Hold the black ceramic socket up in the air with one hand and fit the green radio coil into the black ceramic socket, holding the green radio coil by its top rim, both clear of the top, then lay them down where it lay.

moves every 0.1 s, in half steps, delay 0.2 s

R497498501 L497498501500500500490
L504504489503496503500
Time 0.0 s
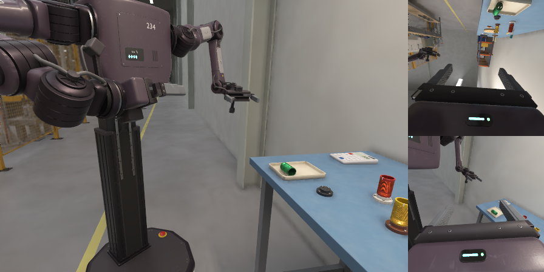C515 R477512379549507587584469455110e369471346 L543525491518512402598501518110e507443562

L513512468509492505471
R498500499 L523522444514488509500
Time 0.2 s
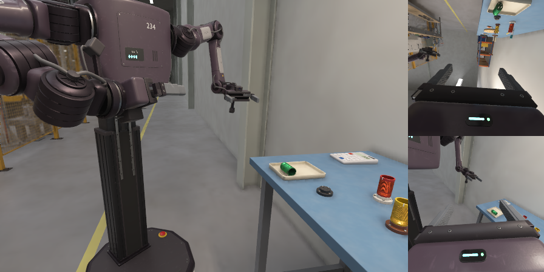C515 R477512379549507587584470455110e369471346 L543525491518512402598501519110e507443562

L533530427520484515463
L537536415523480518500
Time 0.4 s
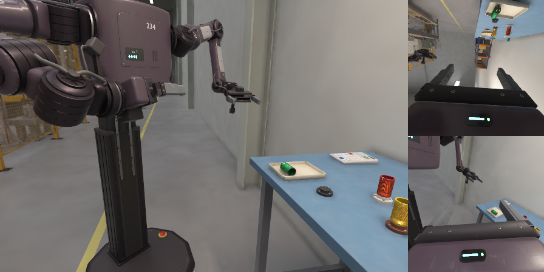C515 R477512379549507587584470455110e369471346 L546527486522517404597503523096e508442562

L537538413525480519500
L537538413526480517500
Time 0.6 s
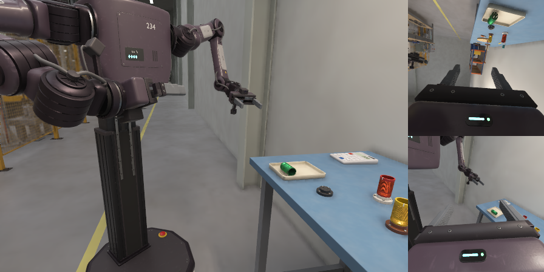C515 R477512379549507587584470455110e369471346 L550531477527526407595507529067e509442561

L537538413526478517500
L537538413525478519500
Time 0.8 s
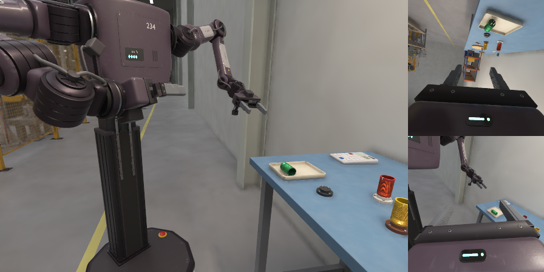C515 R477512379549507587584470455110e369471346 L554535467531536412592510537066e511443560

L539536414524476516500
L539534414525476514500
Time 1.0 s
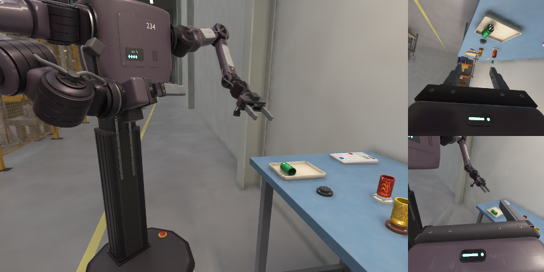C515 R477512379549507587584470455110e369471346 L557539459535544417589512544066e514448559

L538534416523476514500
L538534416523474514500
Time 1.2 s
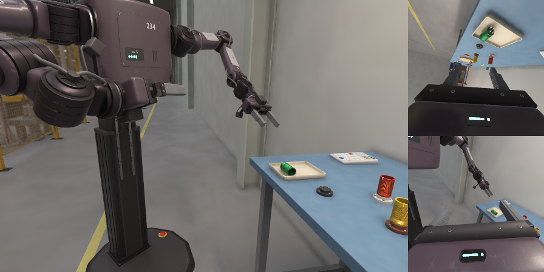C515 R477512379549507587584470455110e369471346 L563544447539556427583513555066e520456557

L538534416523472512500
L537534415523472512500e564590384
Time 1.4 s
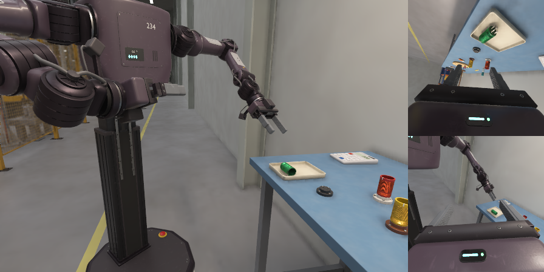C515 R477512379549507587584470455110e369471346 L567548437542564436577512563066e526466552

L536536417523474512500e555574365
L537534415523474512500
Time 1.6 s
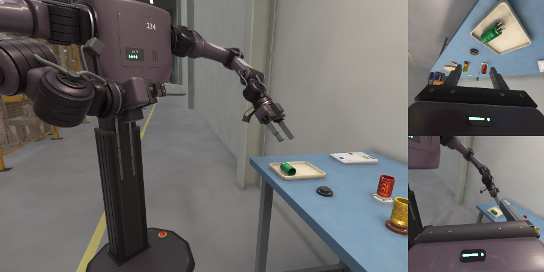C515 R477512379549507587584470455110e369471346 L571551430545570444571510570066e533478542

L533536418522474511500
L533546431518480508500
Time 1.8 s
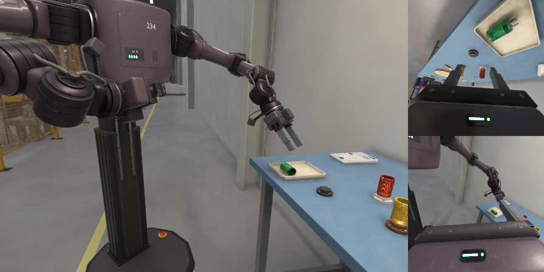C515 R477512379549507587584470455110e369471346 L576556418547577458561506579066e539486528

L535558451511488506500
L532556473505494504500
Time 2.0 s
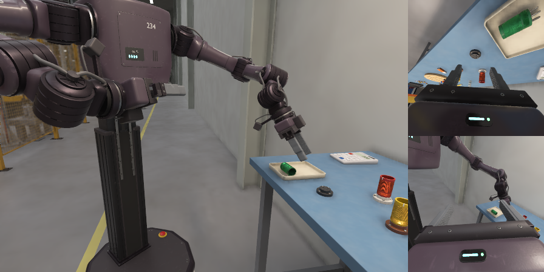C515 R477512379549507587584470455110e369471346 L580560408547582468553502585066e542492511

L523544489502498501500
L513526498
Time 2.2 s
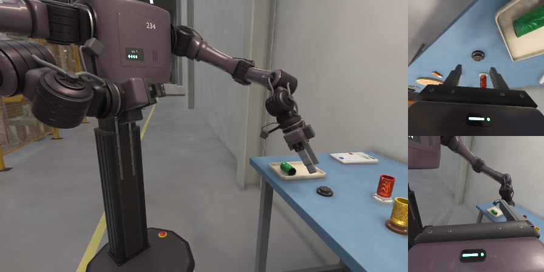C515 R477512378549507587584470455110e369471346 L584567403547584473549500587066e541495500

L505510504
hold
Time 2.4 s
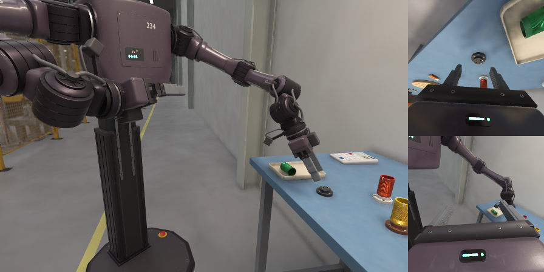C515 R477512379549507587584470455110e369471346 L587571402547584474549500587066e541497495

L499502502
hold
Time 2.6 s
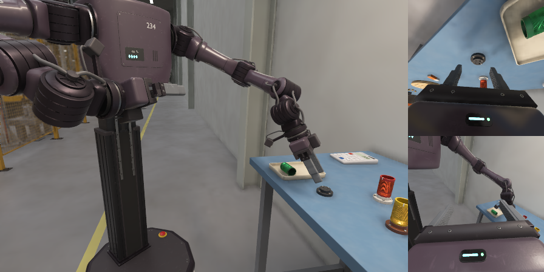C515 R477512379549507587584470455110e369471346 L587572402547584474549500587066e541497495

hold
hold
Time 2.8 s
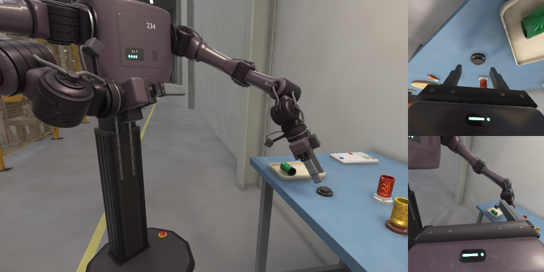C515 R477512379549507587584470455110e369471346 L587572402547584474549500587066e541497495

hold
L499498504
L498496506
hold
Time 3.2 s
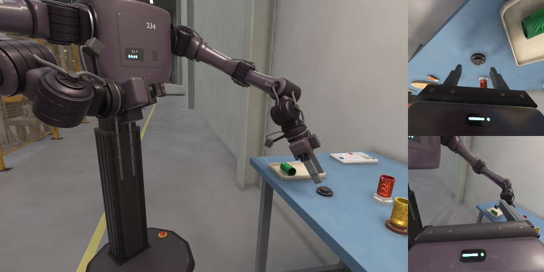C515 R477512379549507587584470455110e369471346 L587572402547584474549500587066e541497495

hold
L499502502500500500494
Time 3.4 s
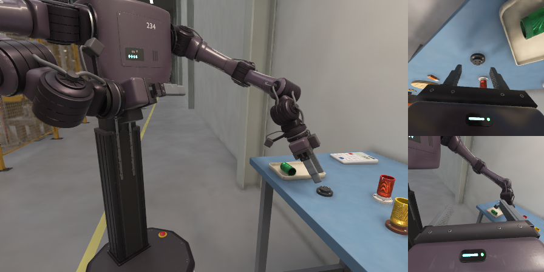C515 R477512379549507587584470455110e369471346 L587572402547584474549500587066e541497496

L508516503
L515530501
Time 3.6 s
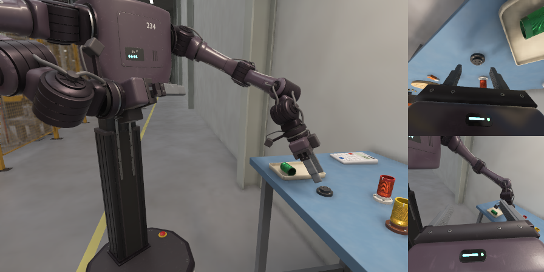C515 R477512379549507587584470455110e369471346 L587572402547584474549500587066e541497496

L518536497
L518532497
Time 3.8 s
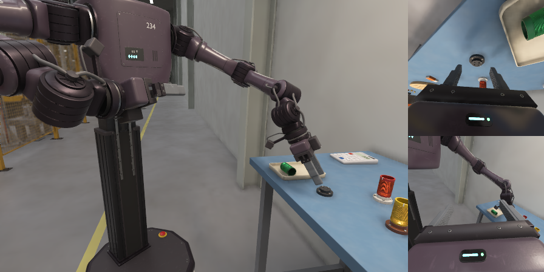C515 R477512379549507587584470455110e369471346 L588575402547584474549499587060e540497495

L514526496
L511520497
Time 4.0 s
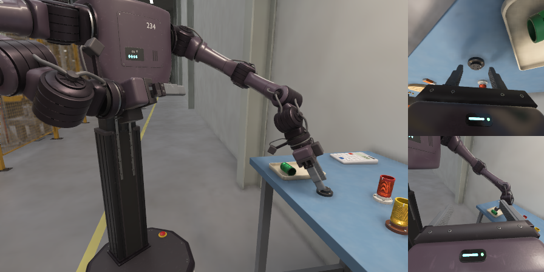C515 R477512379549507587584470455110e369471346 L590579402547584474549500587060e540498493

L505510497498500499500
L499502502498500499497
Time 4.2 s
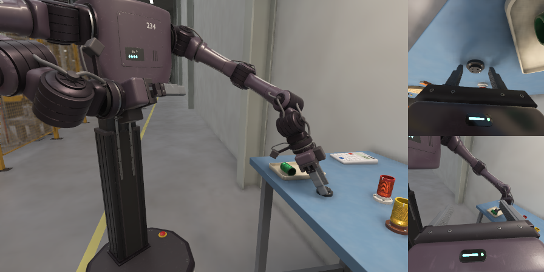C515 R477512379549507587584470455110e369471346 L592582401547584474549500587060e539499491

hold
L499496504500500500460
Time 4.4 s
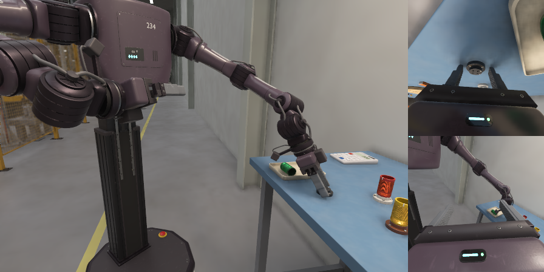C515 R477512379549507587584470455110e369471346 L593583400547584474549500587060e539500490

L499496502500500500460
L500498500500500500460
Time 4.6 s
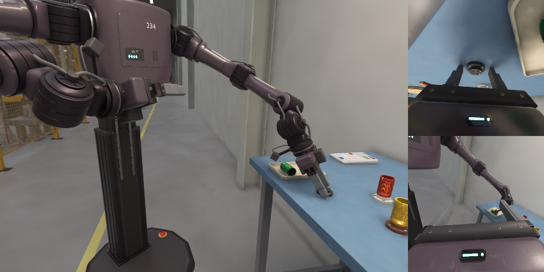C515 R477512379549507587584470455110e369471346 L592583401547584473549500587060e539500490

L499498502500500500460
L499498502500500500490
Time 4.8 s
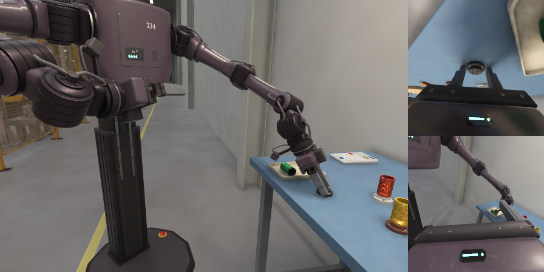C515 R477512379549507587584470455110e369471346 L592583401547584473549500587048e539499490

L499500502500500500490
L499500504500500500490
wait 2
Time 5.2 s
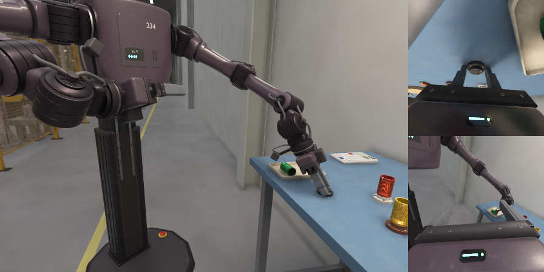C515 R477512379549507587584470455110e369471346 L593583401547584473549500587044e539499490

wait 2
L499478502
L499456502
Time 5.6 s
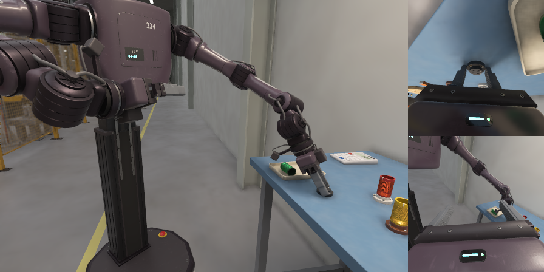C515 R477512379549507587584470455110e369471346 L593583401547584473549500587044e539499490

L500436500
L497432501
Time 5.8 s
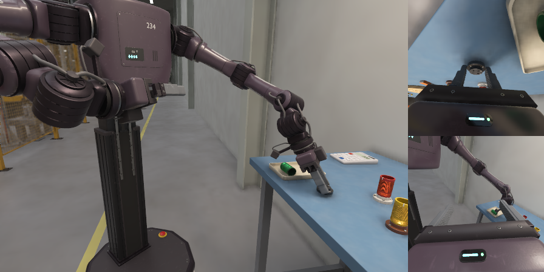C515 R477512379549507587584470455110e369471346 L592581401547584474549500587044e539499491

L499440502
L499458502
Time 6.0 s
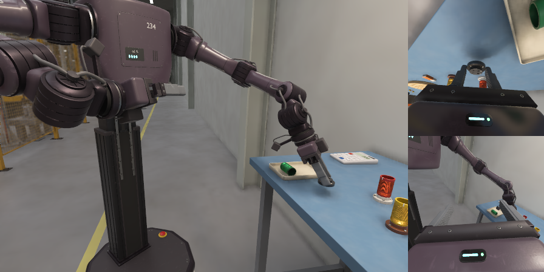C515 R477512379549507587584470455110e369471346 L593573401547584473549500587044e540497492

L499478502
hold
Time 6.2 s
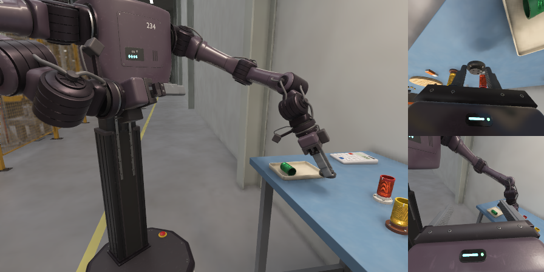C515 R477512379549507587584470455110e369471346 L592567401547584474549500587044e541495493

hold
hold
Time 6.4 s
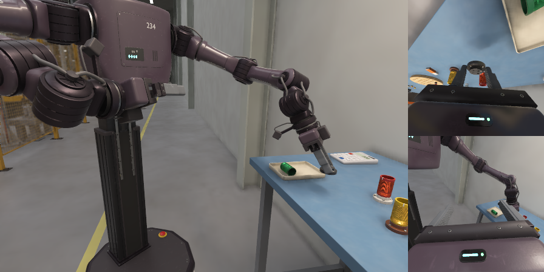C515 R477512379549507587584470455110e369471346 L593565401547584474549500587044e542494493

hold
R506508506507500504490 L484492503494494504500
R518518508514498509471 L467488504489490509500
R530526512522496511500 L454484506483486513500
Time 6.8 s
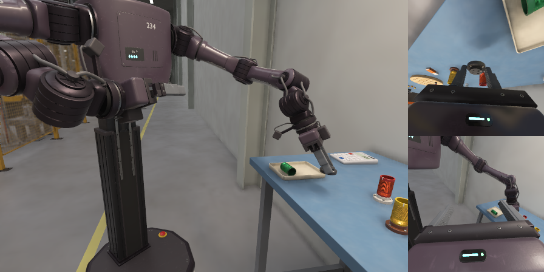C515 R477512379549507587584470455110e369471346 L592565401547584474549500587044e542494493

R537532514527496515460 L443480506479482518500
R541538516528498518460 L437476506479480520500
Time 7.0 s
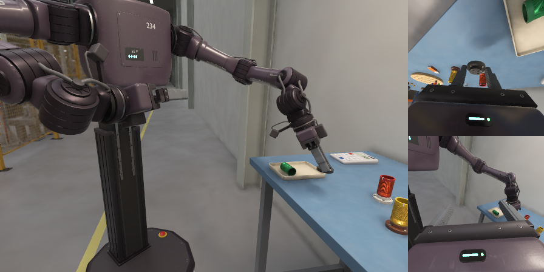C515 R478514379548505587585473455110e372473345 L590564401546585472546504588044e542495496

R541538516530498518500 L433476505479480520500
R541540516530498518500 L433476505477480520500
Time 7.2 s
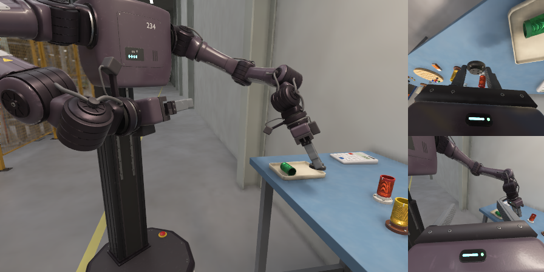C515 R483518381546497589587485454090e377478344 L583562401541585468539515591044e541496499

R542540514530496518500 L433476505477480520500
R544538514530496516500 L433474505479480520500
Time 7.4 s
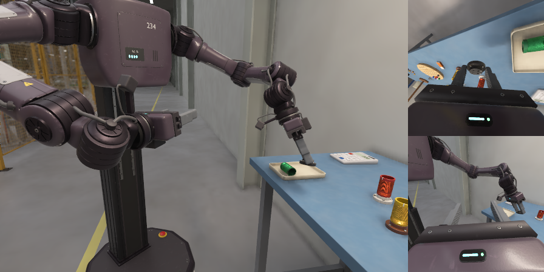C515 R487522382546492589588493454068e383485344 L577560402538585465532523592044e540497503

R544538514530496516500 L433474505478480522500
R542540514530492518500 L435476506480480523500
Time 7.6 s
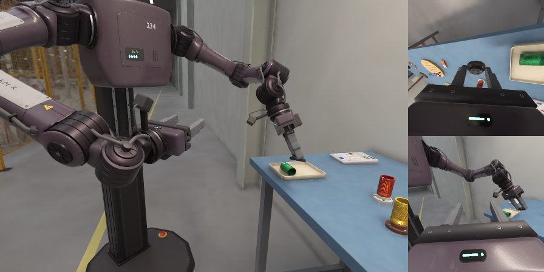C515 R493527383545483588589508456064e389492346 L568557402534585459520536591044e539499507

R542540514528490518500 L433476505481480525500
R542538514528490518500 L433476505481482525500
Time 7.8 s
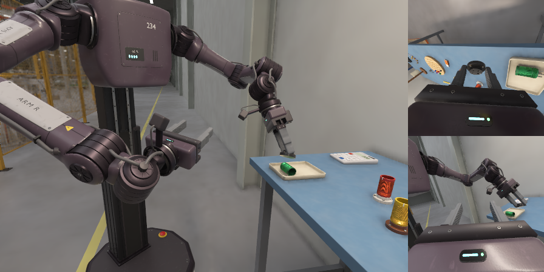C515 R498532385545475586589519459064e395500349 L561554403530584455510545589044e538500511

R542540514528488516500 L433476505483482526500
R542540514528488516500 L431474505483482526500
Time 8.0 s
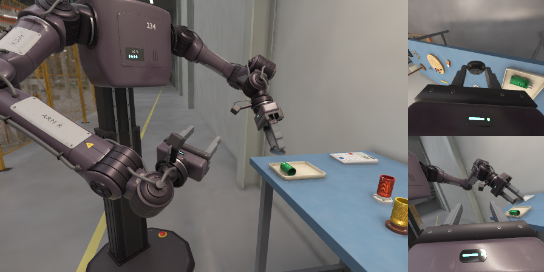C515 R503536386543468585589529466064e403506353 L553551404526583451498552586044e537501514

R540536513527488515500 L435476504484482524500
R530526510520492511500 L453482503487486519500
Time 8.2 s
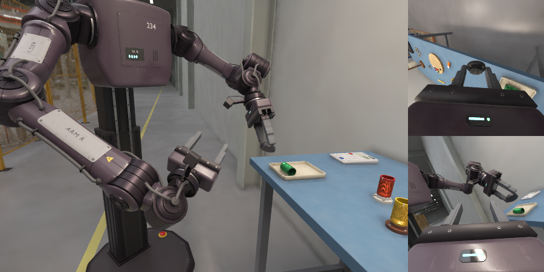C515 R507541387541461583589538474064e412511358 L546549404521582447486556581044e536501516

R519516506512494508500 L470488503492492512500
R513512504510496508500 L478490501495494509500
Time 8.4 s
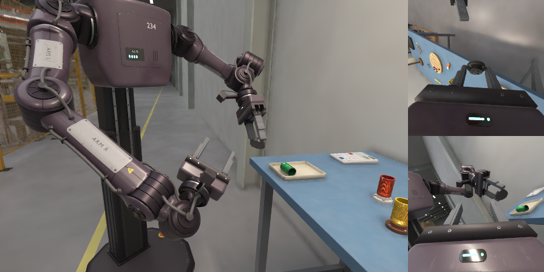C515 R511545388540456581588544481064e422515365 L541547405518581444478559578044e535502518

R514510503511496506500e560506556 L478490501496494507500
R514510503511496504500e579502581 L477492501496496507500
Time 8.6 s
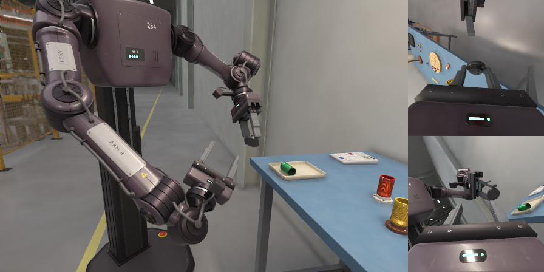C515 R515548389539452579586549487064e428516370 L536545405516579441470561573044e534502520

R515504520511496506500e571498578 L477492501493494508500e500498506
R525490544510494508500e548494558 L476490503493494508500
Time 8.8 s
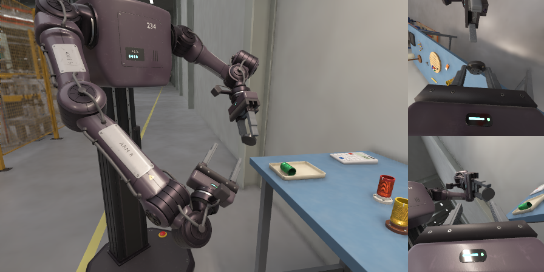C515 R517549389539449577585552491064e434517375 L533544405515579440466561572044e534503520

R530478550509496505500e515498524 L478490503496496507500
R523476537e477510482
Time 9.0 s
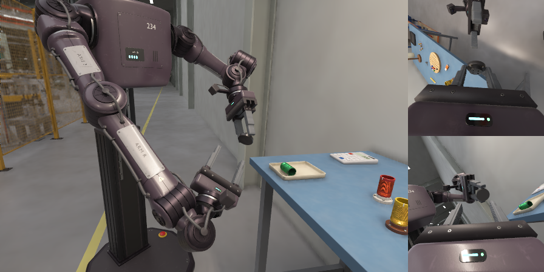C515 R519551390539447576584554495064e442517384 L531543405513578439462561569044e534503521

R508480521502500501500e463512467 L494496498
R497488508e480506483 L497498497500500500500
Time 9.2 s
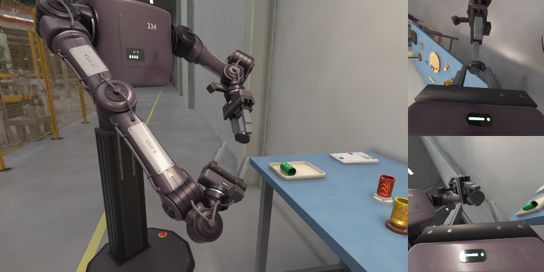C515 R522549395538446575583556498064e444516387 L529543406513577438460562568044e534502522

hold
hold
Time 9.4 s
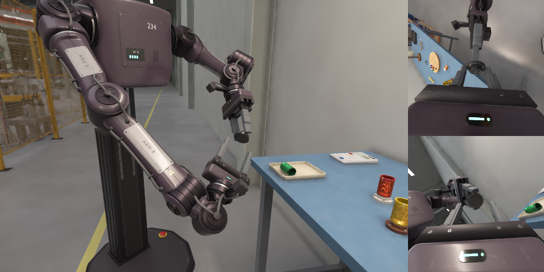C515 R525547399538445574583556499064e440518383 L529542406512577437459561567044e534502522

hold
L496498501
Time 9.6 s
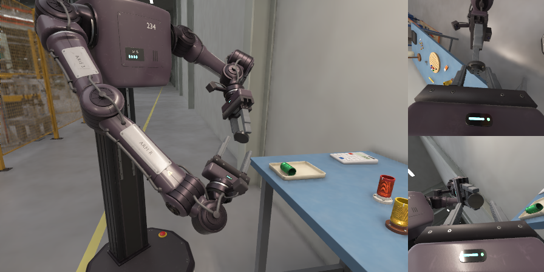C515 R525547399538445574583556499064e439518383 L529542405512577437459561567044e534502522

R495496503500500500497
R499490510
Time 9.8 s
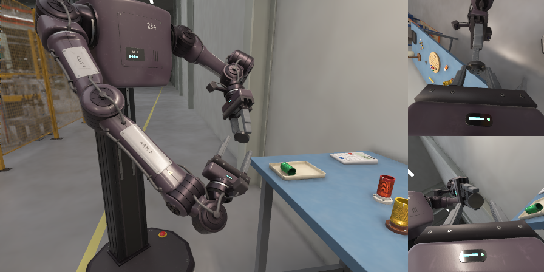C515 R525547399538445574583556499064e439518383 L529542405512577437459561567044e534502522

R503482518
R504478525
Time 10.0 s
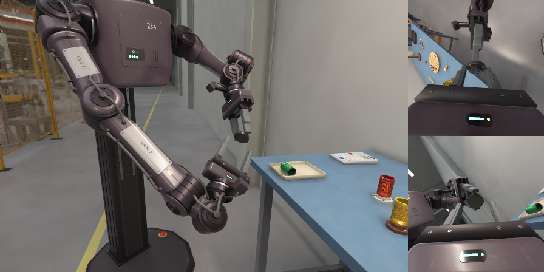C515 R525547399538445574583556499064e438518383 L529542405512577437459561567044e534502522

R506478525
R507482523498500499496
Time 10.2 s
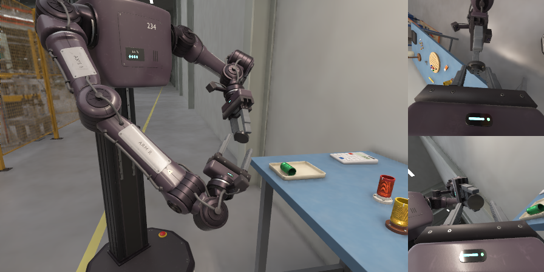C515 R526545401538445574583556499064e436519381 L529542405512577437459561567044e534502522

R504484518
R501488511
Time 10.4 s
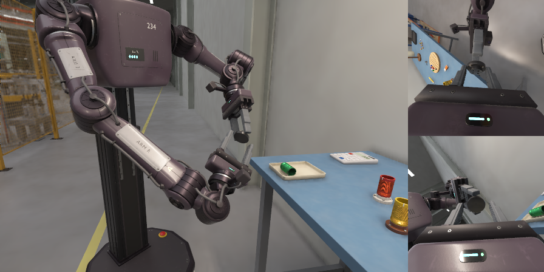C515 R527543404538445574583556499061e434519379 L529542405512577437459561567044e534502522

hold
hold
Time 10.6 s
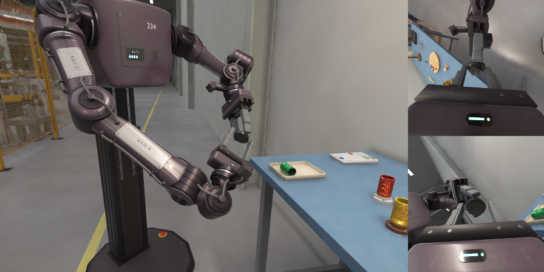C515 R528542406538445574583556499057e434519379 L529542405512577437459561567044e534502522

R496498499500500500460
R496498501500500500460
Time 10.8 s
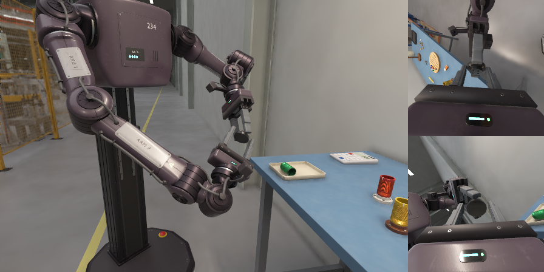C515 R528541407538445574583556499057e433519378 L529542405512577437459561567044e534502522

R496496501500500500460
R496498501500500500490
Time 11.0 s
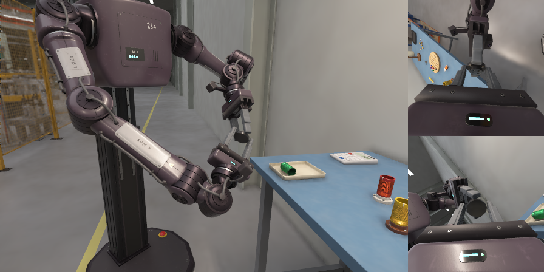C515 R528541406538445574583556499044e433519379 L528542405512577437459561567044e534502522

R496498501500500500490
R496498501500500500490
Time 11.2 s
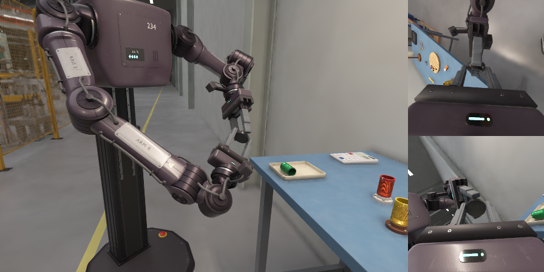C515 R528541406539445574583556499044e433519378 L528542405512577437459561567044e534502522

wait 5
L500498500500498500518
hold
hold
hold
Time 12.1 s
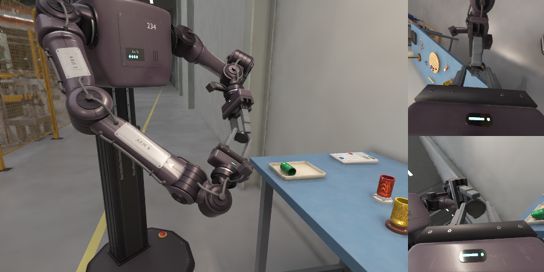C515 R528541406539446574582557499044e433519378 L528542405512577437458561567044e534502522

hold
hold
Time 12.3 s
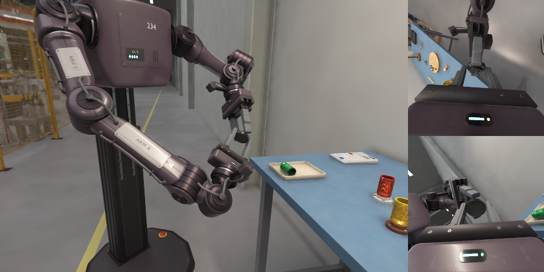C515 R528541407539446574582557499044e433519378 L529542405512577437458561567052e534502522

hold
hold
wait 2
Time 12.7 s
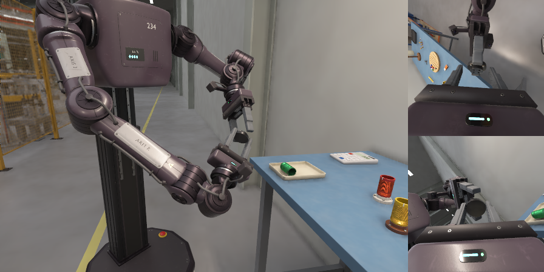C515 R528541406539445574583556499044e433519378 L529542405512577437458561567062e534502522

L494500498
hold
L496498499
hold
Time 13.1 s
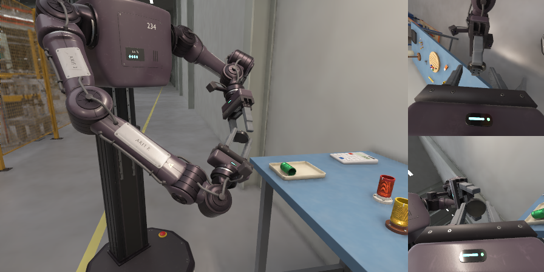C515 R528541406539446574582556499044e433519378 L529542405512577437458561567062e534502522

hold
L493482515
L492464529
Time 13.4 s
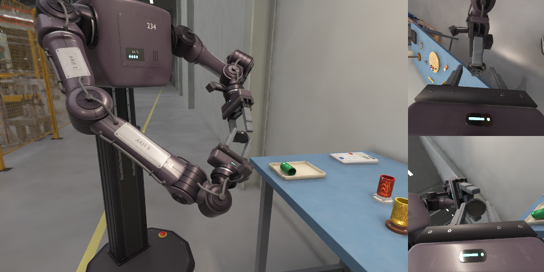C515 R528541406539445574583556499044e433519378 L528542405512577437458561567062e534503522

L499462540504494501500
L511470542510486508491
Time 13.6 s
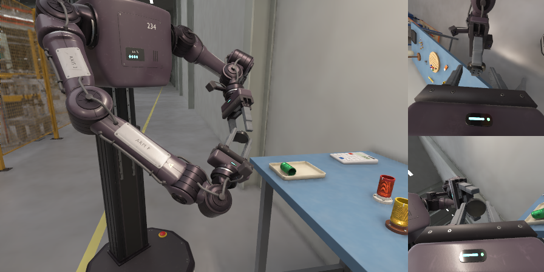C515 R528541406539445574582556499044e433519378 L528542405512577437458561567062e534502522

L524490529515480513500e519480481
L534512518518476516488e521480467
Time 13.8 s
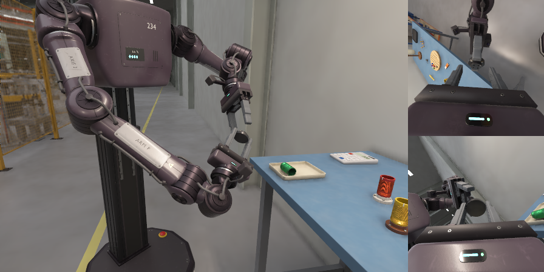C515 R528541407539445574583556499044e433519378 L528537411513578438457560567062e535499525

L538522513520474517500e523480463
L538522513520474515500e521480461
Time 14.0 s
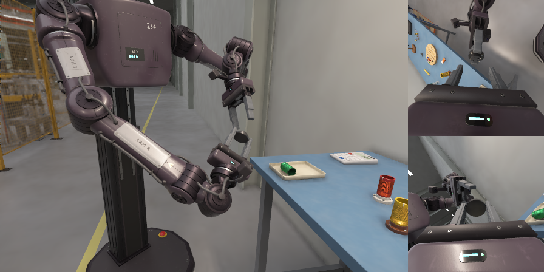C515 R528541407539446574583556499044e433519378 L531535414513581443449555566058e537496524

L535520514518474515500e519480462
L535520514518472515500e518478466
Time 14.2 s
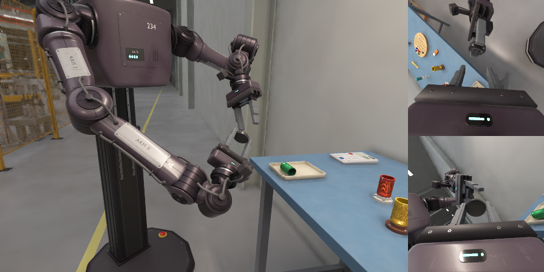C515 R528541406539445574582557499044e433519378 L534537415513585449441548565050e539494520

L535520514519472513500e519472462
L535520514520472511500e521462463
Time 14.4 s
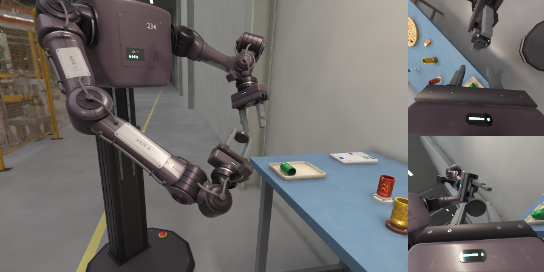C515 R528541406539445574583556499044e433520378 L540540417513590459430538561050e541491517

L536520512520472509500e521456463
L538518513519472506500e518454459
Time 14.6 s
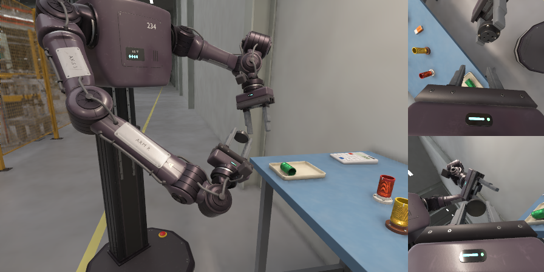C515 R528541407539445574583556499044e433519378 L544543418512594467422529555050e543488513

R496496501 L537518514519470506500e516452459
L535518516519470506500e513458456
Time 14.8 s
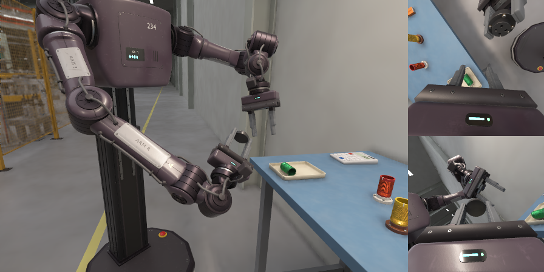C515 R528541406539446574582557499044e433519378 L548545420511596473417524550050e545483509

L535518516519470506500e508466450
L535518514520470504500e506464445
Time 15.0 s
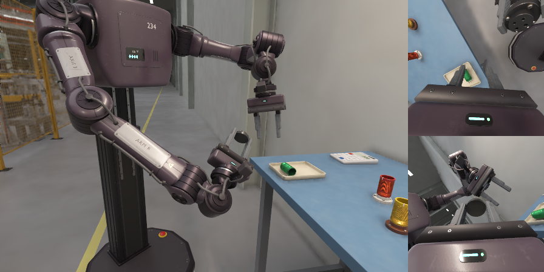C515 R528541406539445574583556499044e433519378 L553548421511598484410517539050e547478505

L538518513520472502500e502466442
L537518514519472500500e500472437
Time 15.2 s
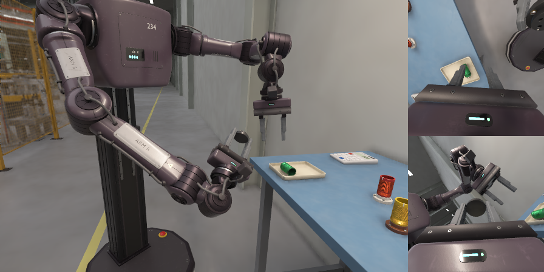C515 R528541406539446574582557499044e433520378 L558550423510599493405512529050e548474500

L535518514520470498500e495474437
Re508500507 L535516514520470498500e490478429
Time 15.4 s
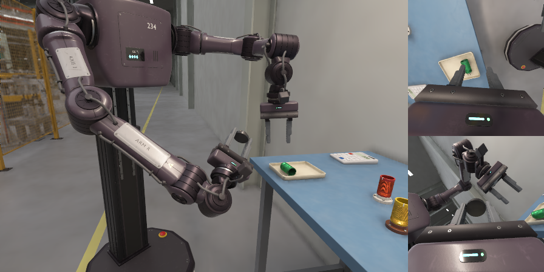C515 R528541406539445574582557499044e433520378 L561552424509600499403509522050e548470494

L535514514522470499500e483486423
L534518513520472498500e480494420
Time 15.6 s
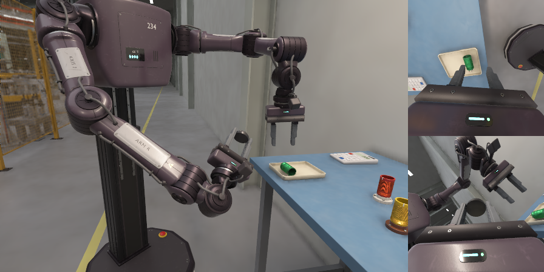C515 R528541406539445574583556499044e432520378 L566554426509599508401508511050e548467488

L527532513516476497500e477502423
Re509498505 L522540509513480498500e473514428
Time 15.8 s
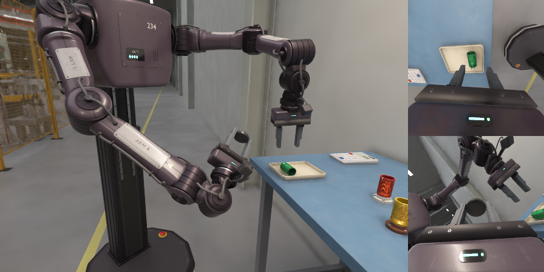C515 R528541406539446574583556499044e433519378 L571557427507598519400508497050e546465480

L511542506507490498500e478520446
L499534502
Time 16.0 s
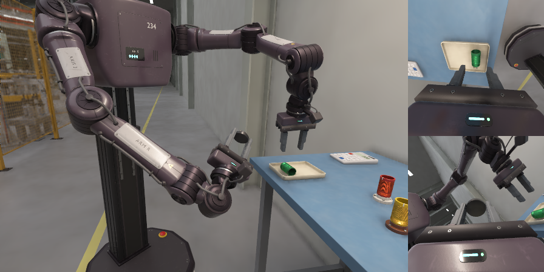C515 R528541406539445574582557499044e434519379 L575560429506596526401509488050e544465473

L497516501
L495506503500500500500
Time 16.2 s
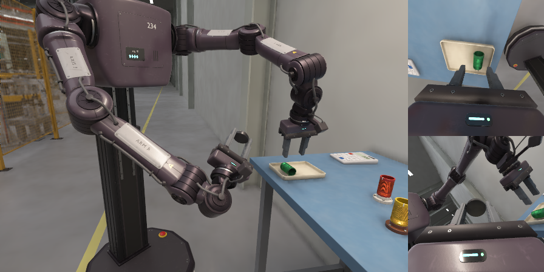C515 R528541407539445574582557499044e433520378 L577566429505595530402510484050e541467467

hold
hold
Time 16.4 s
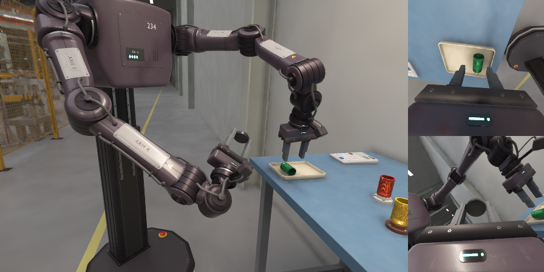C515 R528541406539445574582557499044e432520378 L577568429505595529402510484050e541468467

hold
hold
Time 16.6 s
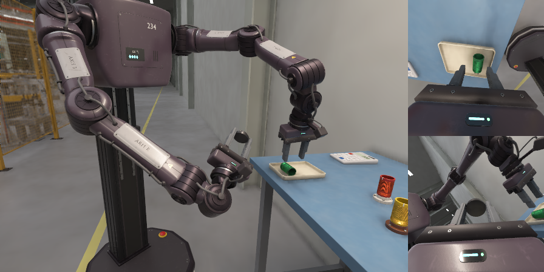C515 R528541406539445574583556499044e433520378 L577568429505595530402510484050e541468466

hold
L497498503
hold
L497498503
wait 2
L497518497499498504495
L496540494497498508500
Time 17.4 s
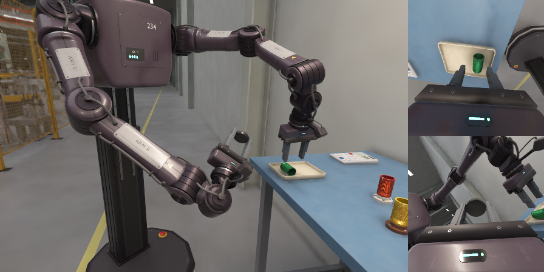C515 R528541406539445574583556499044e433520378 L577568429505595530402510484050e541468467

L495546496500498506500
L497542497499498504500
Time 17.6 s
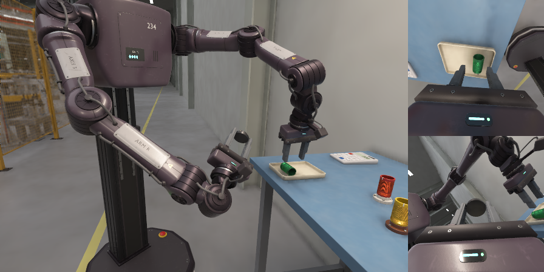C515 R528541406539445574583556499044e433520378 L577570429504596529402509483050e540470465

L496536499
L495528503
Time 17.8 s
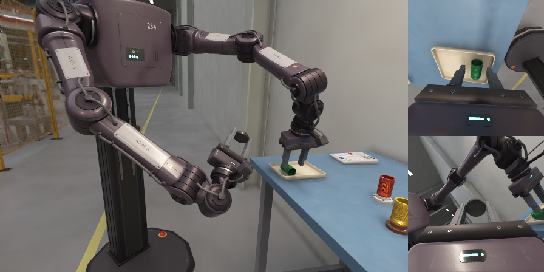C515 R528541406539446574582557499044e433520378 L577575428501596529402506482049e538474462

L494514504
hold
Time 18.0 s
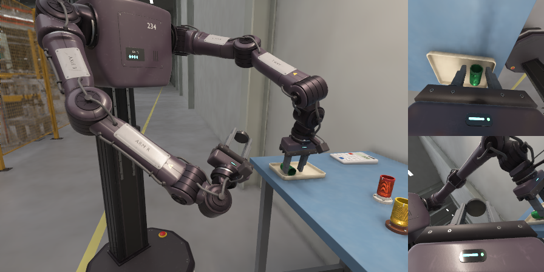C515 R528541406539445574583556499044e433520378 L577580428500596529402505482045e536478460

hold
L495496503500500500460
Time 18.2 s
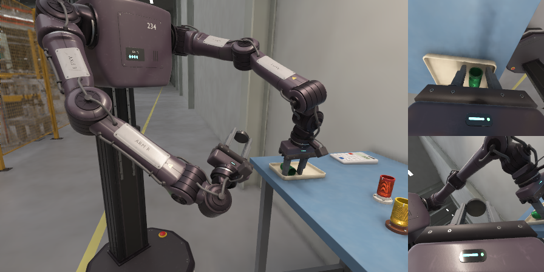C515 R528541406539445574583556499044e433520378 L577582428500596529402505482045e535480459

L495498503500500500460
L494498504500500500460
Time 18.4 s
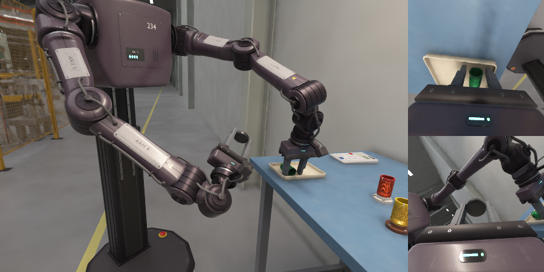C515 R528541406539445574583556499044e433520378 L577582428500596528402505482045e535480459

L496496505500500500461
hold
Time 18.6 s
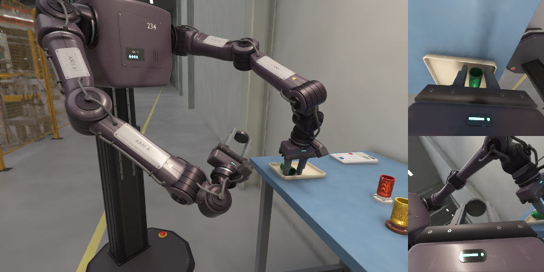C515 R528541406539445574583556499044e433520378 L577582428500596528402505482033e535480459

hold
hold
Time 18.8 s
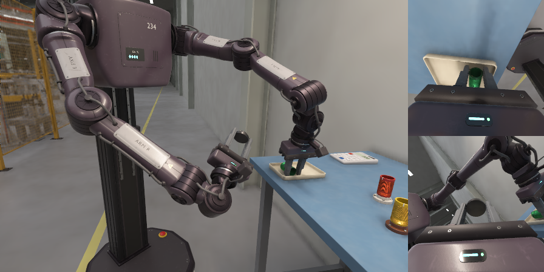C515 R528541406539445574583556499044e433520378 L577582428499596528402505482032e535480459

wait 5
L492496504
hold
hold
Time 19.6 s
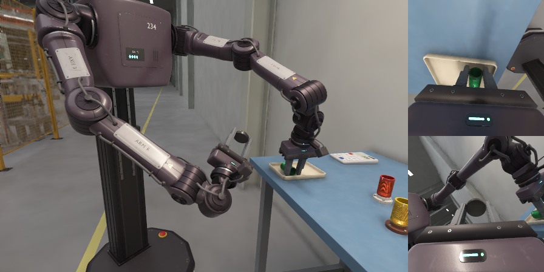C515 R528541406539445574583556499044e433520378 L577582428499596528402505482032e535480459

L494498504
hold
L495494503
L495476503
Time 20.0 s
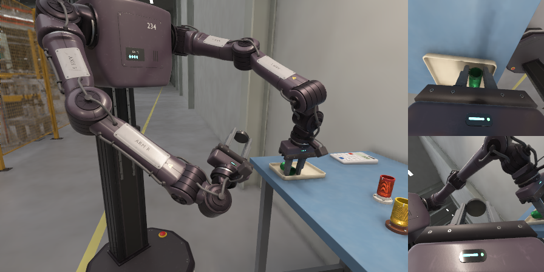C515 R528541406539445574583556499044e433520378 L577582428500596528402505482032e535480459

L495454503
L496438505
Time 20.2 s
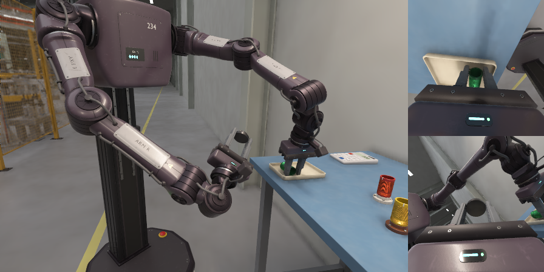C515 R528541406539445574583556499044e433520378 L577581428499596528402505482032e535480459

L494432504
L494440504
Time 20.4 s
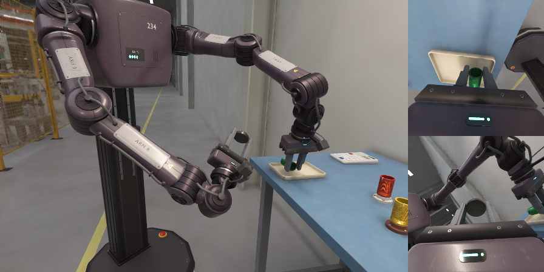C515 R528541406539445574583556499044e433520378 L577577428500596528402505482032e537476462

L495458503e499470496
L495478503
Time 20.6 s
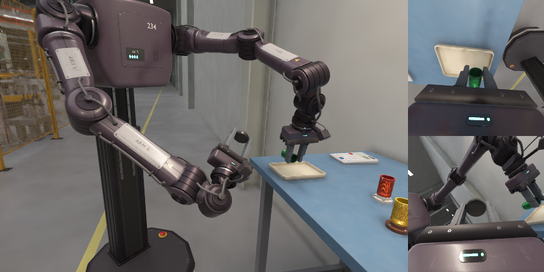C515 R528541406539445574583556499044e433520378 L577568428500596528402505482032e540471464

hold
L497498503
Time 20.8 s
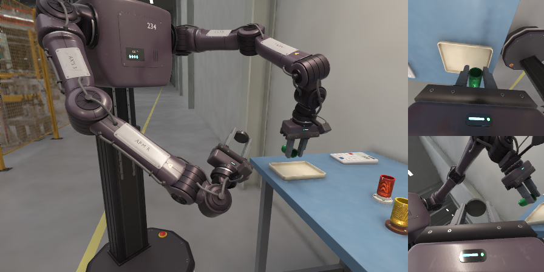C515 R528541406539445574583556499044e433520378 L576565428500596528402505482032e540467465

hold
R497498501501502498500
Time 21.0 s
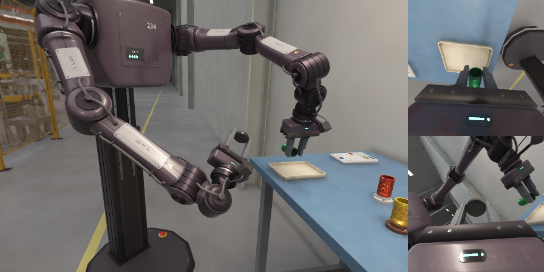C515 R528541406539445574583556499044e433520378 L576564428500596528402505482032e541466465

R497498501501508496500 L492492499495496496500
R497500501502516494500 L487484494489490494500
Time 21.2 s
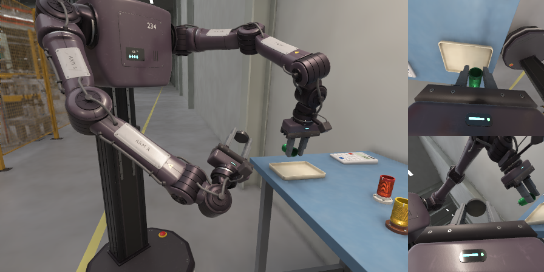C515 R528541406539445574583556498044e433520378 L577564428499596528402505482032e540466465

R497502503501524490500 L485476489481486494500
R499502504502530488500e494512511 L484472486475482492500e520474559
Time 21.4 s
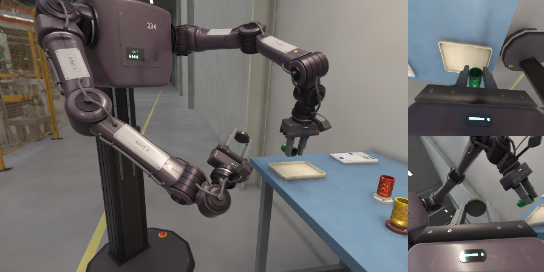C515 R529541406540445573583555497044e432520379 L576564428500596527402506481032e541465467

R501502503502534488500e477524520 L482468484474480489500e516470560
R499500502500536487500 L481468481473480491500e512478559
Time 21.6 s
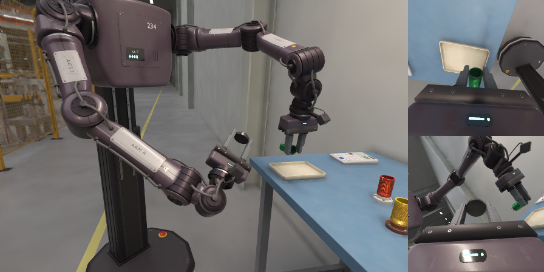C515 R529542407545442568585551487044e429522380 L574561426502598518404507473032e544463473

R496504499503536486500 L480466483473478491500
R498502499503536486500 L481464481472478491500
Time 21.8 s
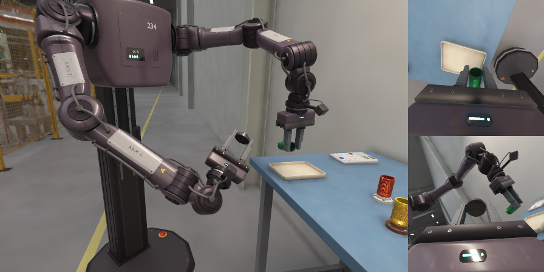C515 R529543407551440562585548476044e427525381 L573558424505600508407507465032e546459481

R499504502502536488500 L481468481470480494500
R499504502501534490500 L483466482472480497500
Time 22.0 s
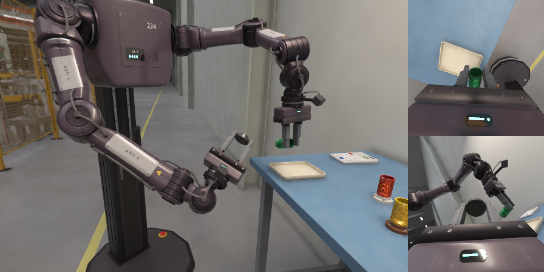C515 R529543407556437554583543465044e424528384 L571554422508600498410506456032e547457489

R499504502499534491500 L483464482472480497500
R498504499498536493500 L481464481472480497500
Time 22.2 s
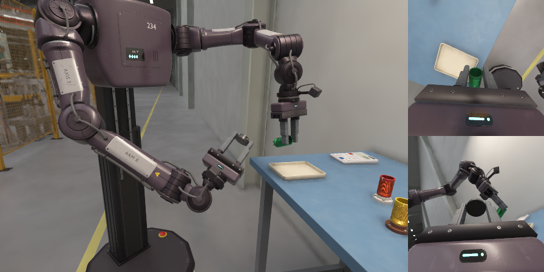C515 R530544407560434545579540454044e422530388 L569550420510599487414502449032e548457496

R498504499497538495500 L480466483472480497500
R498506499497538497500 L480466483471480499500
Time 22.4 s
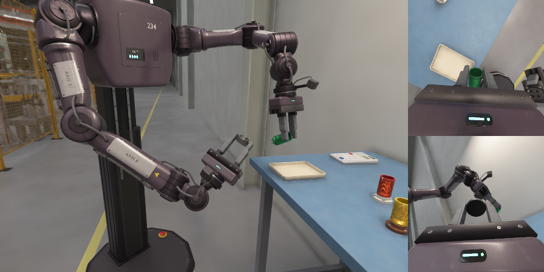C515 R530544407563433538573537443044e420532392 L567546418513597478419497442032e548458503

R498506499497536497500 L481464481470482501500
R500504500499536496500 L481464481470482501500
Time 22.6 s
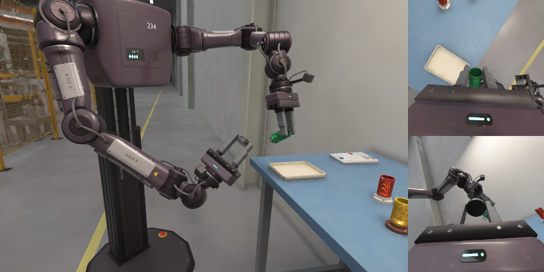C515 R530545407567432529565535432044e418534396 L565543416516593468423491436032e548458509

R498504499499534497500 L482464484470482503500
R497504501497532497500 L480464483469484504500
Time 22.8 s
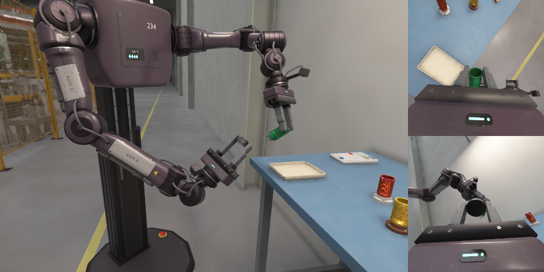C515 R530546407569432523558534426044e417535400 L564540415517590461427485433032e547459514

R496502499497524497500 L480462483469484504500
R496502499501516498500 L480462483469484504500
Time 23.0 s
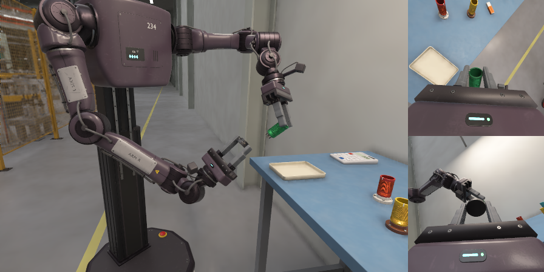C515 R530547407571431511545532417044e417536404 L562535412520584450433474430032e545461519

R496500499500508500500 L481462481466484506500
L478468482469486504500
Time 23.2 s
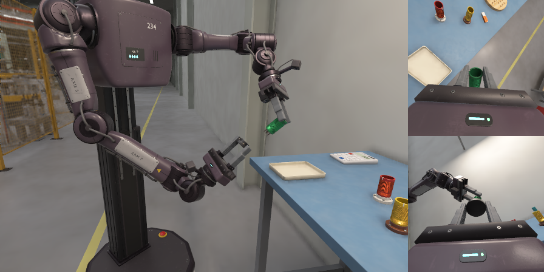C515 R530547407572430506538531413044e418536408 L560531411522578441438464430032e544462524

R498498499 L465490486475488504500
L453512489482492503500
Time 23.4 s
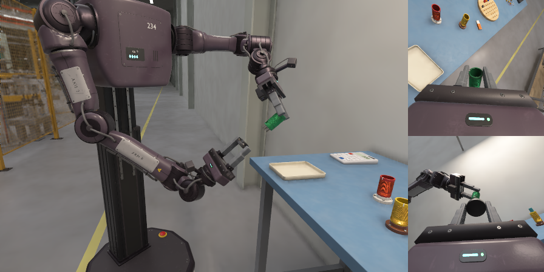C515 R530547407572431504536531412044e418536409 L558527409524571433444454431032e542463528

L458524494491496501500
L469524498
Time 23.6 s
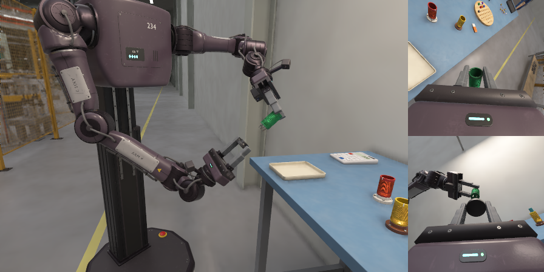C515 R530547407572430505536531412044e418536409 L554527407526565429448448433032e541465530

L482514498
L490504499
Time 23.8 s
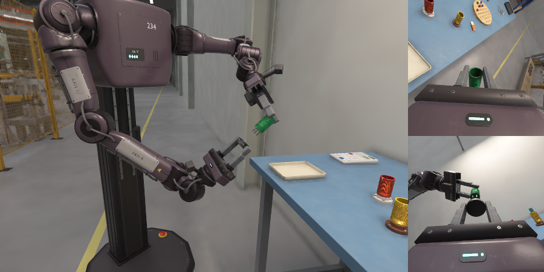C515 R530547407572430505536531412044e418536409 L550530407526564428449446433032e541466531

hold
hold
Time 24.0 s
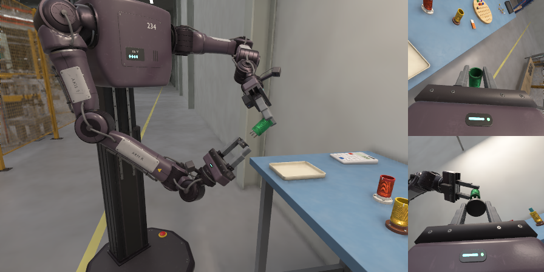C515 R531547407572430505536531412044e418536409 L549531406526564428449446434032e541467530

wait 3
R494496500 L499498497
R494494500 L499498496
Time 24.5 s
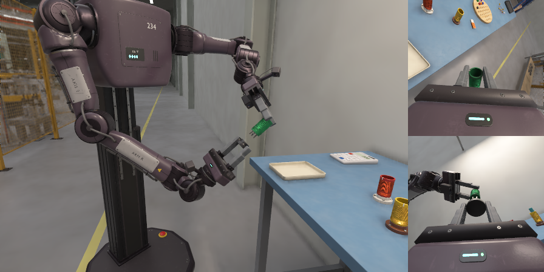C515 R531547407572430505536531412044e418536409 L548531407526564428448446434032e541467530

hold
hold
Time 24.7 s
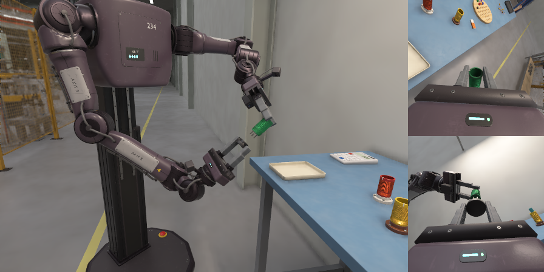C515 R530547407572431505536531412044e418536409 L549531406526564428448446434032e542467530

hold
L489506501498500499500
L481514500498502499500
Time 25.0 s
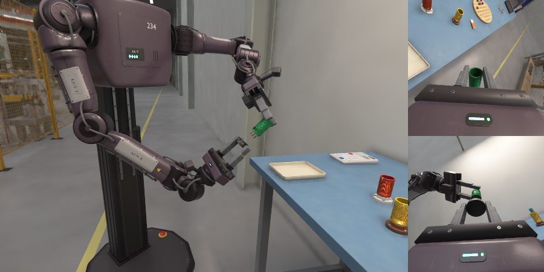C515 R530547407572430505536531412044e417536409 L549531406526564428448446434032e542467529

L480514498498502499500
L480512498498502499500
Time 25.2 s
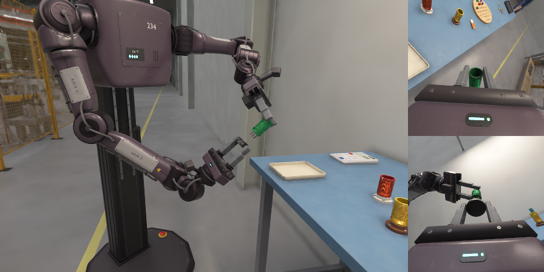C515 R530547407572430505536531412044e417536409 L548532406526564427448446434032e542467530

L485510499
L489506501
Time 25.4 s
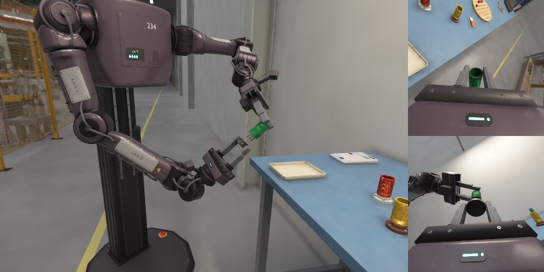C515 R530547407572430505536531412044e417536409 L546534406526563427448445435032e542468529

L492504499
L492504499
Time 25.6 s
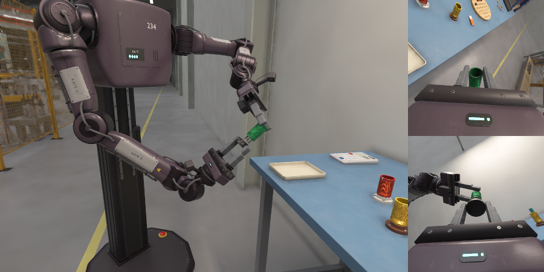C515 R530547407572430505536531412044e417536409 L545535406525563426447445435032e542469529

L492504499
R498496499501500498500 L489506501
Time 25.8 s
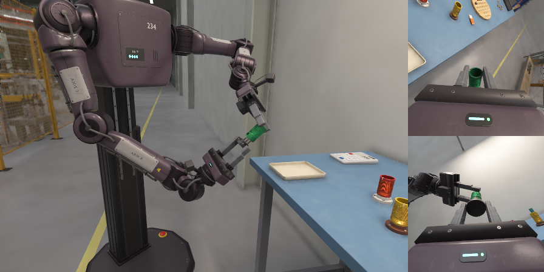C515 R530547407572431505536531412044e417536409 L544536406525563426447445435032e542469529

L485510499
L484512499501502503500
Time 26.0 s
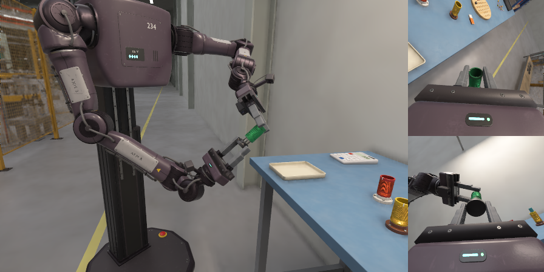C515 R530547407572431505536531412044e417536409 L544536406525563426447445435032e542470529

L487510500501502503500
hold
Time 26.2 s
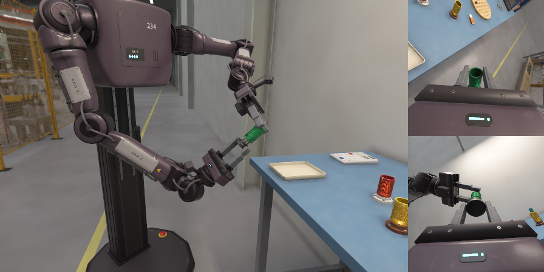C515 R530548407572430505536531412044e418536409 L543537406526562426448445435032e542470529

hold
hold
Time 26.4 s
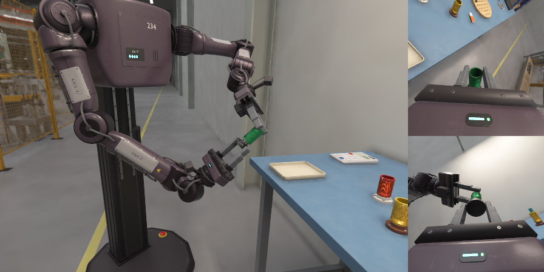C515 R530548407572430504536531412044e418536409 L542538405525563426448445435032e542470528

L485508499
L481512500e505498491
L477516499501504503500
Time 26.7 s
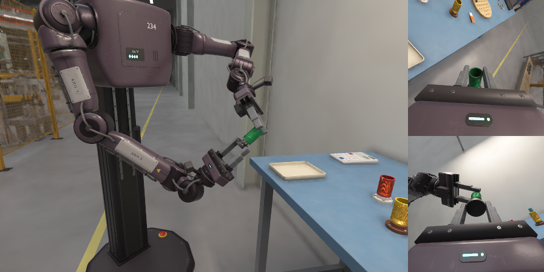C515 R530548407572430505536531412044e418536409 L542538405525563426448445435032e542470528

L477518499
L475520500
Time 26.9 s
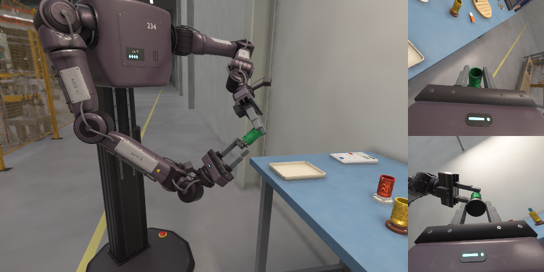C515 R529548407572431504536531412044e417536409 L542538405526562426448445435032e542470528

L472522501
L475518500503504503500
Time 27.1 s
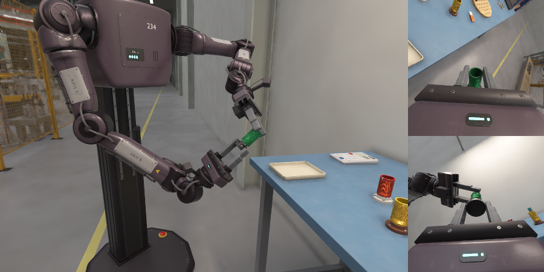C515 R529549407572431504535531412044e417537409 L541539405526562426448445435032e543470527

L475518500
R509480503
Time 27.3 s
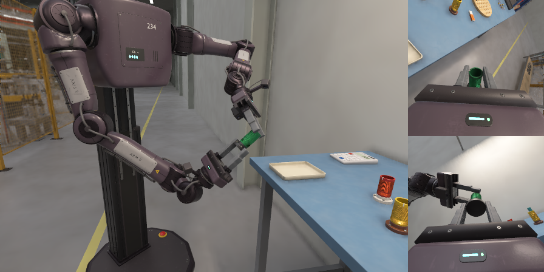C515 R529549407572431504535531412044e417537409 L540540405526562426448444435032e543471527

L478514501
L487504502503504503500
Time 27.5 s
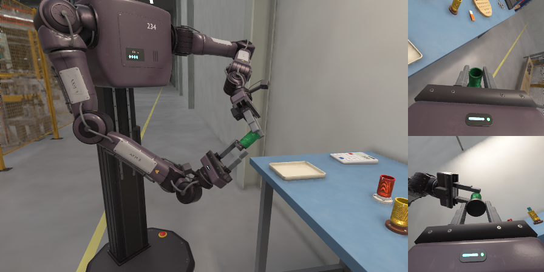C515 R528549407572431504535532412044e417537409 L540540405526562426448445435032e543471526

L497494503501504503500
L503488503500502500500
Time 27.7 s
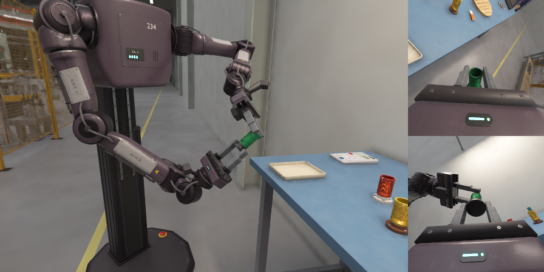C515 R528549407572431504535532412044e417537410 L540541405526562426448445435032e543471527

L508486503
L506488500
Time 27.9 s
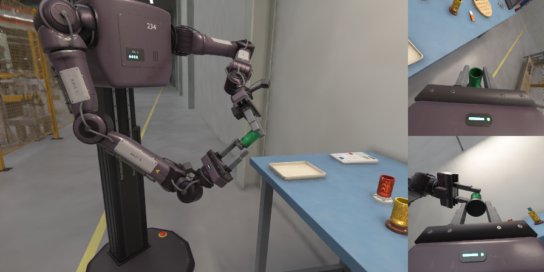C515 R529548407572431504535531412044e417537409 L541539405525562426448445435032e542470527

hold
hold
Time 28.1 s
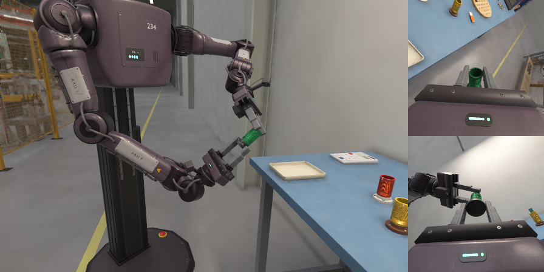C515 R530547407572430504536531412044e418536409 L542538406525562426448445435032e542470528

hold
L498498499
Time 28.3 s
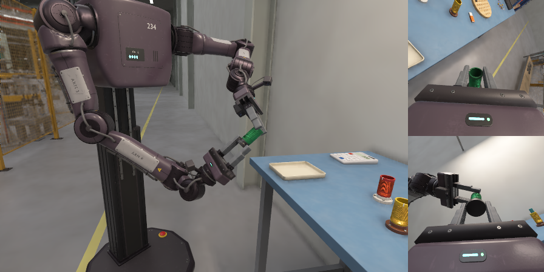C515 R531547407572430504536531412044e418536409 L542538406525563426448445435032e542470528

R494500500500500500520 L496502501
hold
hold
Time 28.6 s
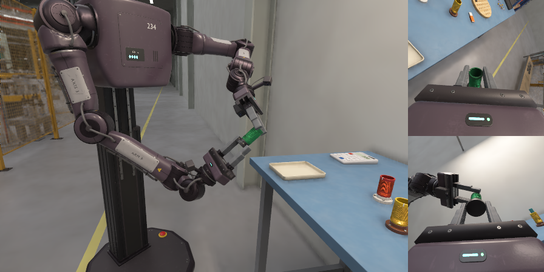C515 R530547407572430504536531412044e418536409 L542538406525563426448445435032e542470528

hold
hold
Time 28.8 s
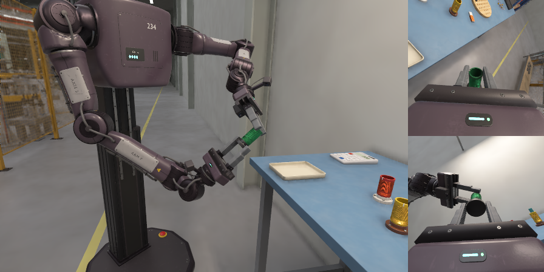C515 R530547407572430504536531412052e417537409 L542538406525563426448445435032e542470528

hold
hold
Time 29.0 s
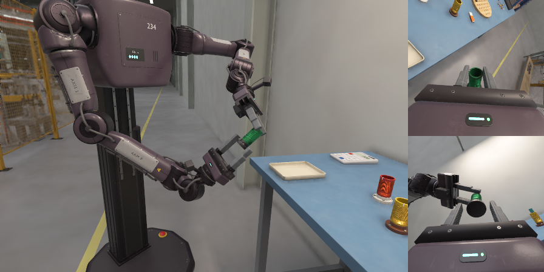C515 R530547407572430504536531412064e417537409 L542538406525563426448445435032e542470528

hold
R482512498 L515482501
R467528498 L534470501501498498500
R458536494 L549482499506490489500
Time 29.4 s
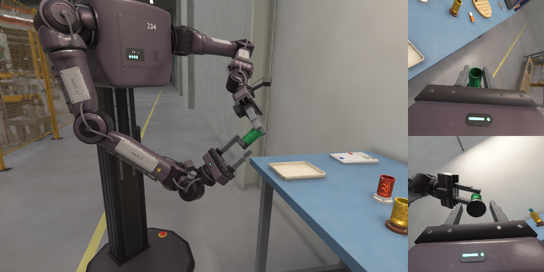C515 R530547407571430504536531412064e417537409 L542538406525563426447445435032e542470528

R456536494 L556504495509480480500
R452534486 L558518492510476476500
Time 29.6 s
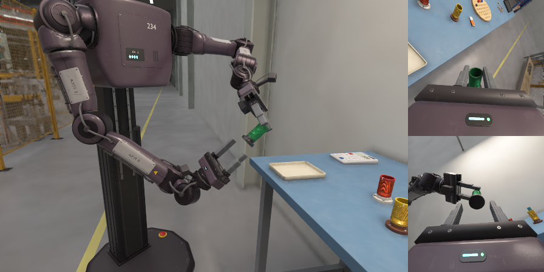C515 R526551407572430504536531412064e416537410 L547535406528563427448446434032e542469529

R450530479 L555524493511476474500e518504445
R448526472 L552524494511474474500e518508441
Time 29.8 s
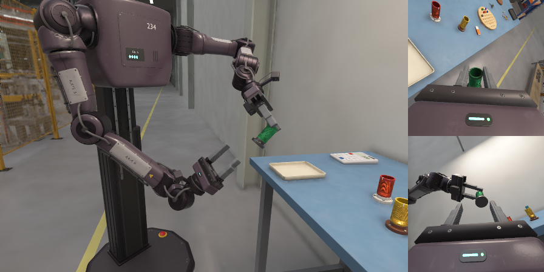C515 R522554406572430504536531412064e415537411 L552536405536563431449451429032e543469526

R447522470 L552522496511474474500
R447520470 L551524498511474474500
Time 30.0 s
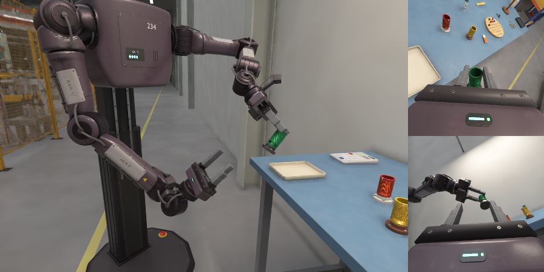C515 R515559403572431504536532412064e412538411 L561539404551560439452461421032e545470520

R451520471 L552524496511474474500
R458518474 L552524496513474475500
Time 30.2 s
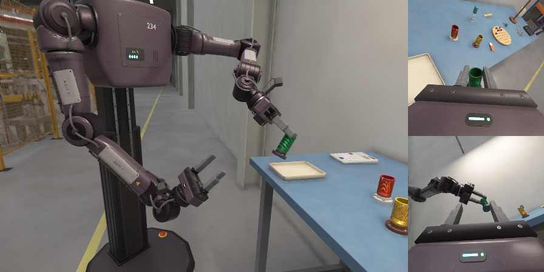C515 R510562400572430504536531412064e409538410 L567542403563557447457469415032e546471514

R466512480 L552522496513474475500
R480504489 L549522497512474477500
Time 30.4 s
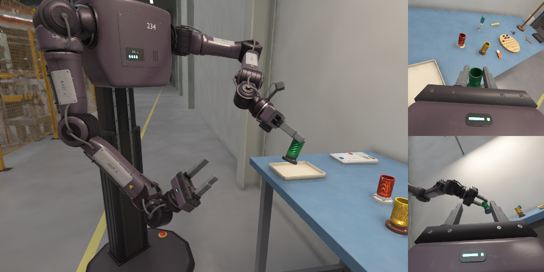C515 R505564397572431504536531412064e406539409 L573545403573552456463477410032e547474507

L549522497512474477500
L549522497512474477500
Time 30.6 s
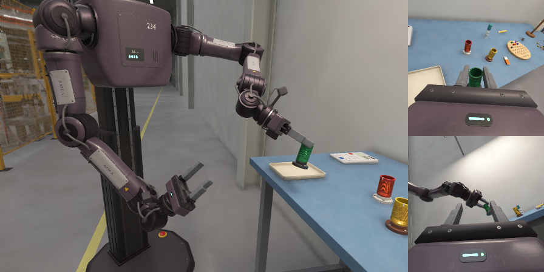C515 R502565395572431504536532412064e405539409 L579548402582547466470485406032e547477500

L547524497512476477500
L539536498511480480500
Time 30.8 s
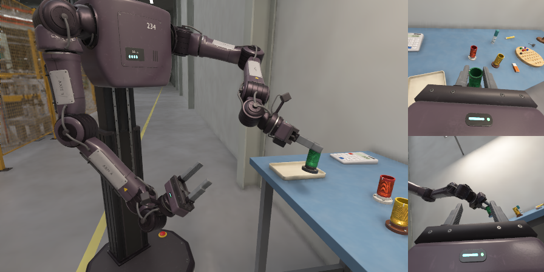C515 R501565395572430504536531412064e404539409 L585550402589540477479491403032e546481493

L530550499509484484500
L515554501505490491500
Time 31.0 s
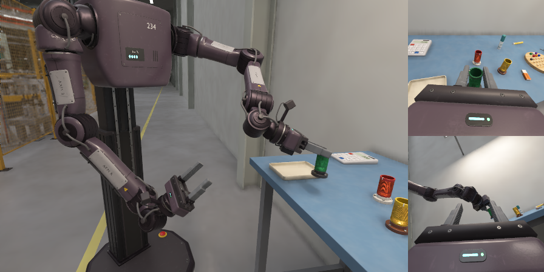C515 R501565395572430504536531412064e404539409 L591554401593533487487497401032e544485485

L502548501
L497534501
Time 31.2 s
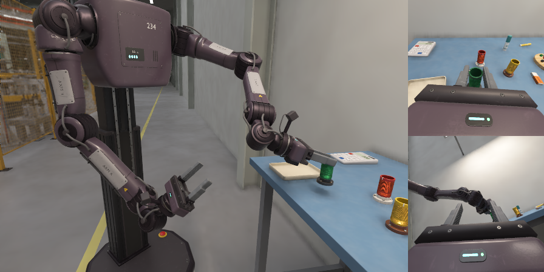C515 R501565395572430504536531412064e404539409 L594560401596529493493501400032e541489478

L497518503
L497508501
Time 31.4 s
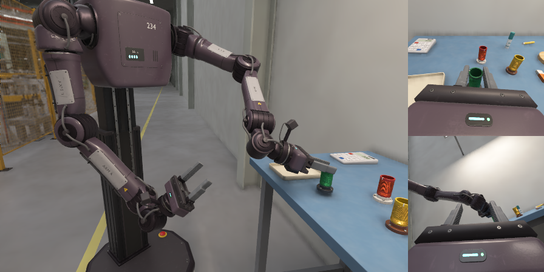C515 R501565395572430504536531412064e404539409 L594565401596528494494501400032e539492475

L497502501
hold
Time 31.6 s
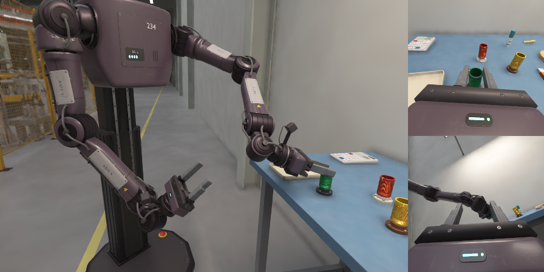C515 R501565395572430504536531412064e404539409 L594566401596528494493501400032e538493474

hold
hold
hold
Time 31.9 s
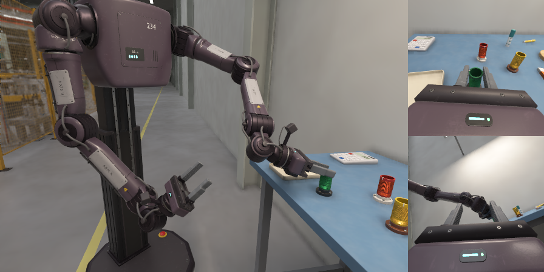C515 R501565395572430504536531412064e404539409 L594567401596528494493501400032e538494474

hold
hold
hold
L497498501500500500522
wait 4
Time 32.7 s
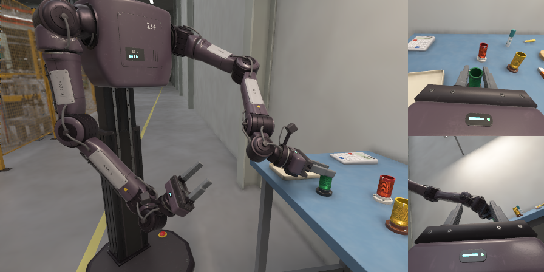C515 R501565395572430504536531412064e404539409 L594567401596529494493501400032e538494474

hold
L491490503
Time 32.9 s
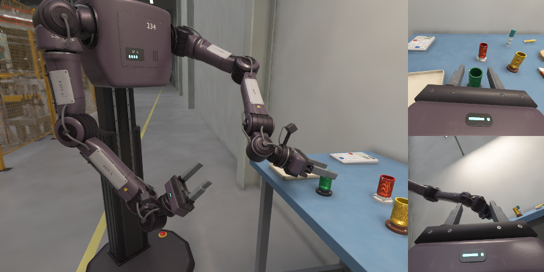C515 R501565395572430504536531412064e404539409 L594567401596529494493501400054e538494474

L478476503
L463460503
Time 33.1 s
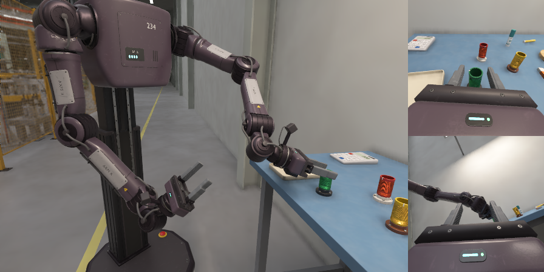C515 R501565395572430504536531412064e404539409 L594567401596529494493501400054e538494474

L451448503
L444440503
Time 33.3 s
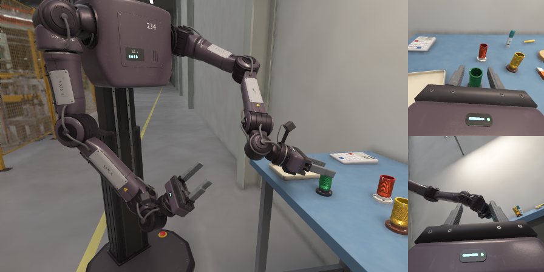C515 R501565395572430504536531412064e404539409 L592565401596529494493501400054e539493476

L446440503
L456450505
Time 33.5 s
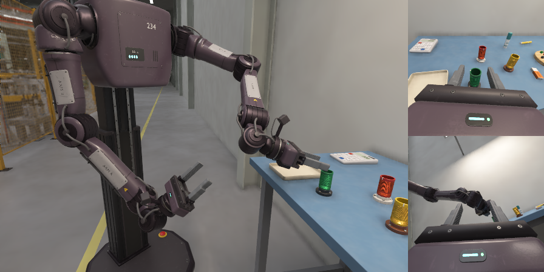C515 R501565395572430504536531412064e404539409 L588561402596529494493501400054e540492479

L468464502
L481480500
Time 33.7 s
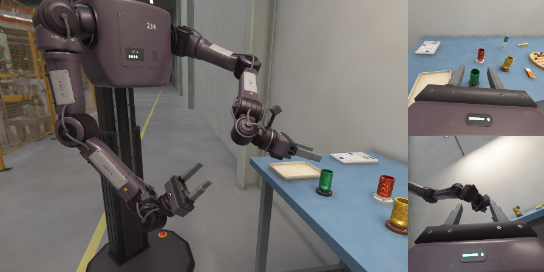C515 R501565395572430504536531412064e404539409 L580553402595529493493501400054e541491482

L491492501
hold
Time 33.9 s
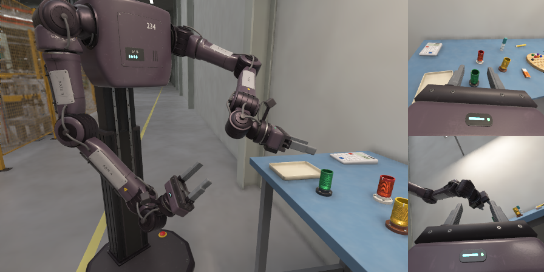C515 R501565395572430504536531412064e404539409 L577549402595529493493501400054e542491484

hold
hold
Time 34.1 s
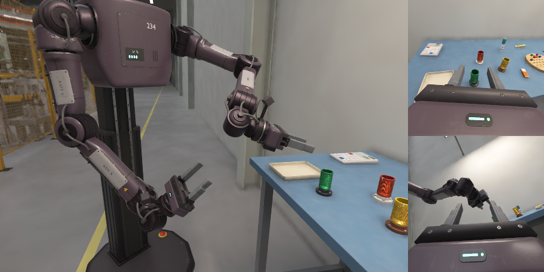C515 R501565395572430504536531412064e404539409 L576548402596529494493501400054e542492484

L498496499
hold
hold
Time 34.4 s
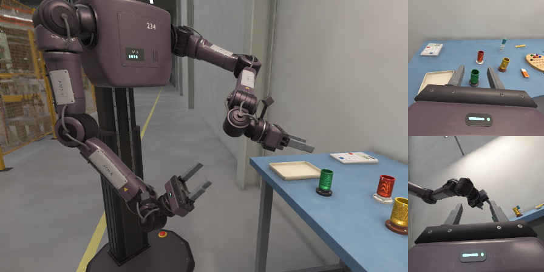C515 R501565395572430504536531412064e404539409 L576548403596529494493501400054e542492484

hold
hold
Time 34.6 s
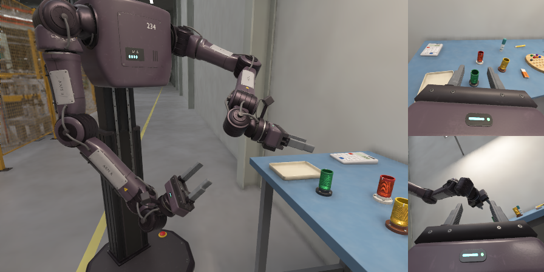C515 R501565395572430504536531412064e404539409 L576548402596529494493501400054e542492484

hold
hold
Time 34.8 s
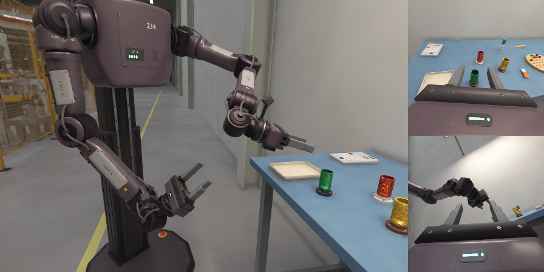C515 R501565395572430504536531412064e404539409 L576548402596529494493501400054e542492484

hold
hold
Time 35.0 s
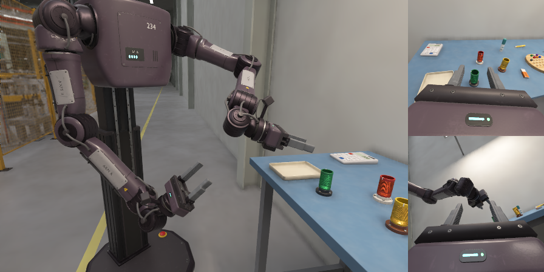C515 R501565395572430504536531412064e404539409 L576548402596529494493501400054e542492484

hold
hold
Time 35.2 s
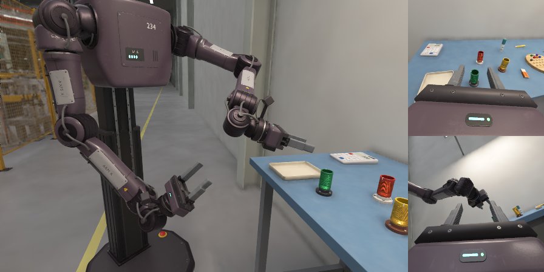C515 R501565395572430504536531412064e404539409 L576548402596529494493501400054e542492484

done
